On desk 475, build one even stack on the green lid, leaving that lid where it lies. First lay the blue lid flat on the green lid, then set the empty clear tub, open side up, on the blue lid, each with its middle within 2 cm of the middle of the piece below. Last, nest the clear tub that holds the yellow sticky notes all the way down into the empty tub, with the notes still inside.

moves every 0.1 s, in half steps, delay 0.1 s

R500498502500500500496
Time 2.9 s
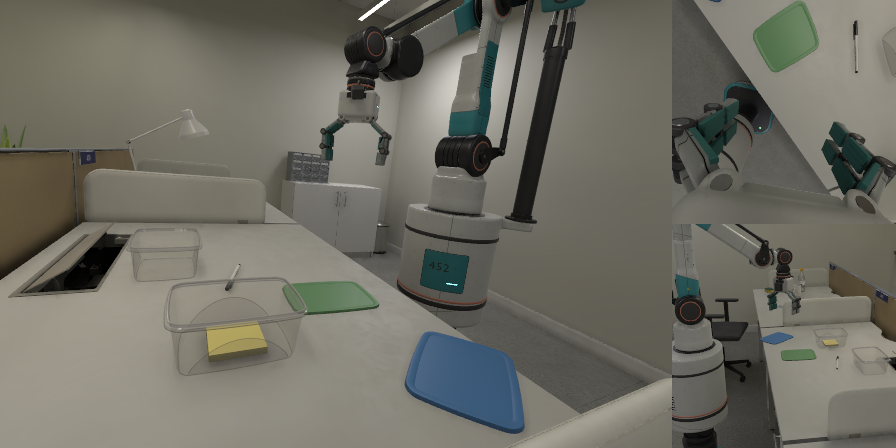C511 R510498441500600500406500535120e597379499

R505500495500500502500
R509504487501500504485
R516512473500500508500
R523520458501500512483
R532526443502498516500
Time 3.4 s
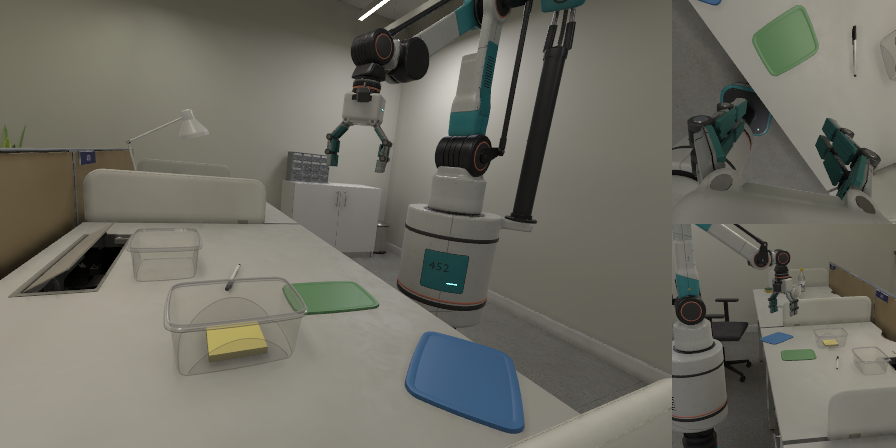C511 R513500436495600501406495535102e597379498

R537532430503498520475
R541536422503498522500
R544538417503498522475
R544538417501498522500
R544536417501498522476
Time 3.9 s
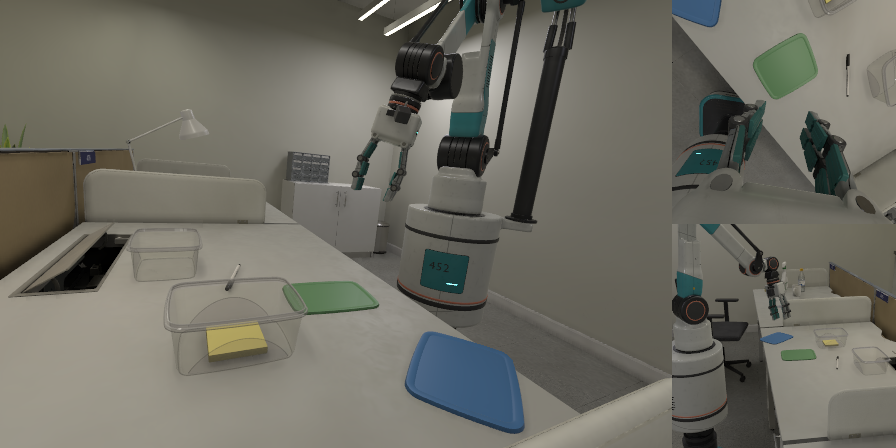C511 R523510415475597505409475533053e591379490

R542536420503498520500
R542538418503498520476
R542540418503498522500
R544540417503498522475
R542540420501498522500
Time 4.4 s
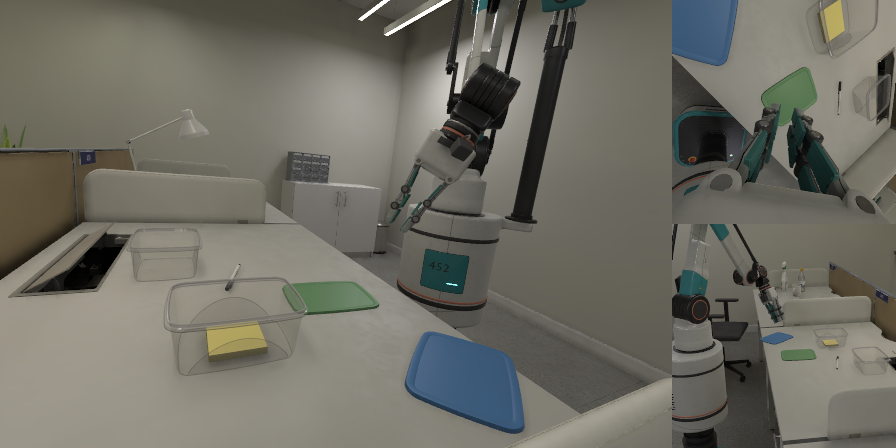C511 R535521392454589507416454530016e587385467

R540540420501498522500
R540540420503498522500
R540542418504498524500
R539546421504498524500
R537550423504498524500
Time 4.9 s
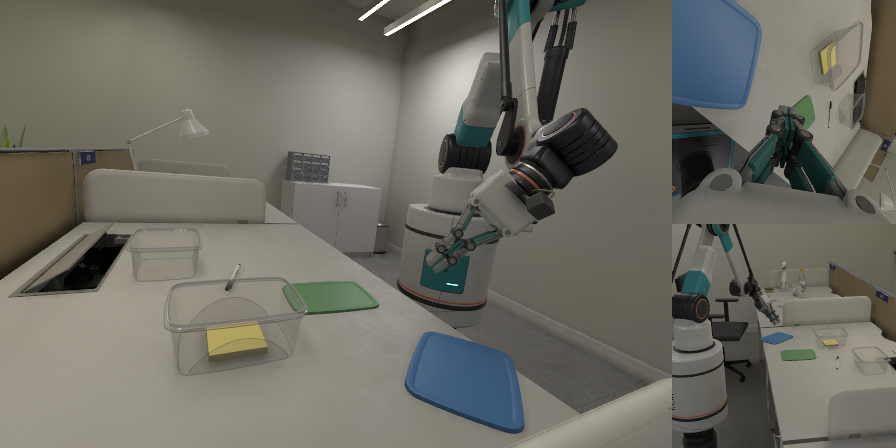C511 R546533369435576509428436527000e592399438

R534554426504498526500
R529556431504498526500
R520558446504498524500
R509558467503498522500
R498548484502498516500
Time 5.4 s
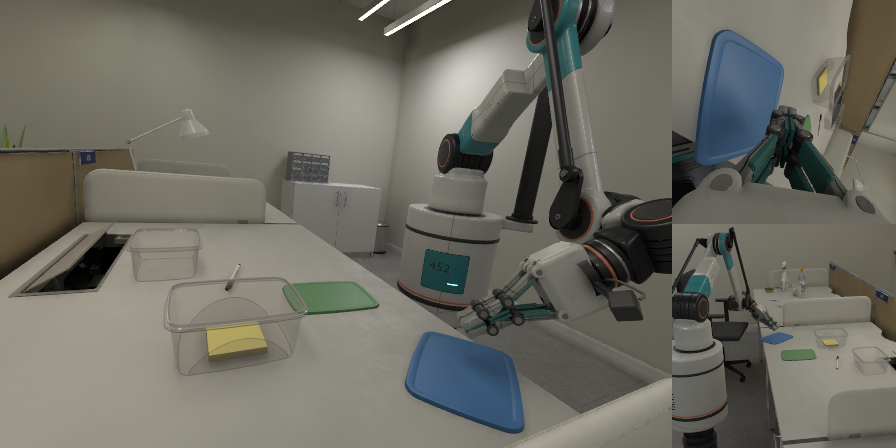C511 R554550351419557511446419523000e601424414

R495532495500500510500
R495516503499500506500
hold
hold
hold
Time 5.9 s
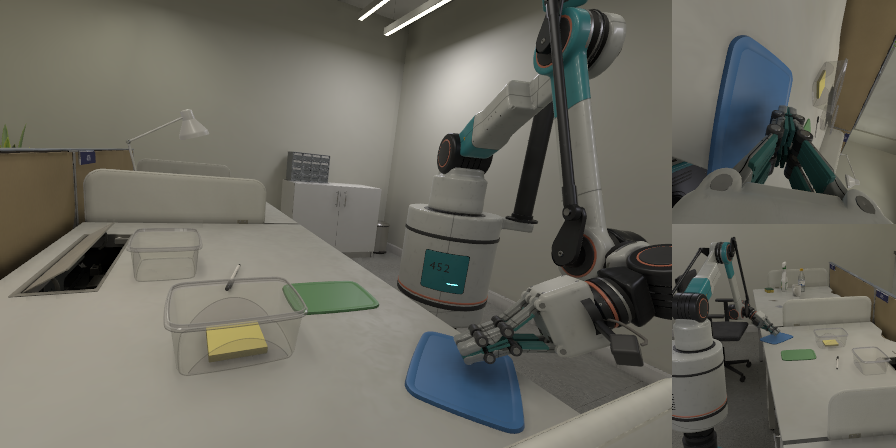C511 R553556350414551510452415522000e603435407

hold
hold
R499496502
hold
R499496502
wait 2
R499506502
R499516504
R499522504
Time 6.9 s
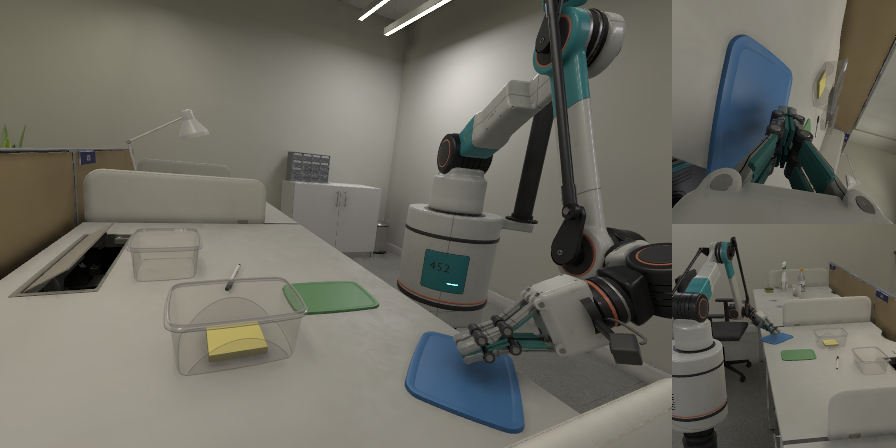C511 R553557350415551510452415522000e603436407

R501520504
R510510506
R519502512501500498500
R533500517
R542500521
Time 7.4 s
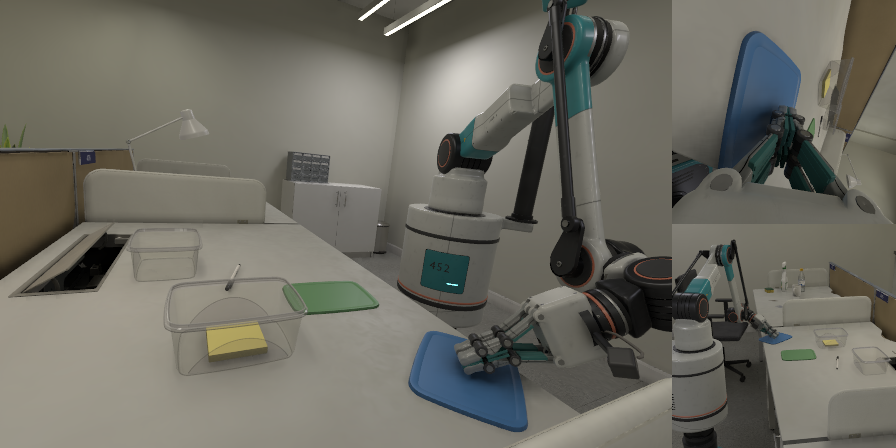C511 R555561351414551511452415521000e605439405

R538500520
R526500514498502499500
R514490507
R507478504500500498510
R511468503500500500508
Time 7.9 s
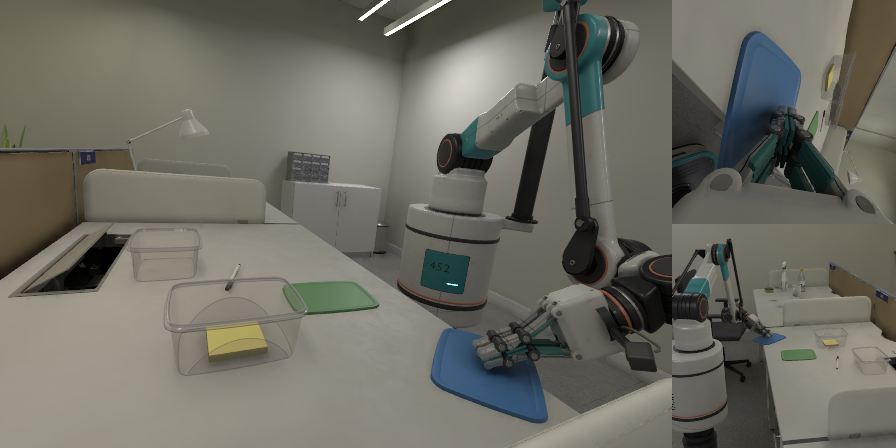C511 R564560355415551511452415522000e610437407

R523466501500500500525
R549474498
R571480497498500500535
R578482498
R571486497500500500524
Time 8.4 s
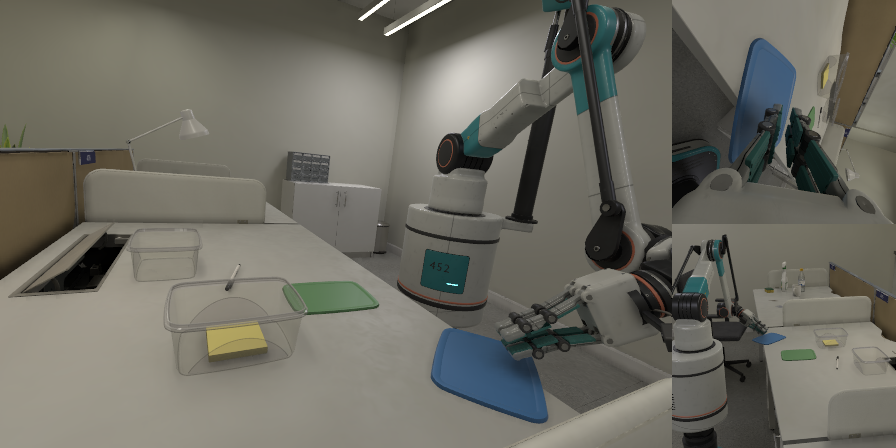C511 R574553354415551511452415522023e615432410

R553490498
R533492500
R513494501
R502496501
hold
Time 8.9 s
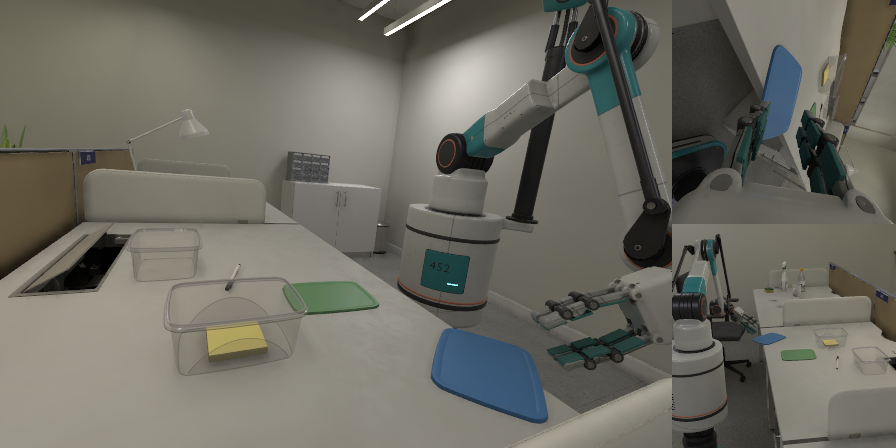C511 R587551353415551511452415522047e622432412

hold
R500508502500502498500
R502520501500504498500
R500536502
R499546502
R493544504
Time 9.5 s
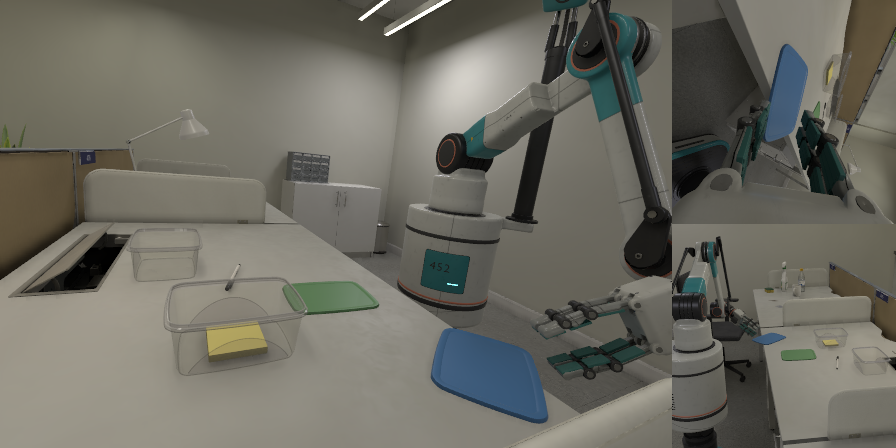C511 R587556353415552512452415523047e623436410

R485534508
R480518511
R480506513
R488500509
hold
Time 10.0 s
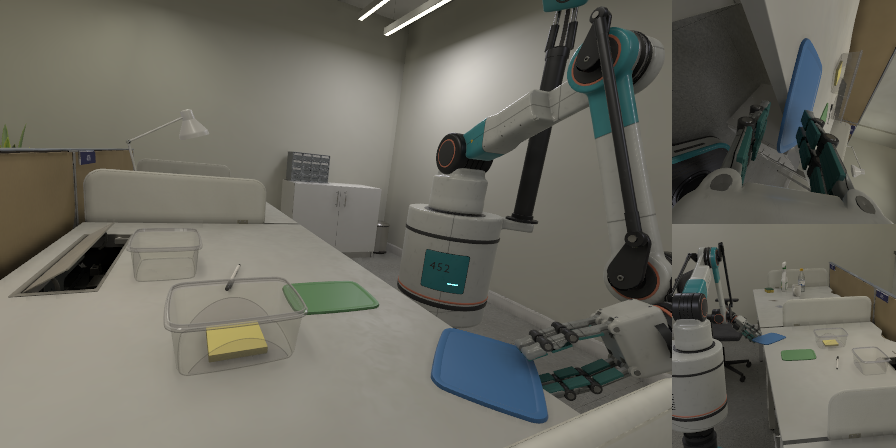C511 R584564355415552512452415523047e622442407

hold
R499496502500500500460
R499496502500500500460
R499496502500500500460
R500498500500500500460
R500498500498500500474
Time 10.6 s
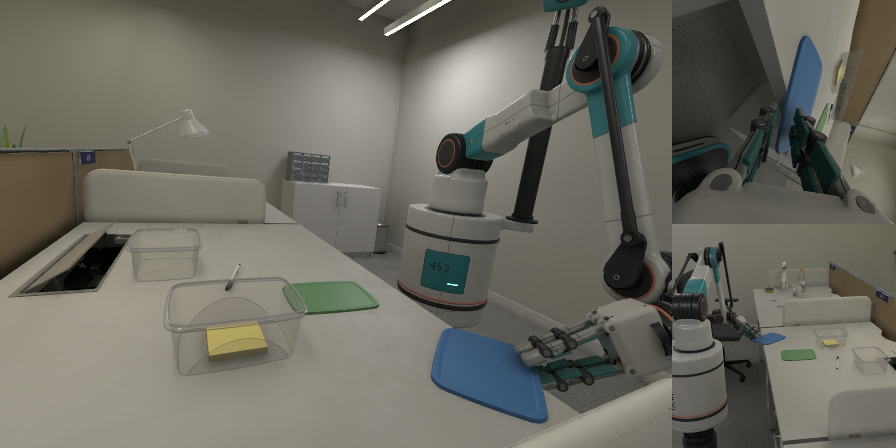C511 R583564355415552512452415522015e621442407

hold
R499502502
hold
hold
hold
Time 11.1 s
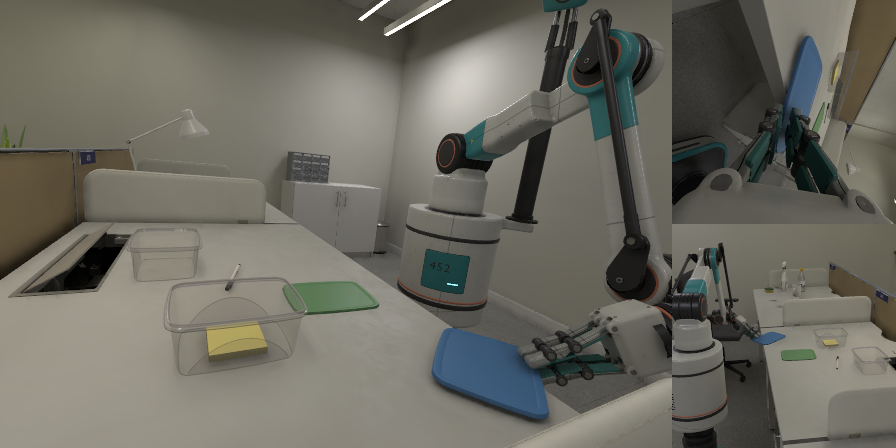C511 R583564355414549513454414521012e622443406

hold
R498490500
R498476500
R495458503
R489442507
R480432511
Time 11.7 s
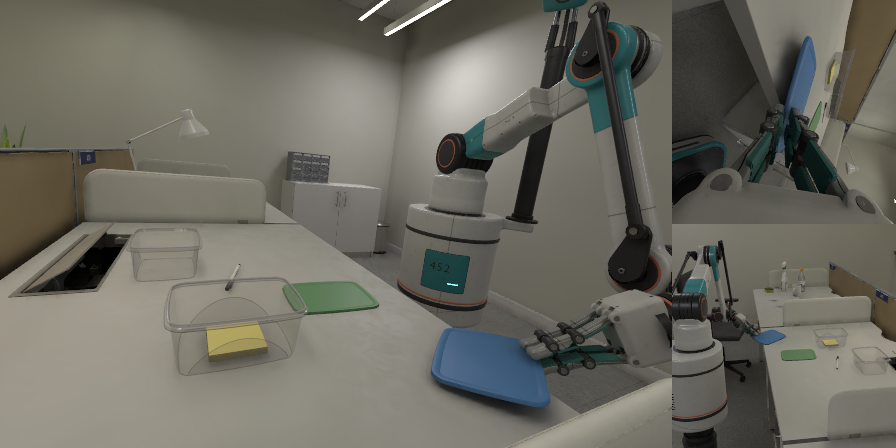C511 R583559355414549513454414522009e621438408

R472428513497500495500
R465426519495506495500
R457426525495512495500
R441430537494520493500
R427440548494524493500
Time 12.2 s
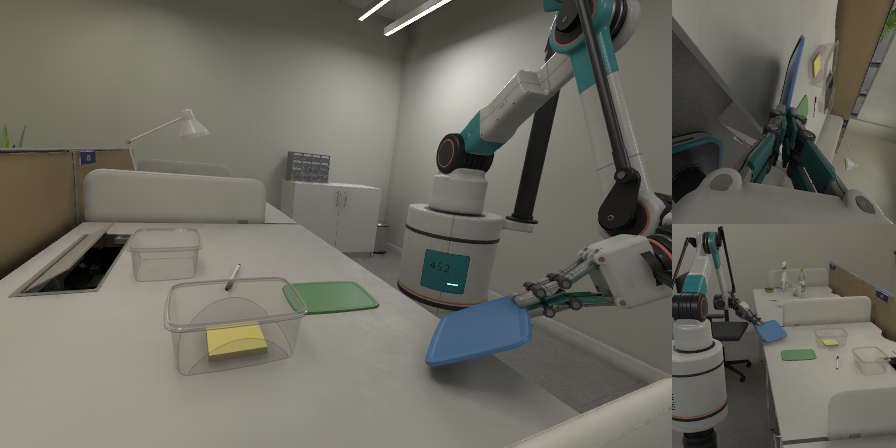C511 R575540359416552516453416526003e614420418

R419454555493524496500
R417464557493524498500
R415470557495526497500
R413474558495526495500
R414480560495524495500
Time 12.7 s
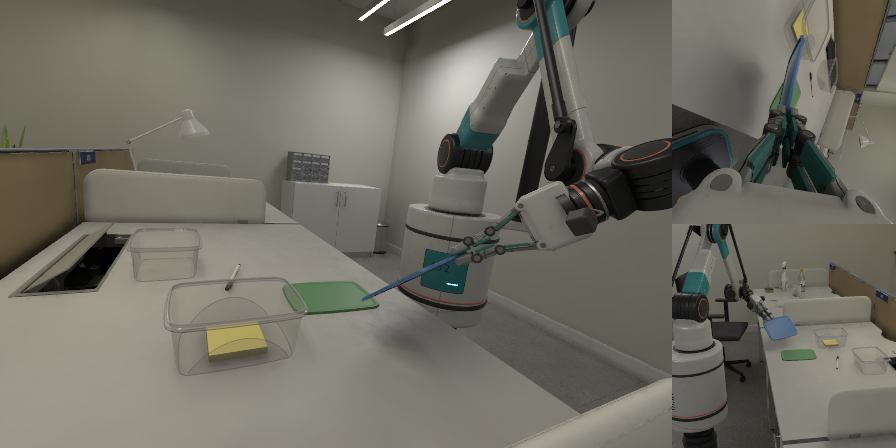C511 R553528374425558531456421542003e599408428

R414482562495524495500
R412488560495526495500
R412494560495526495500
R417504557495526495500
R424514553495526497500
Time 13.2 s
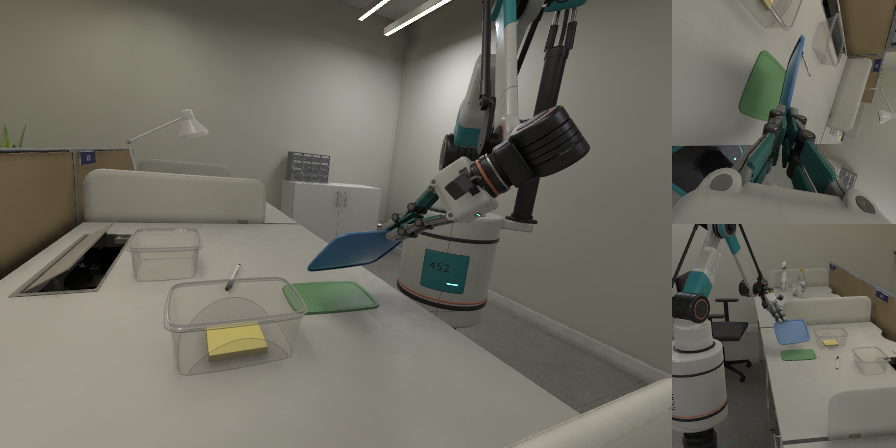C511 R529525390438564545463425556003e584402435

R442530541495524497500
R463540527495520497500
R483538514497512497500
R495526505498506499500
R500512502
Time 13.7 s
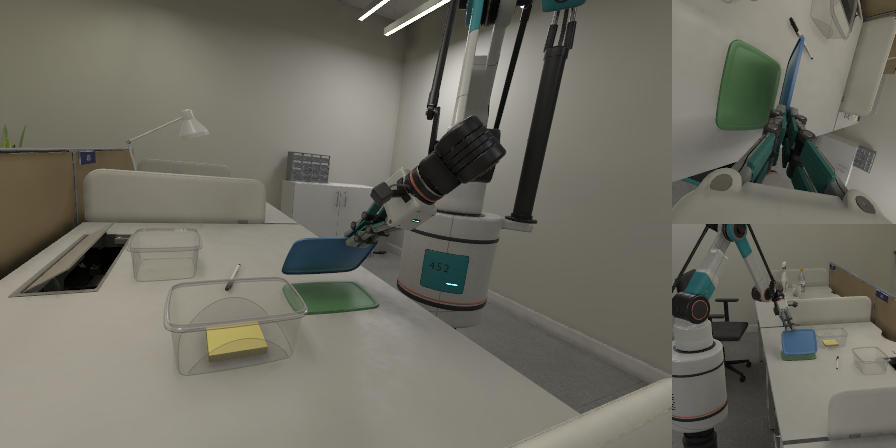C511 R515533399450568554473429565003e573406434

R500502502500502500500
hold
hold
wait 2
R502498501
hold
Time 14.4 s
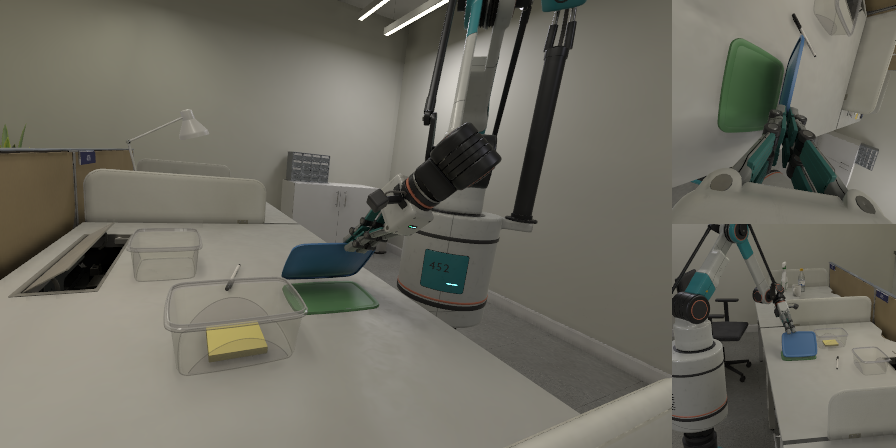C511 R515535399451568554474429566003e572407432

hold
hold
R501502504500502498500
R499506506
R497508505500502498500
R499508502500502498515
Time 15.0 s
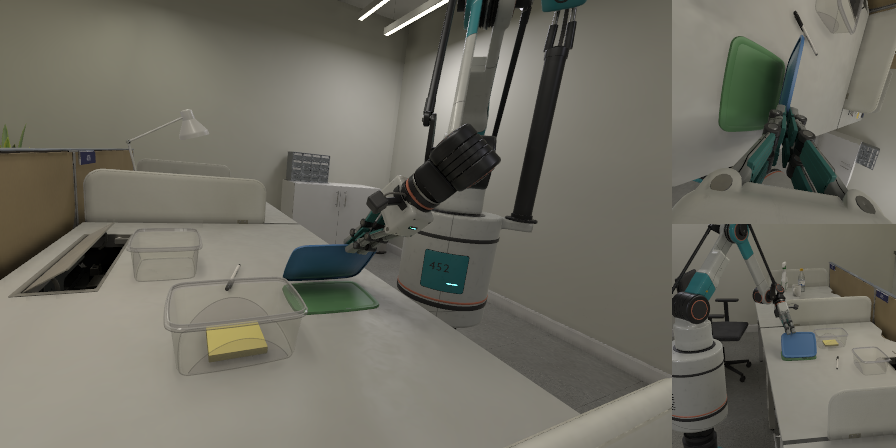C511 R516536400452569555474430566003e572408432

hold
R502496500500500500524
hold
hold
hold
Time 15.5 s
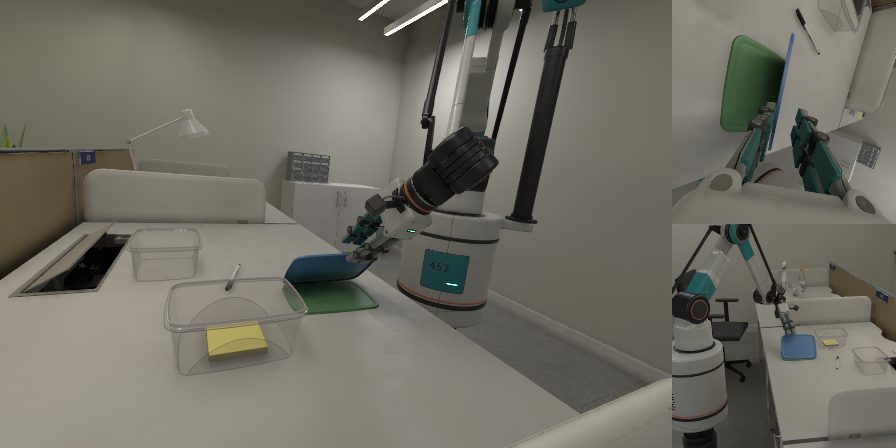C511 R516537399453569555474430566030e571409431

R500500500
R503506495
R505516486
R509532477
R513546470
R513552470
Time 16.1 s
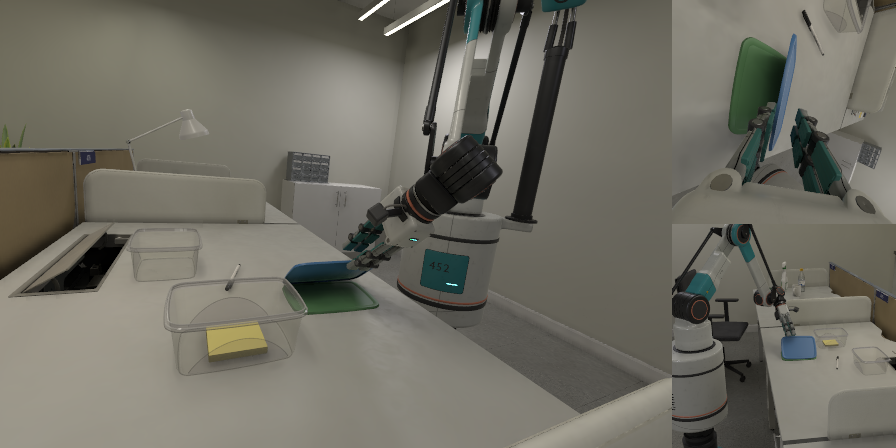C511 R517542396453569555474430566030e571412428

R510554475500500500500
R509546479
R509534479
R511518479
R509504479
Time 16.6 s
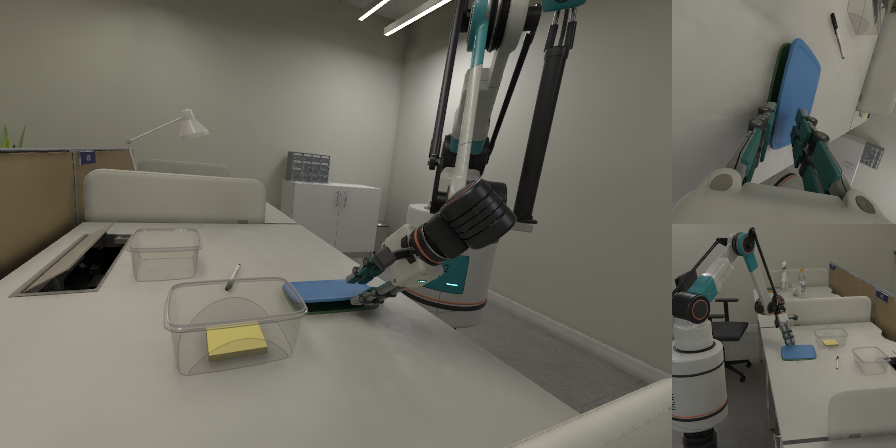C511 R520555389453569555474429566030e571424418

R505498488
hold
hold
hold
hold
R498486500498500499500
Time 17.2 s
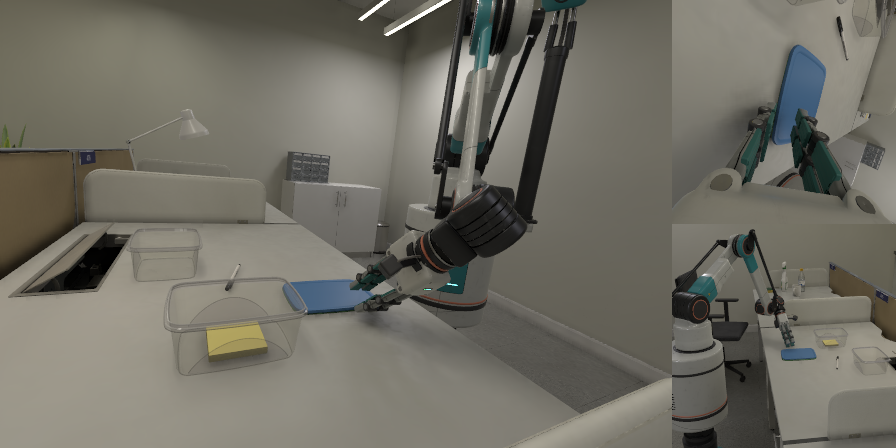C511 R521556386453569555474430566030e571426416

R494472501497500497500
R482458504494500493500
R465448508490500492503
R441444512487500491500
R421448515487500489505
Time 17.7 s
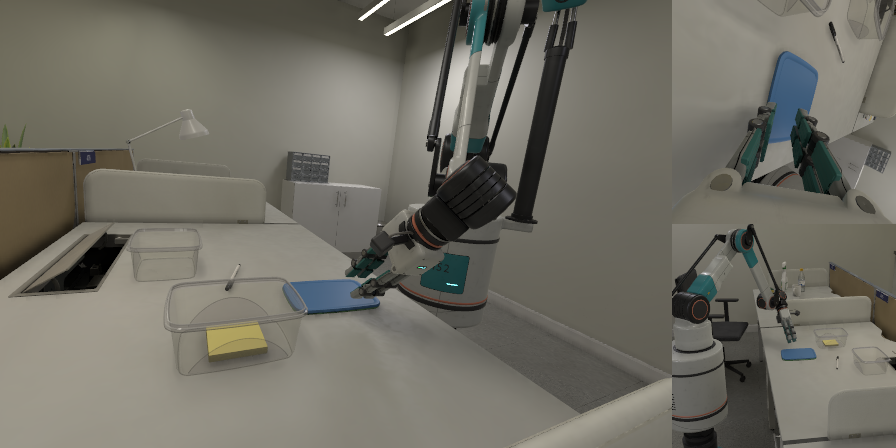C511 R517548386456573552471434569030e570418423

R407454516487500489500
R401460518487500489500
R401466518487500489500
R399468516487500491503
R399470516489498490500
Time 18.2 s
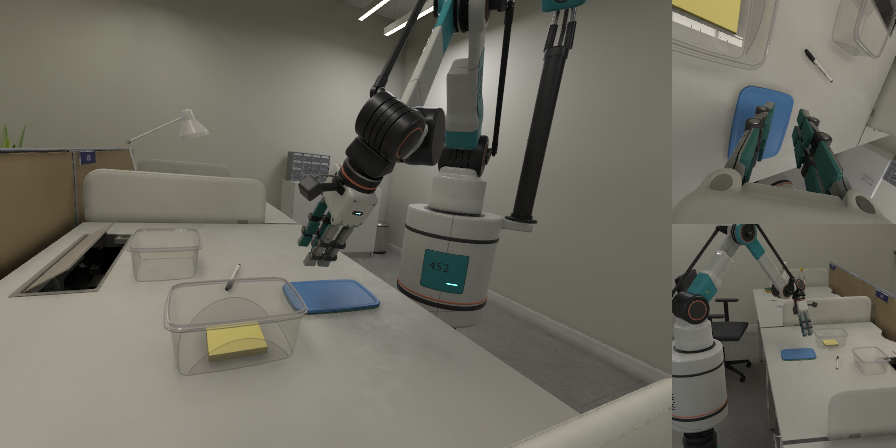C511 R493536390466584543465447577035e559409437

R399474518489498490500
R397476518487500491500
R397478518487500491500
R397480517488500493500
R399482516488500493500
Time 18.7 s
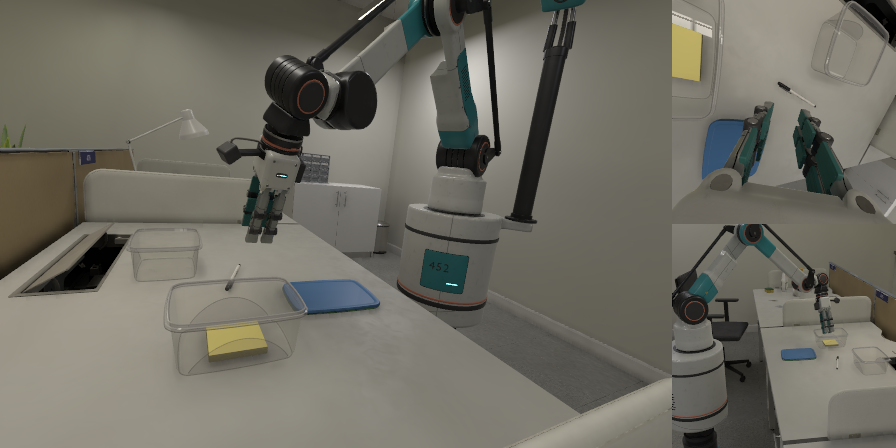C511 R465530395475591533459459582038e548409446

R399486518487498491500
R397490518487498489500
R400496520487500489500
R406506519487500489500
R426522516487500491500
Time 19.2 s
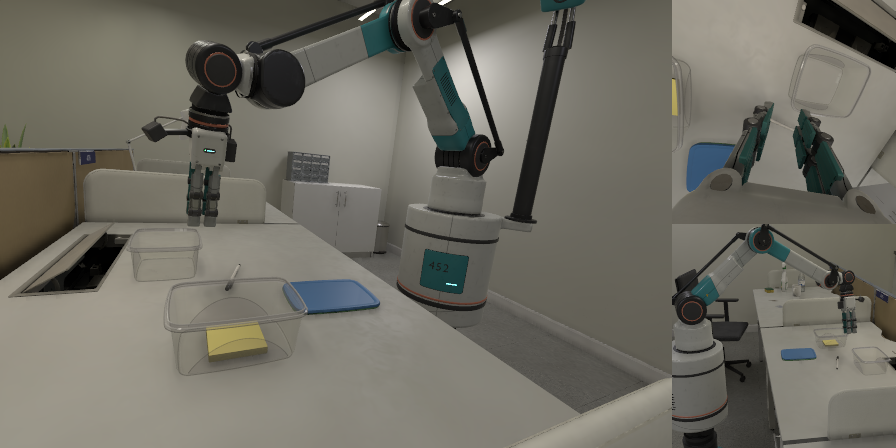C511 R436527399486596522456474586038e533418451

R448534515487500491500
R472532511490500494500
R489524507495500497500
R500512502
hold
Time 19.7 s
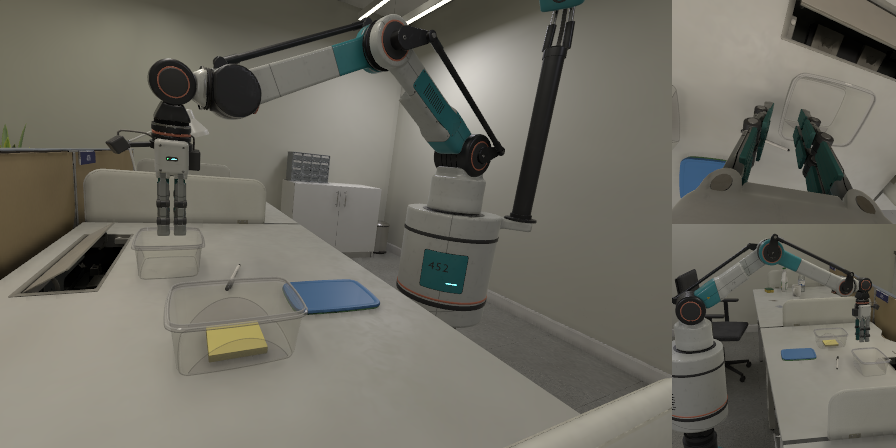C511 R423535403494599513454485588038e522428453

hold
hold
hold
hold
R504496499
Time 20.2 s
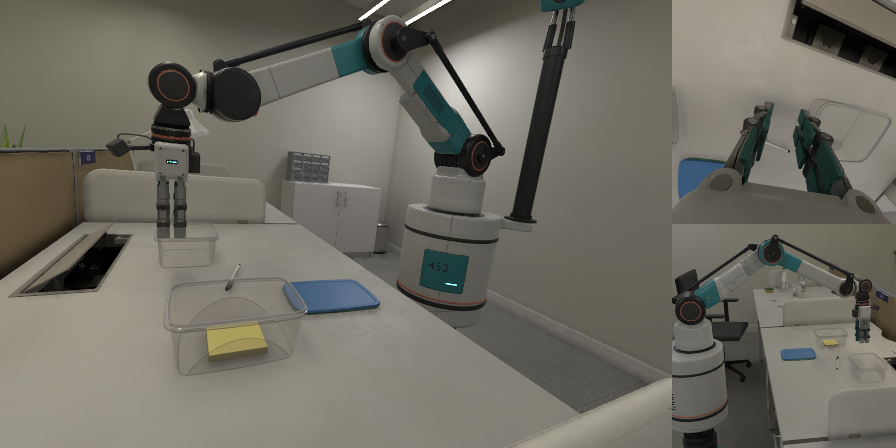C511 R423536403493599513454485588038e522429453

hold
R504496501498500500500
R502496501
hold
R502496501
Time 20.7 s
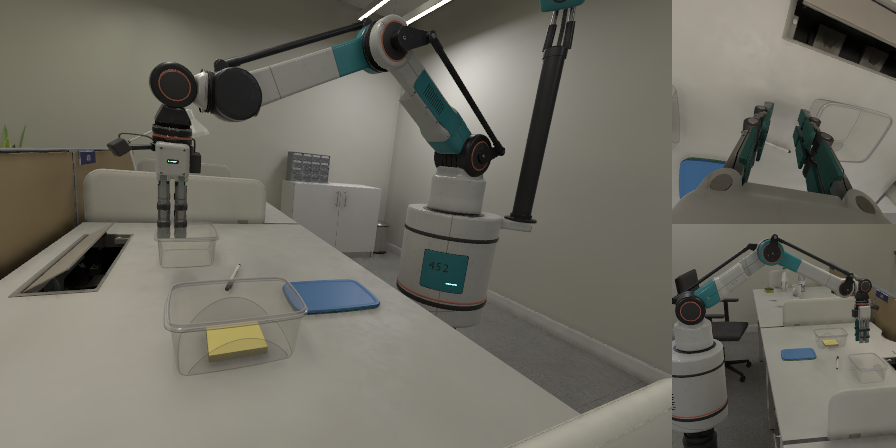C511 R423535402493599513454486588038e522428453

R502492510
R503488520
R504482534
R505476548500502500500
R504476559
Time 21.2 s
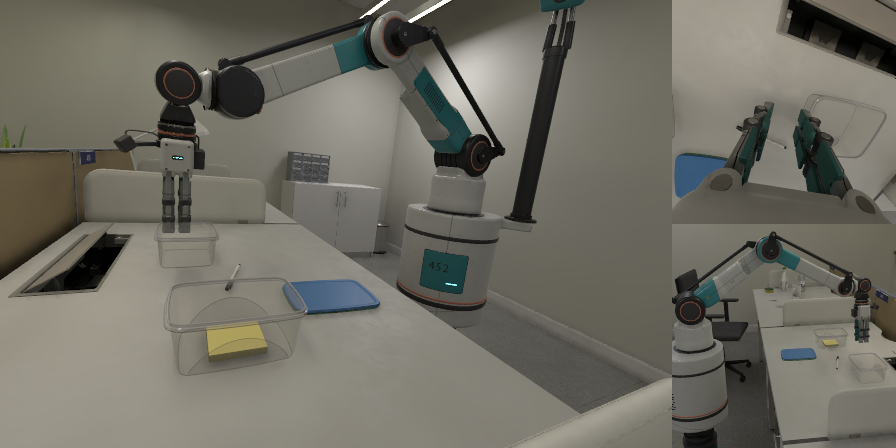C511 R424533408493599513454486588038e523425455

R504480561502502500500
R502498551
R501514537500502502500
R501520520
R503518512
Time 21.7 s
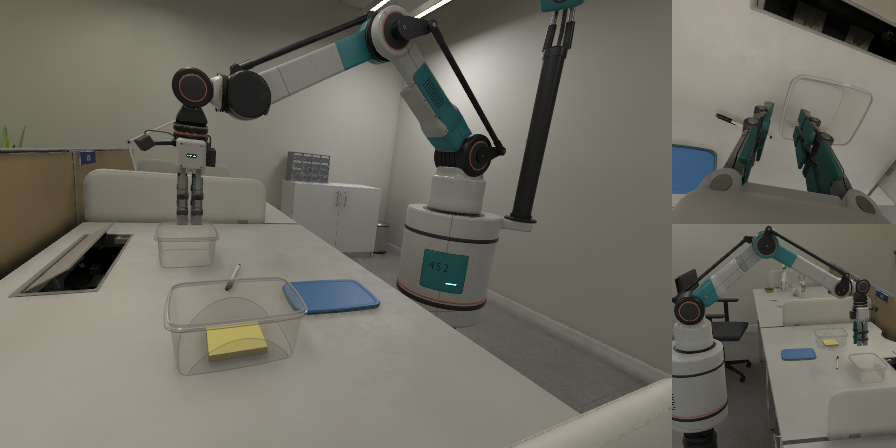C511 R424533421493599513456485589038e524420461

hold
R502500501
hold
hold
R500506502
R499518504500500498500
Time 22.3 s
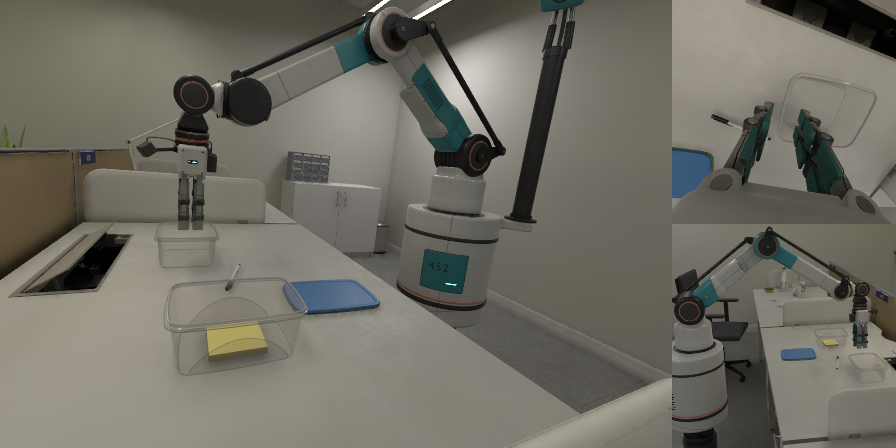C511 R424536421493599513456485589038e523421461

R498534509
R497546511
R496552509
R498552507
R499540506
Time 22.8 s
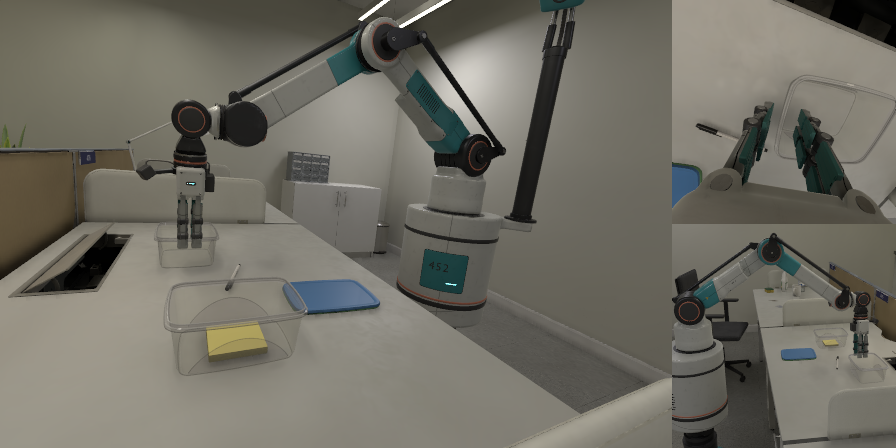C511 R422548423494599513456486589038e519427461

R501524506
R503508503
hold
R502496501500500500462
hold
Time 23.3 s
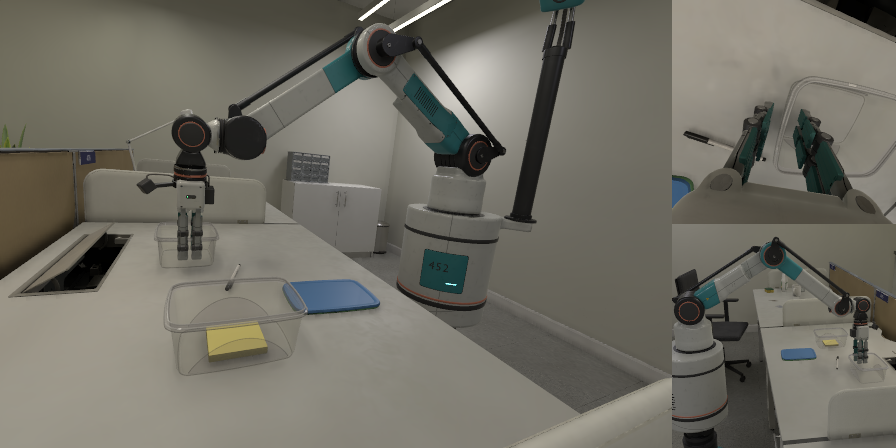C511 R422553424494599513456486589038e517430460

hold
hold
hold
hold
R502498500
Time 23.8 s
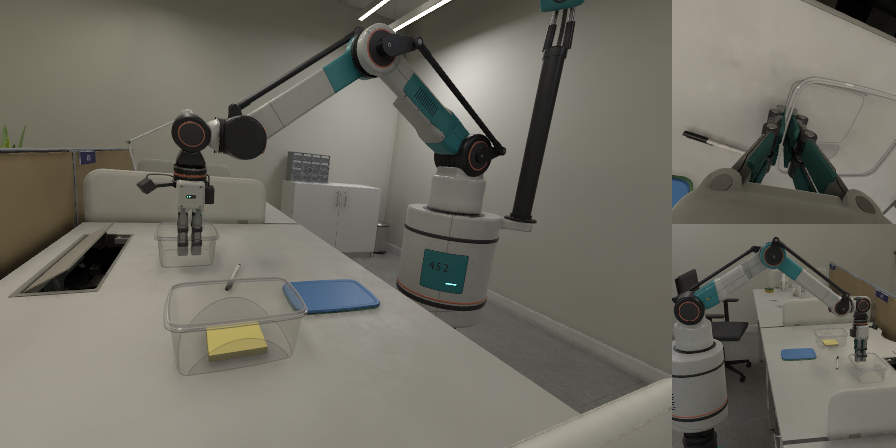C511 R422553424494599514456485589005e517430460

hold
hold
R502486500498502500500
R502472500498504500500
R506460501500512500500
R514452499500522500500
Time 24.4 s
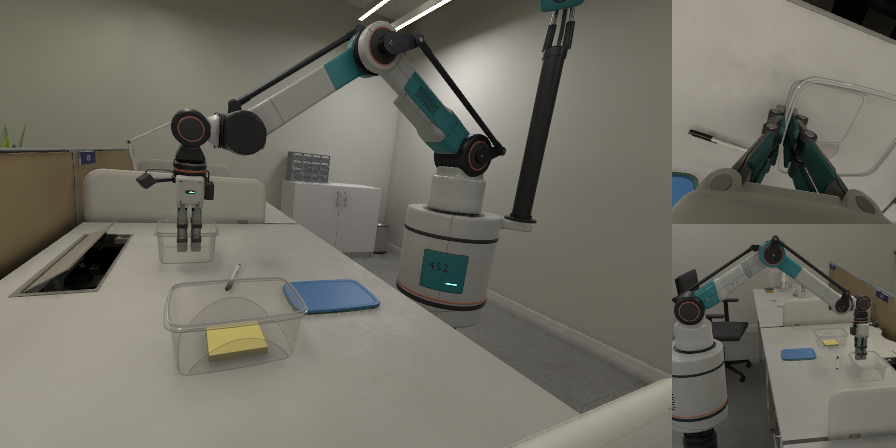C511 R422550424494599513459485590005e518429460

R527452492500530500500
R537456485500536500500
R547464481500538500500
R553470479500536500500
R558476476500536500500
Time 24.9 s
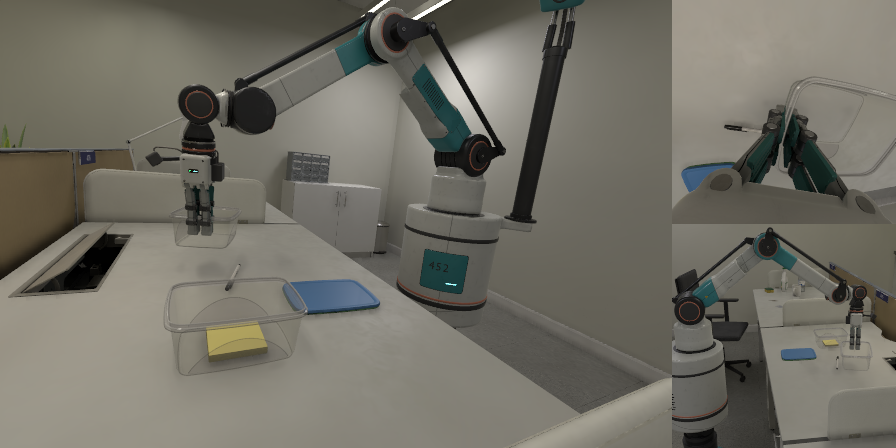C511 R431539420498599514488486598005e523421460

R562480475500538500500
R562484475500538498500
R562486475500536498500
R555488479502532500500
R547490481500526500500
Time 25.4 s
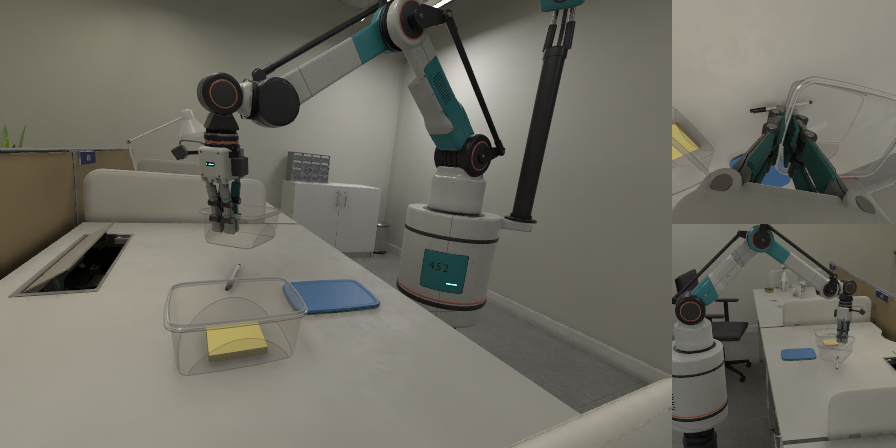C511 R447535413504599514523485596005e531414458

R534494486500518498500
R523496492500512498500
R512496497500506500500
hold
R502496501500500500500
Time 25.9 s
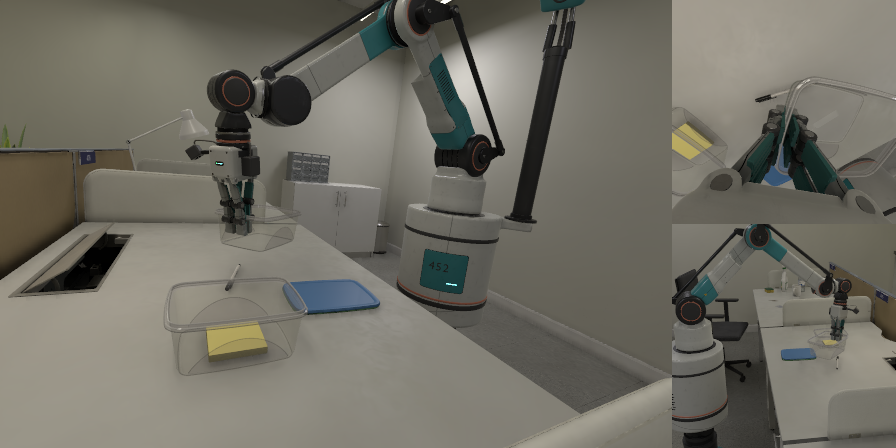C511 R454534410506599514535485592005e534412457

hold
R504496501
R508496498500504500500
R515496494500508500500
R526496490500514500500
R536494487500520500500
R545494483500528500500
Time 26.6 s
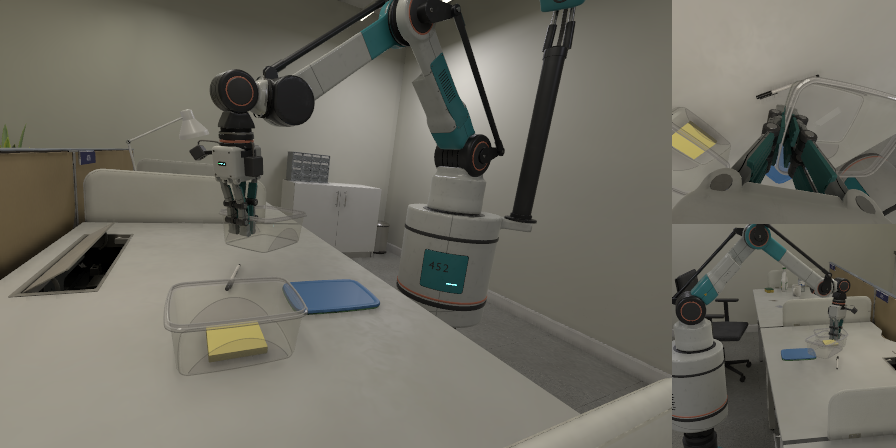C511 R457534409507599513541485590005e536411457

R551494480500532500500
R554494477500534500500
R556496476500536500500
R556498476500536498500
R555500479500536498500
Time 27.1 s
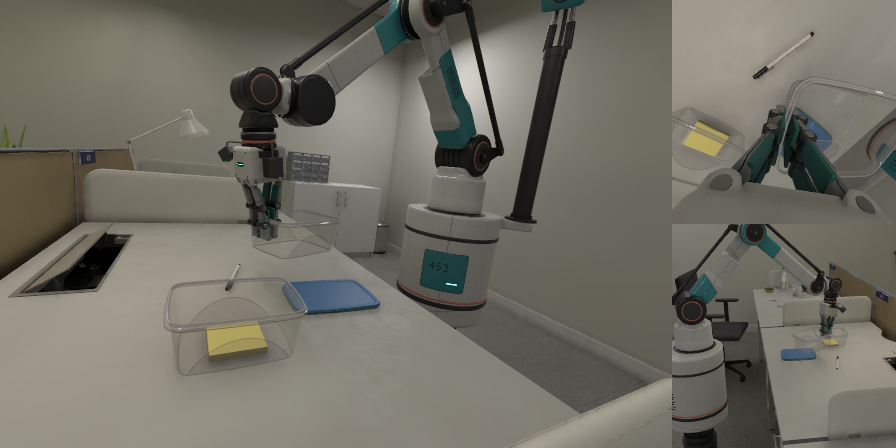C511 R470534403510599511566486574005e541407456

R551508482500536500500
R549516480500534500500
R541528482500532500500
R532540486500528498500
R519546493500522498500
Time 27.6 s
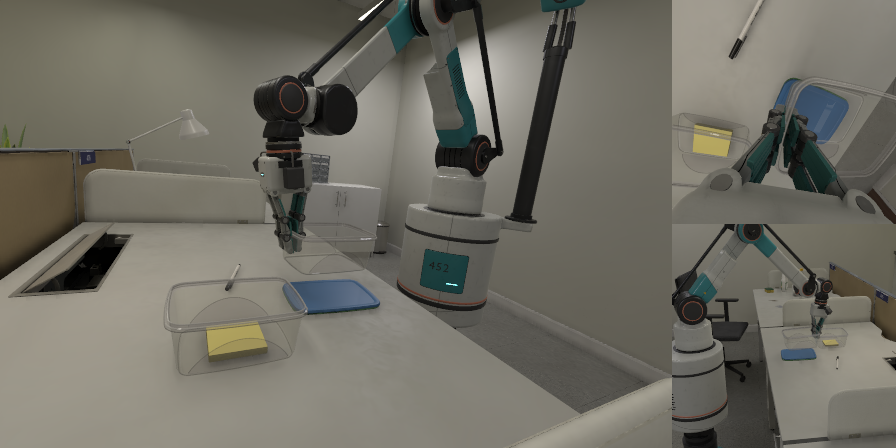C511 R483538397513599507587486548005e545406453

R508546500500514500500
R504536501500508500500
R502524501
R502510501
hold
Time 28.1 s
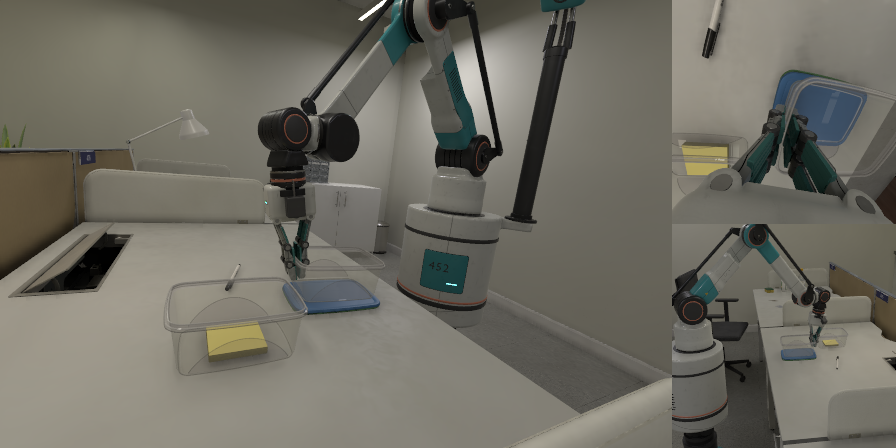C511 R486550396514599505592485537005e541412449

hold
R500496500500500500526
hold
hold
hold
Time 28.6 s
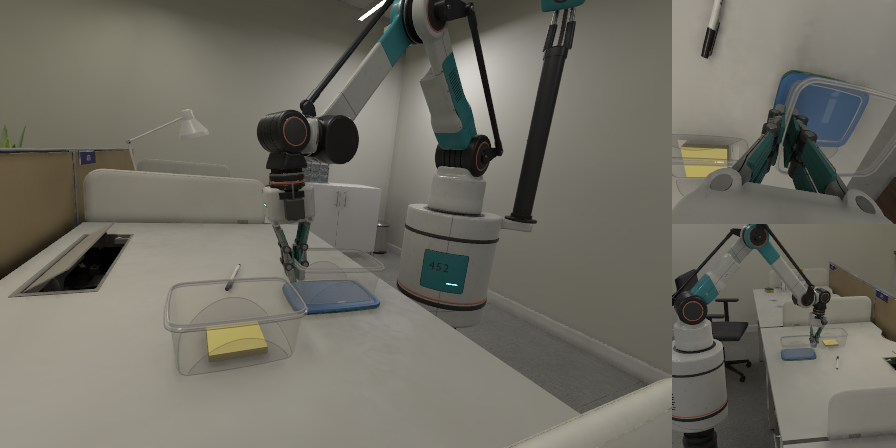C511 R485550396514599505592485537010e540412449

hold
hold
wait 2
R502486501
R500474500
R496456499
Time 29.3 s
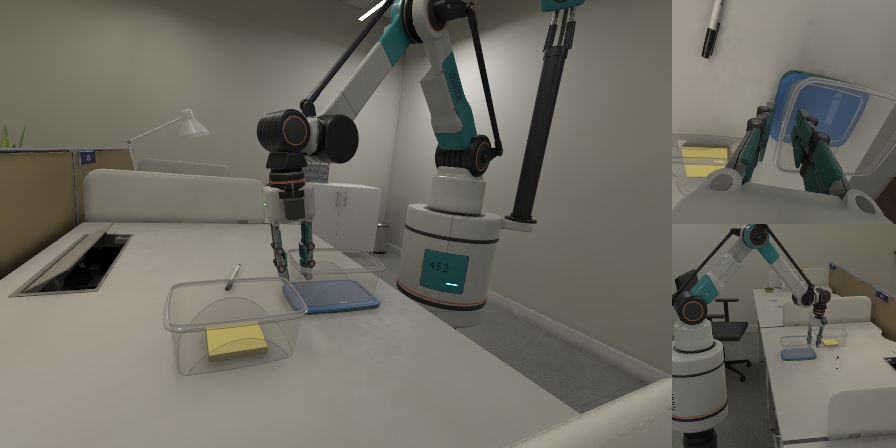C511 R485549396514599505592485537032e541412449

R493440498
R494428493499498504500
R498424484496498509504
R508432463495498512500
R517448444494498516506
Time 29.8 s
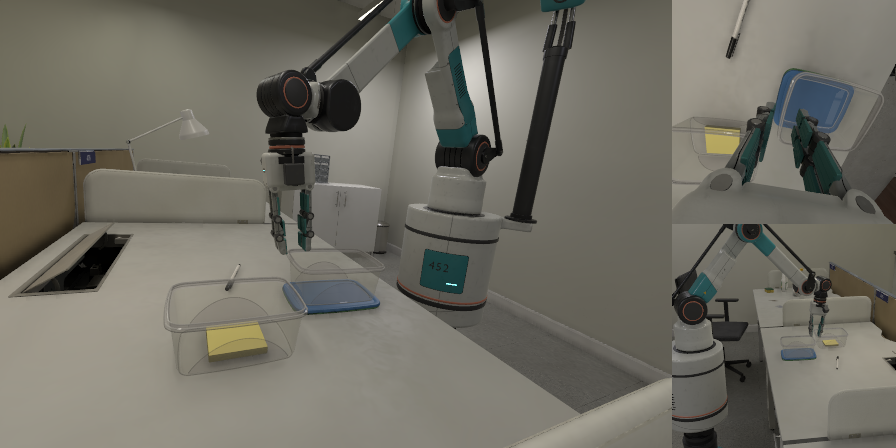C511 R484534394511599504592488538034e547404454

R529466423492496518500
R535480413492496518500
R535496415493498520500
R529512425492498518500
R519530444491498514500
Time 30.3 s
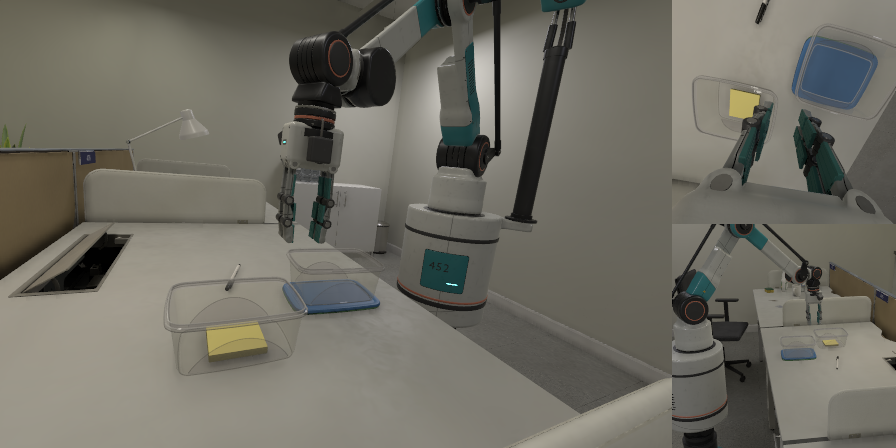C511 R490526373495600498591505540040e557400451

R508540465493498512500
R501536485496498507500
R499524496
R498510500
hold
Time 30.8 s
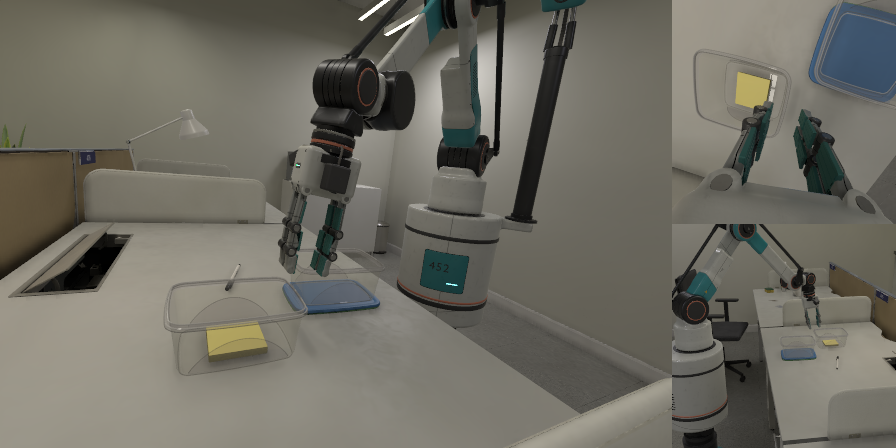C511 R493535364486599494590515541040e557404444

R502498501
hold
hold
hold
R499496502
hold
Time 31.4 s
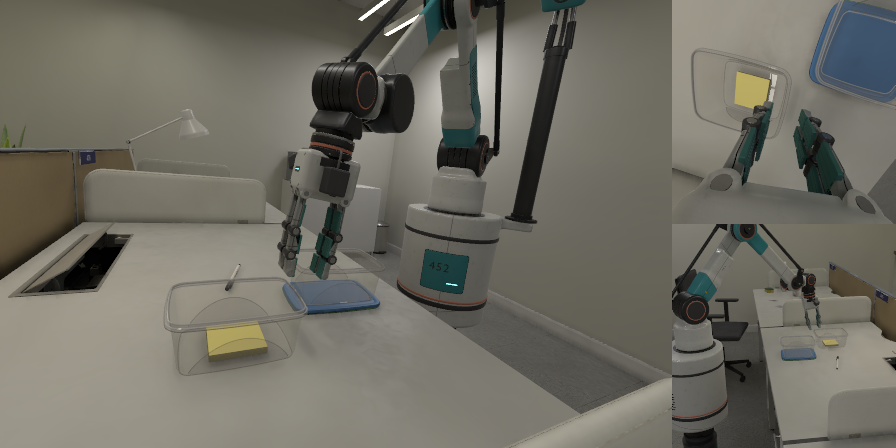C511 R492536364486599493590515541040e557405444

hold
R500498502
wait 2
R500508500
R500522498500500502500
R497538495
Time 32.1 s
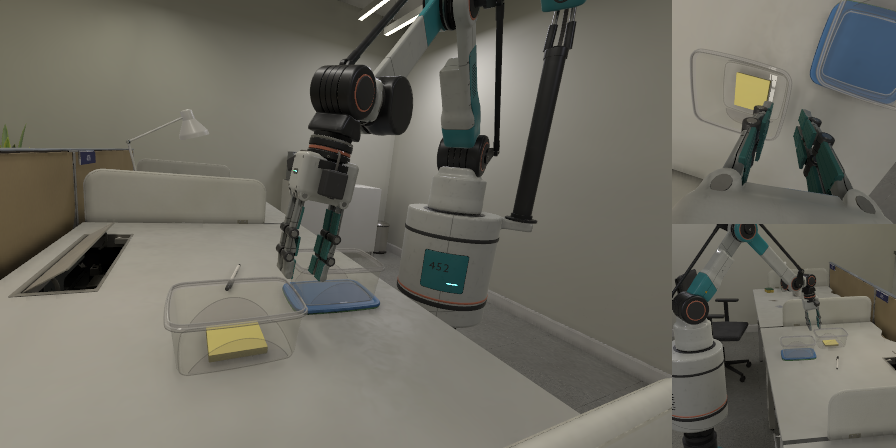C511 R492537364486599494590516541040e556405444

R495546495
R493540498
R496528501
R500512502
hold
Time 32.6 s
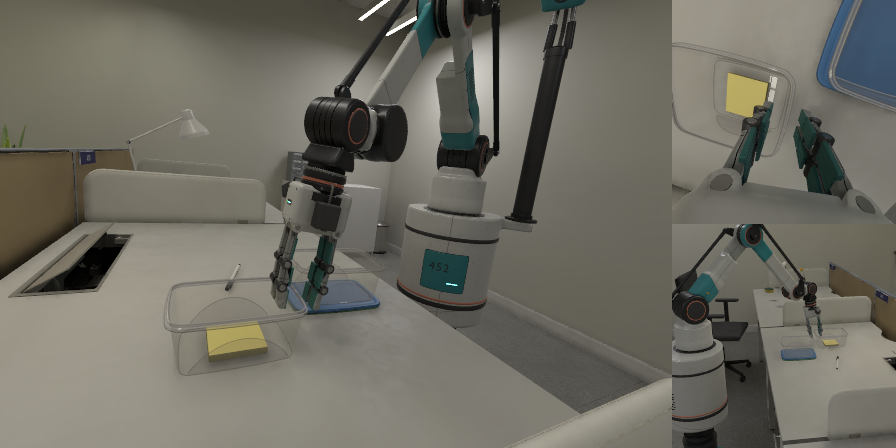C511 R490548363485599494590516541040e552412438

hold
R500498500500500500460
R500498500
hold
hold
hold
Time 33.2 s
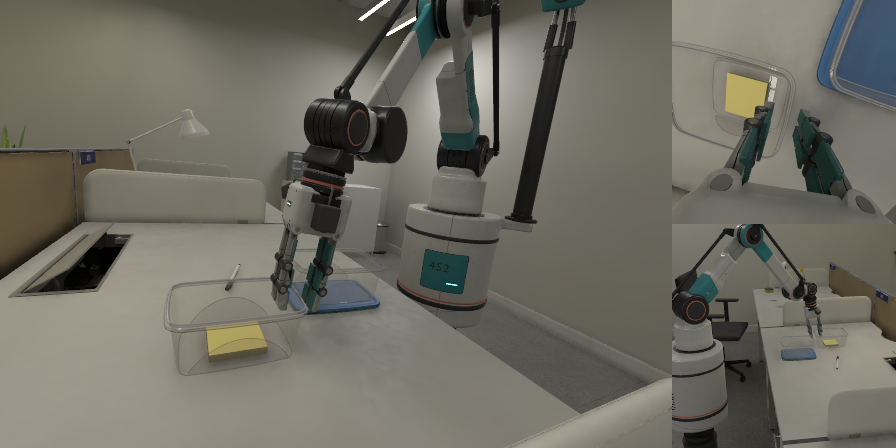C511 R490548363485599494590516541029e552412438

hold
hold
hold
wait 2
R502488501
R502476501
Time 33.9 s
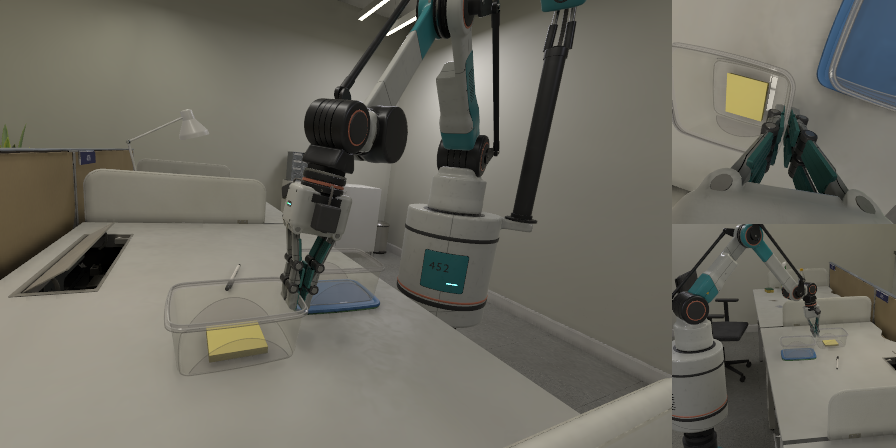C511 R490548363485599494590516541007e552412438

R502462501
R502450501498502500500
R505444503
R507446504
R509460502
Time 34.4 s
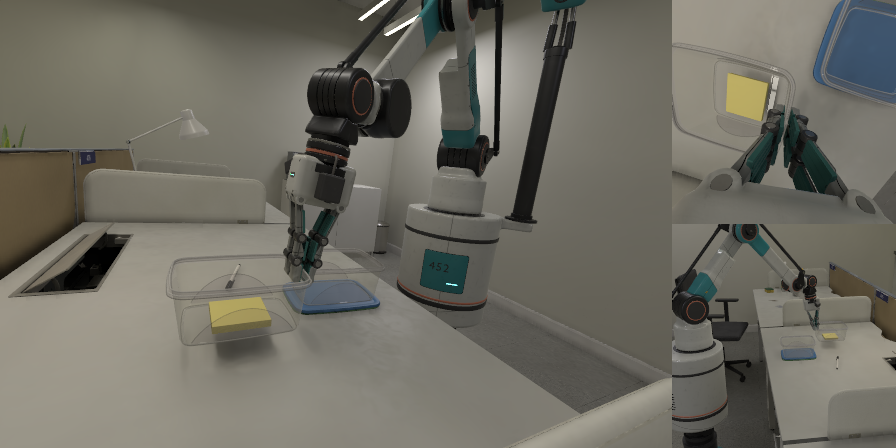C511 R491536363486599493590516541007e556407442

R507474502
R503486503
R500494502500502500500
hold
hold
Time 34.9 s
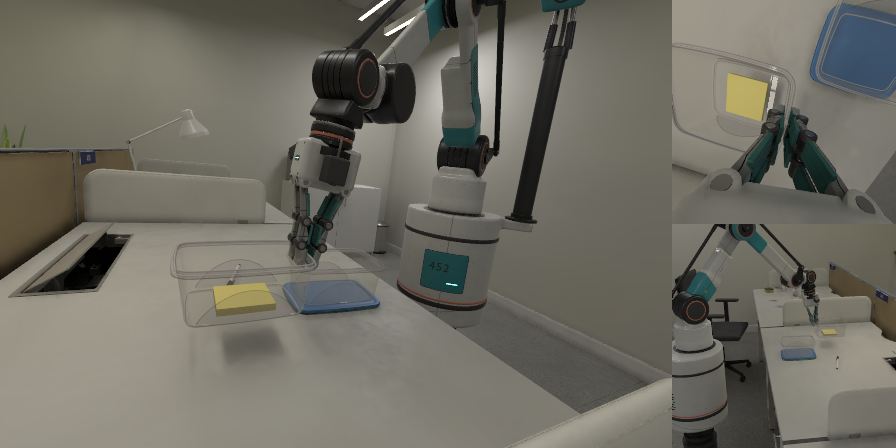C511 R492532363486599494590516540007e558403445

R507484504
R512470507
R521452518
R527442528
R539438550
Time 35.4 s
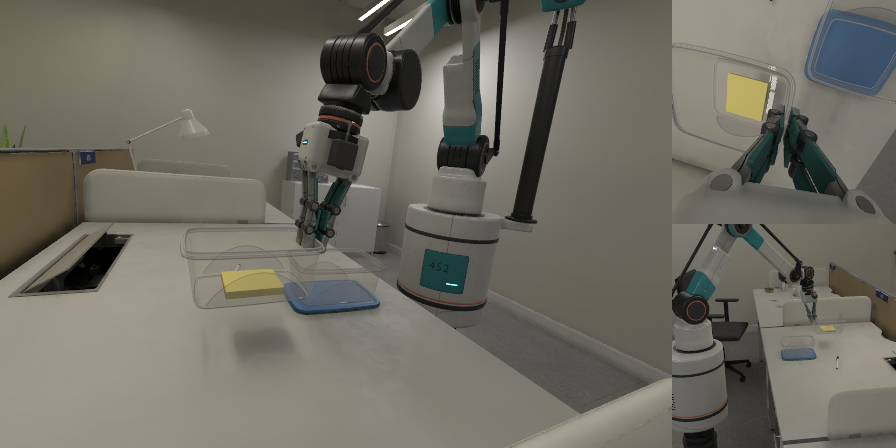C511 R495525366486599494590516540007e561400448

R549442568
R555454583
R556468589500502502500
R557478593
R557484593500502500500
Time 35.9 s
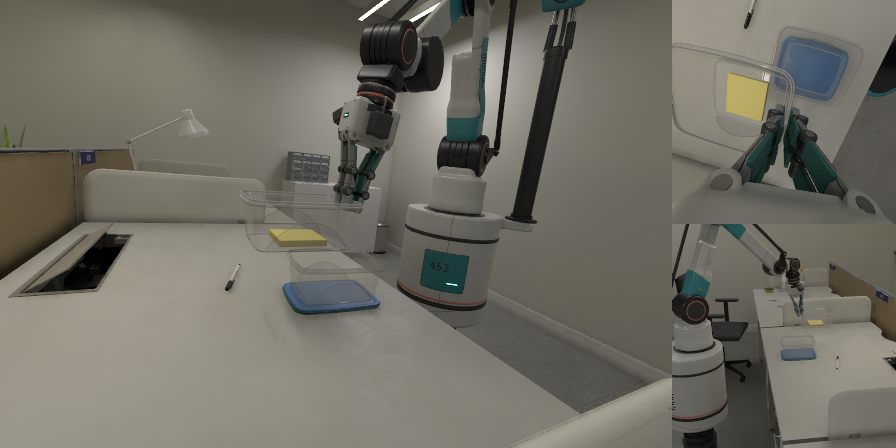C511 R509513386485599493591517539007e574387467

R555494594
R554506590502502500500
R546524573502502500500
R533540554
R517552529
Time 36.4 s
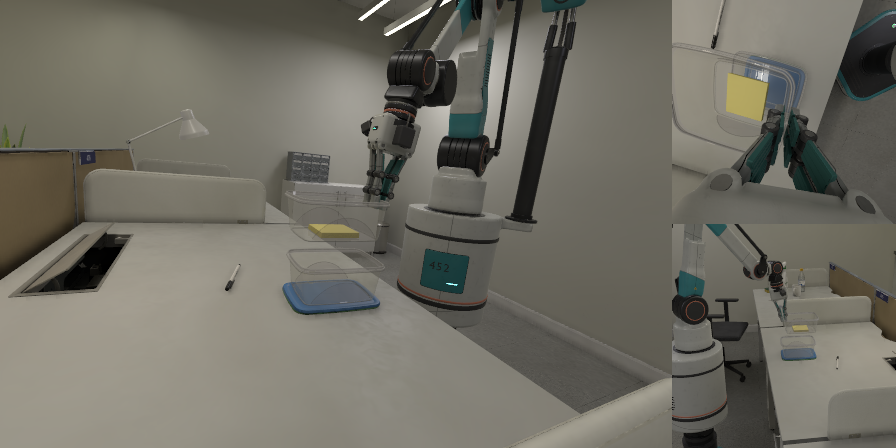C511 R523516409485599494591517538007e586381484

R507558513500502500500
R501564504
R500562502
R500556502
R500548502
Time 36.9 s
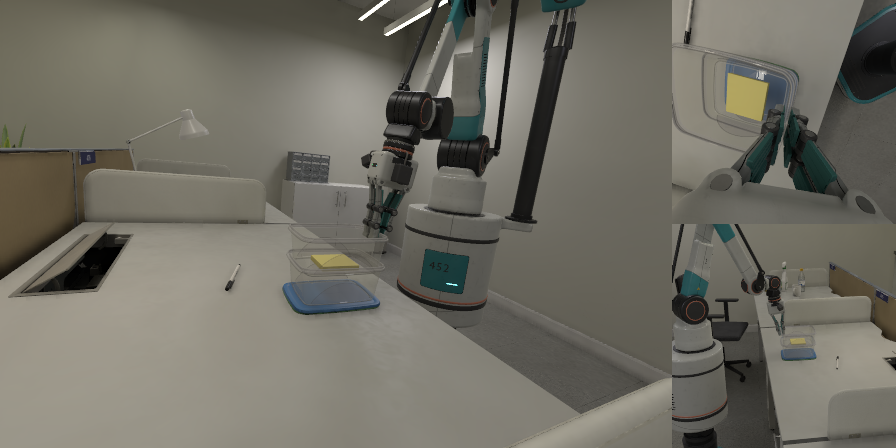C511 R525533412485599494591517537007e577384473

R500536502
R500524502
hold
R502500501
hold
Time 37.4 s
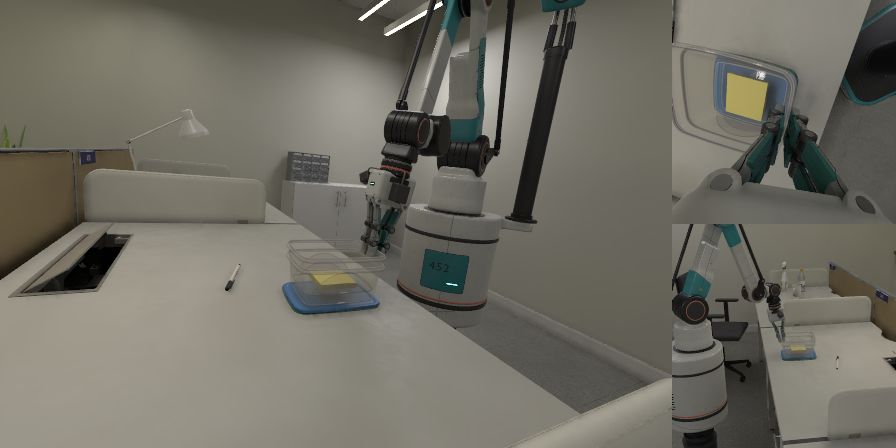C511 R525541412484599494591517537007e571389464

hold
hold
hold
R500498502500500498525
hold
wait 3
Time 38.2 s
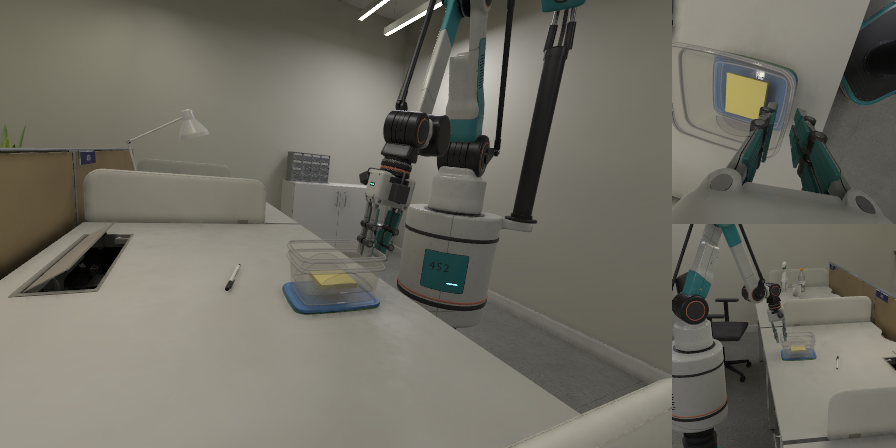C511 R525541412485599494592516537033e571389464

hold
R500494502
R502484501
R505470503
R505456503500500500503
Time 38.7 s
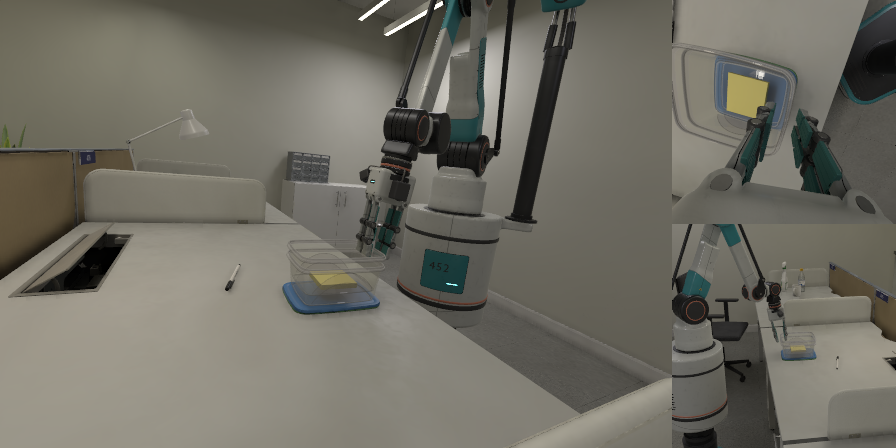C511 R525539412485599494592516537032e572388465

R505444503500500500520
R503432503
R502430501500500502531
R500438502
R500452500498500500504
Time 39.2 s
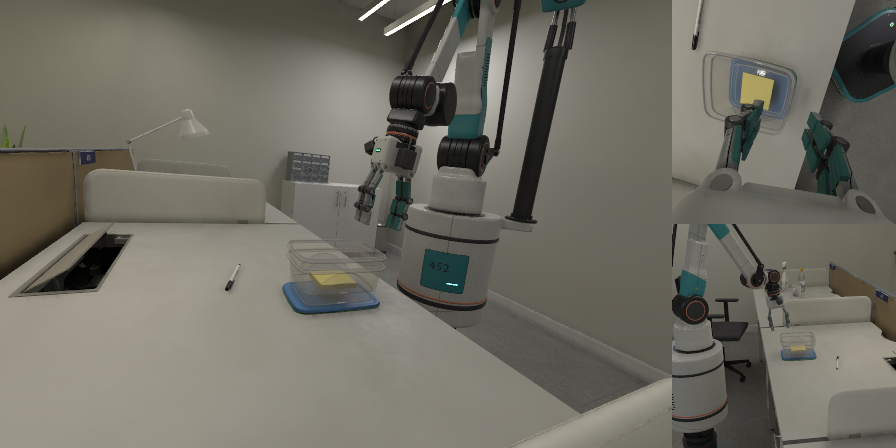C511 R526522412485599495592516537065e583382479

R500466502
R500480502
hold
hold
hold
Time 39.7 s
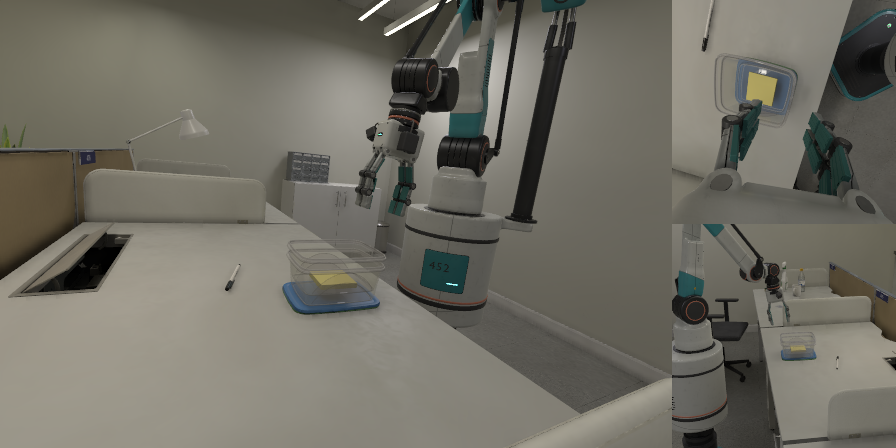C511 R526516412485599494592516537070e587380486

hold
hold
hold
hold
hold
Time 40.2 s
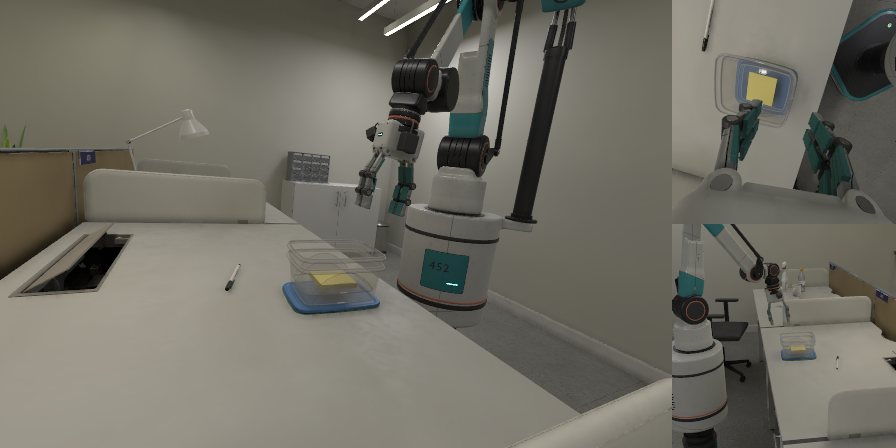C511 R526516412485599494592516537070e588380486

hold
hold
hold
hold
hold
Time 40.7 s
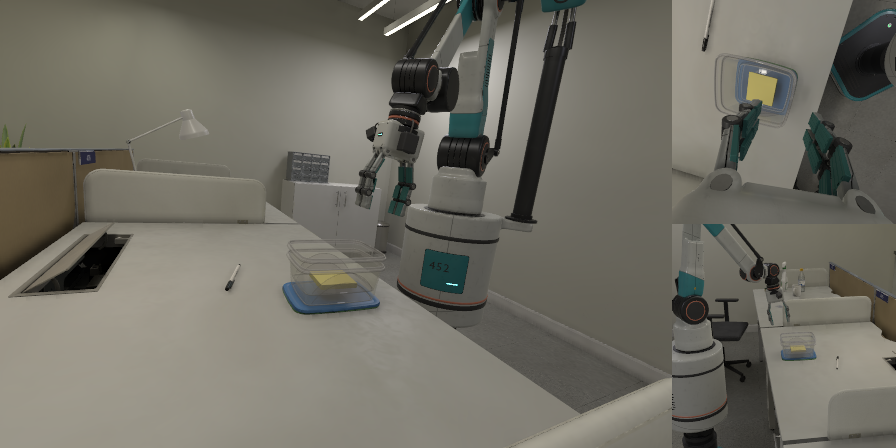C511 R526516412485599494592516537070e588380486

done
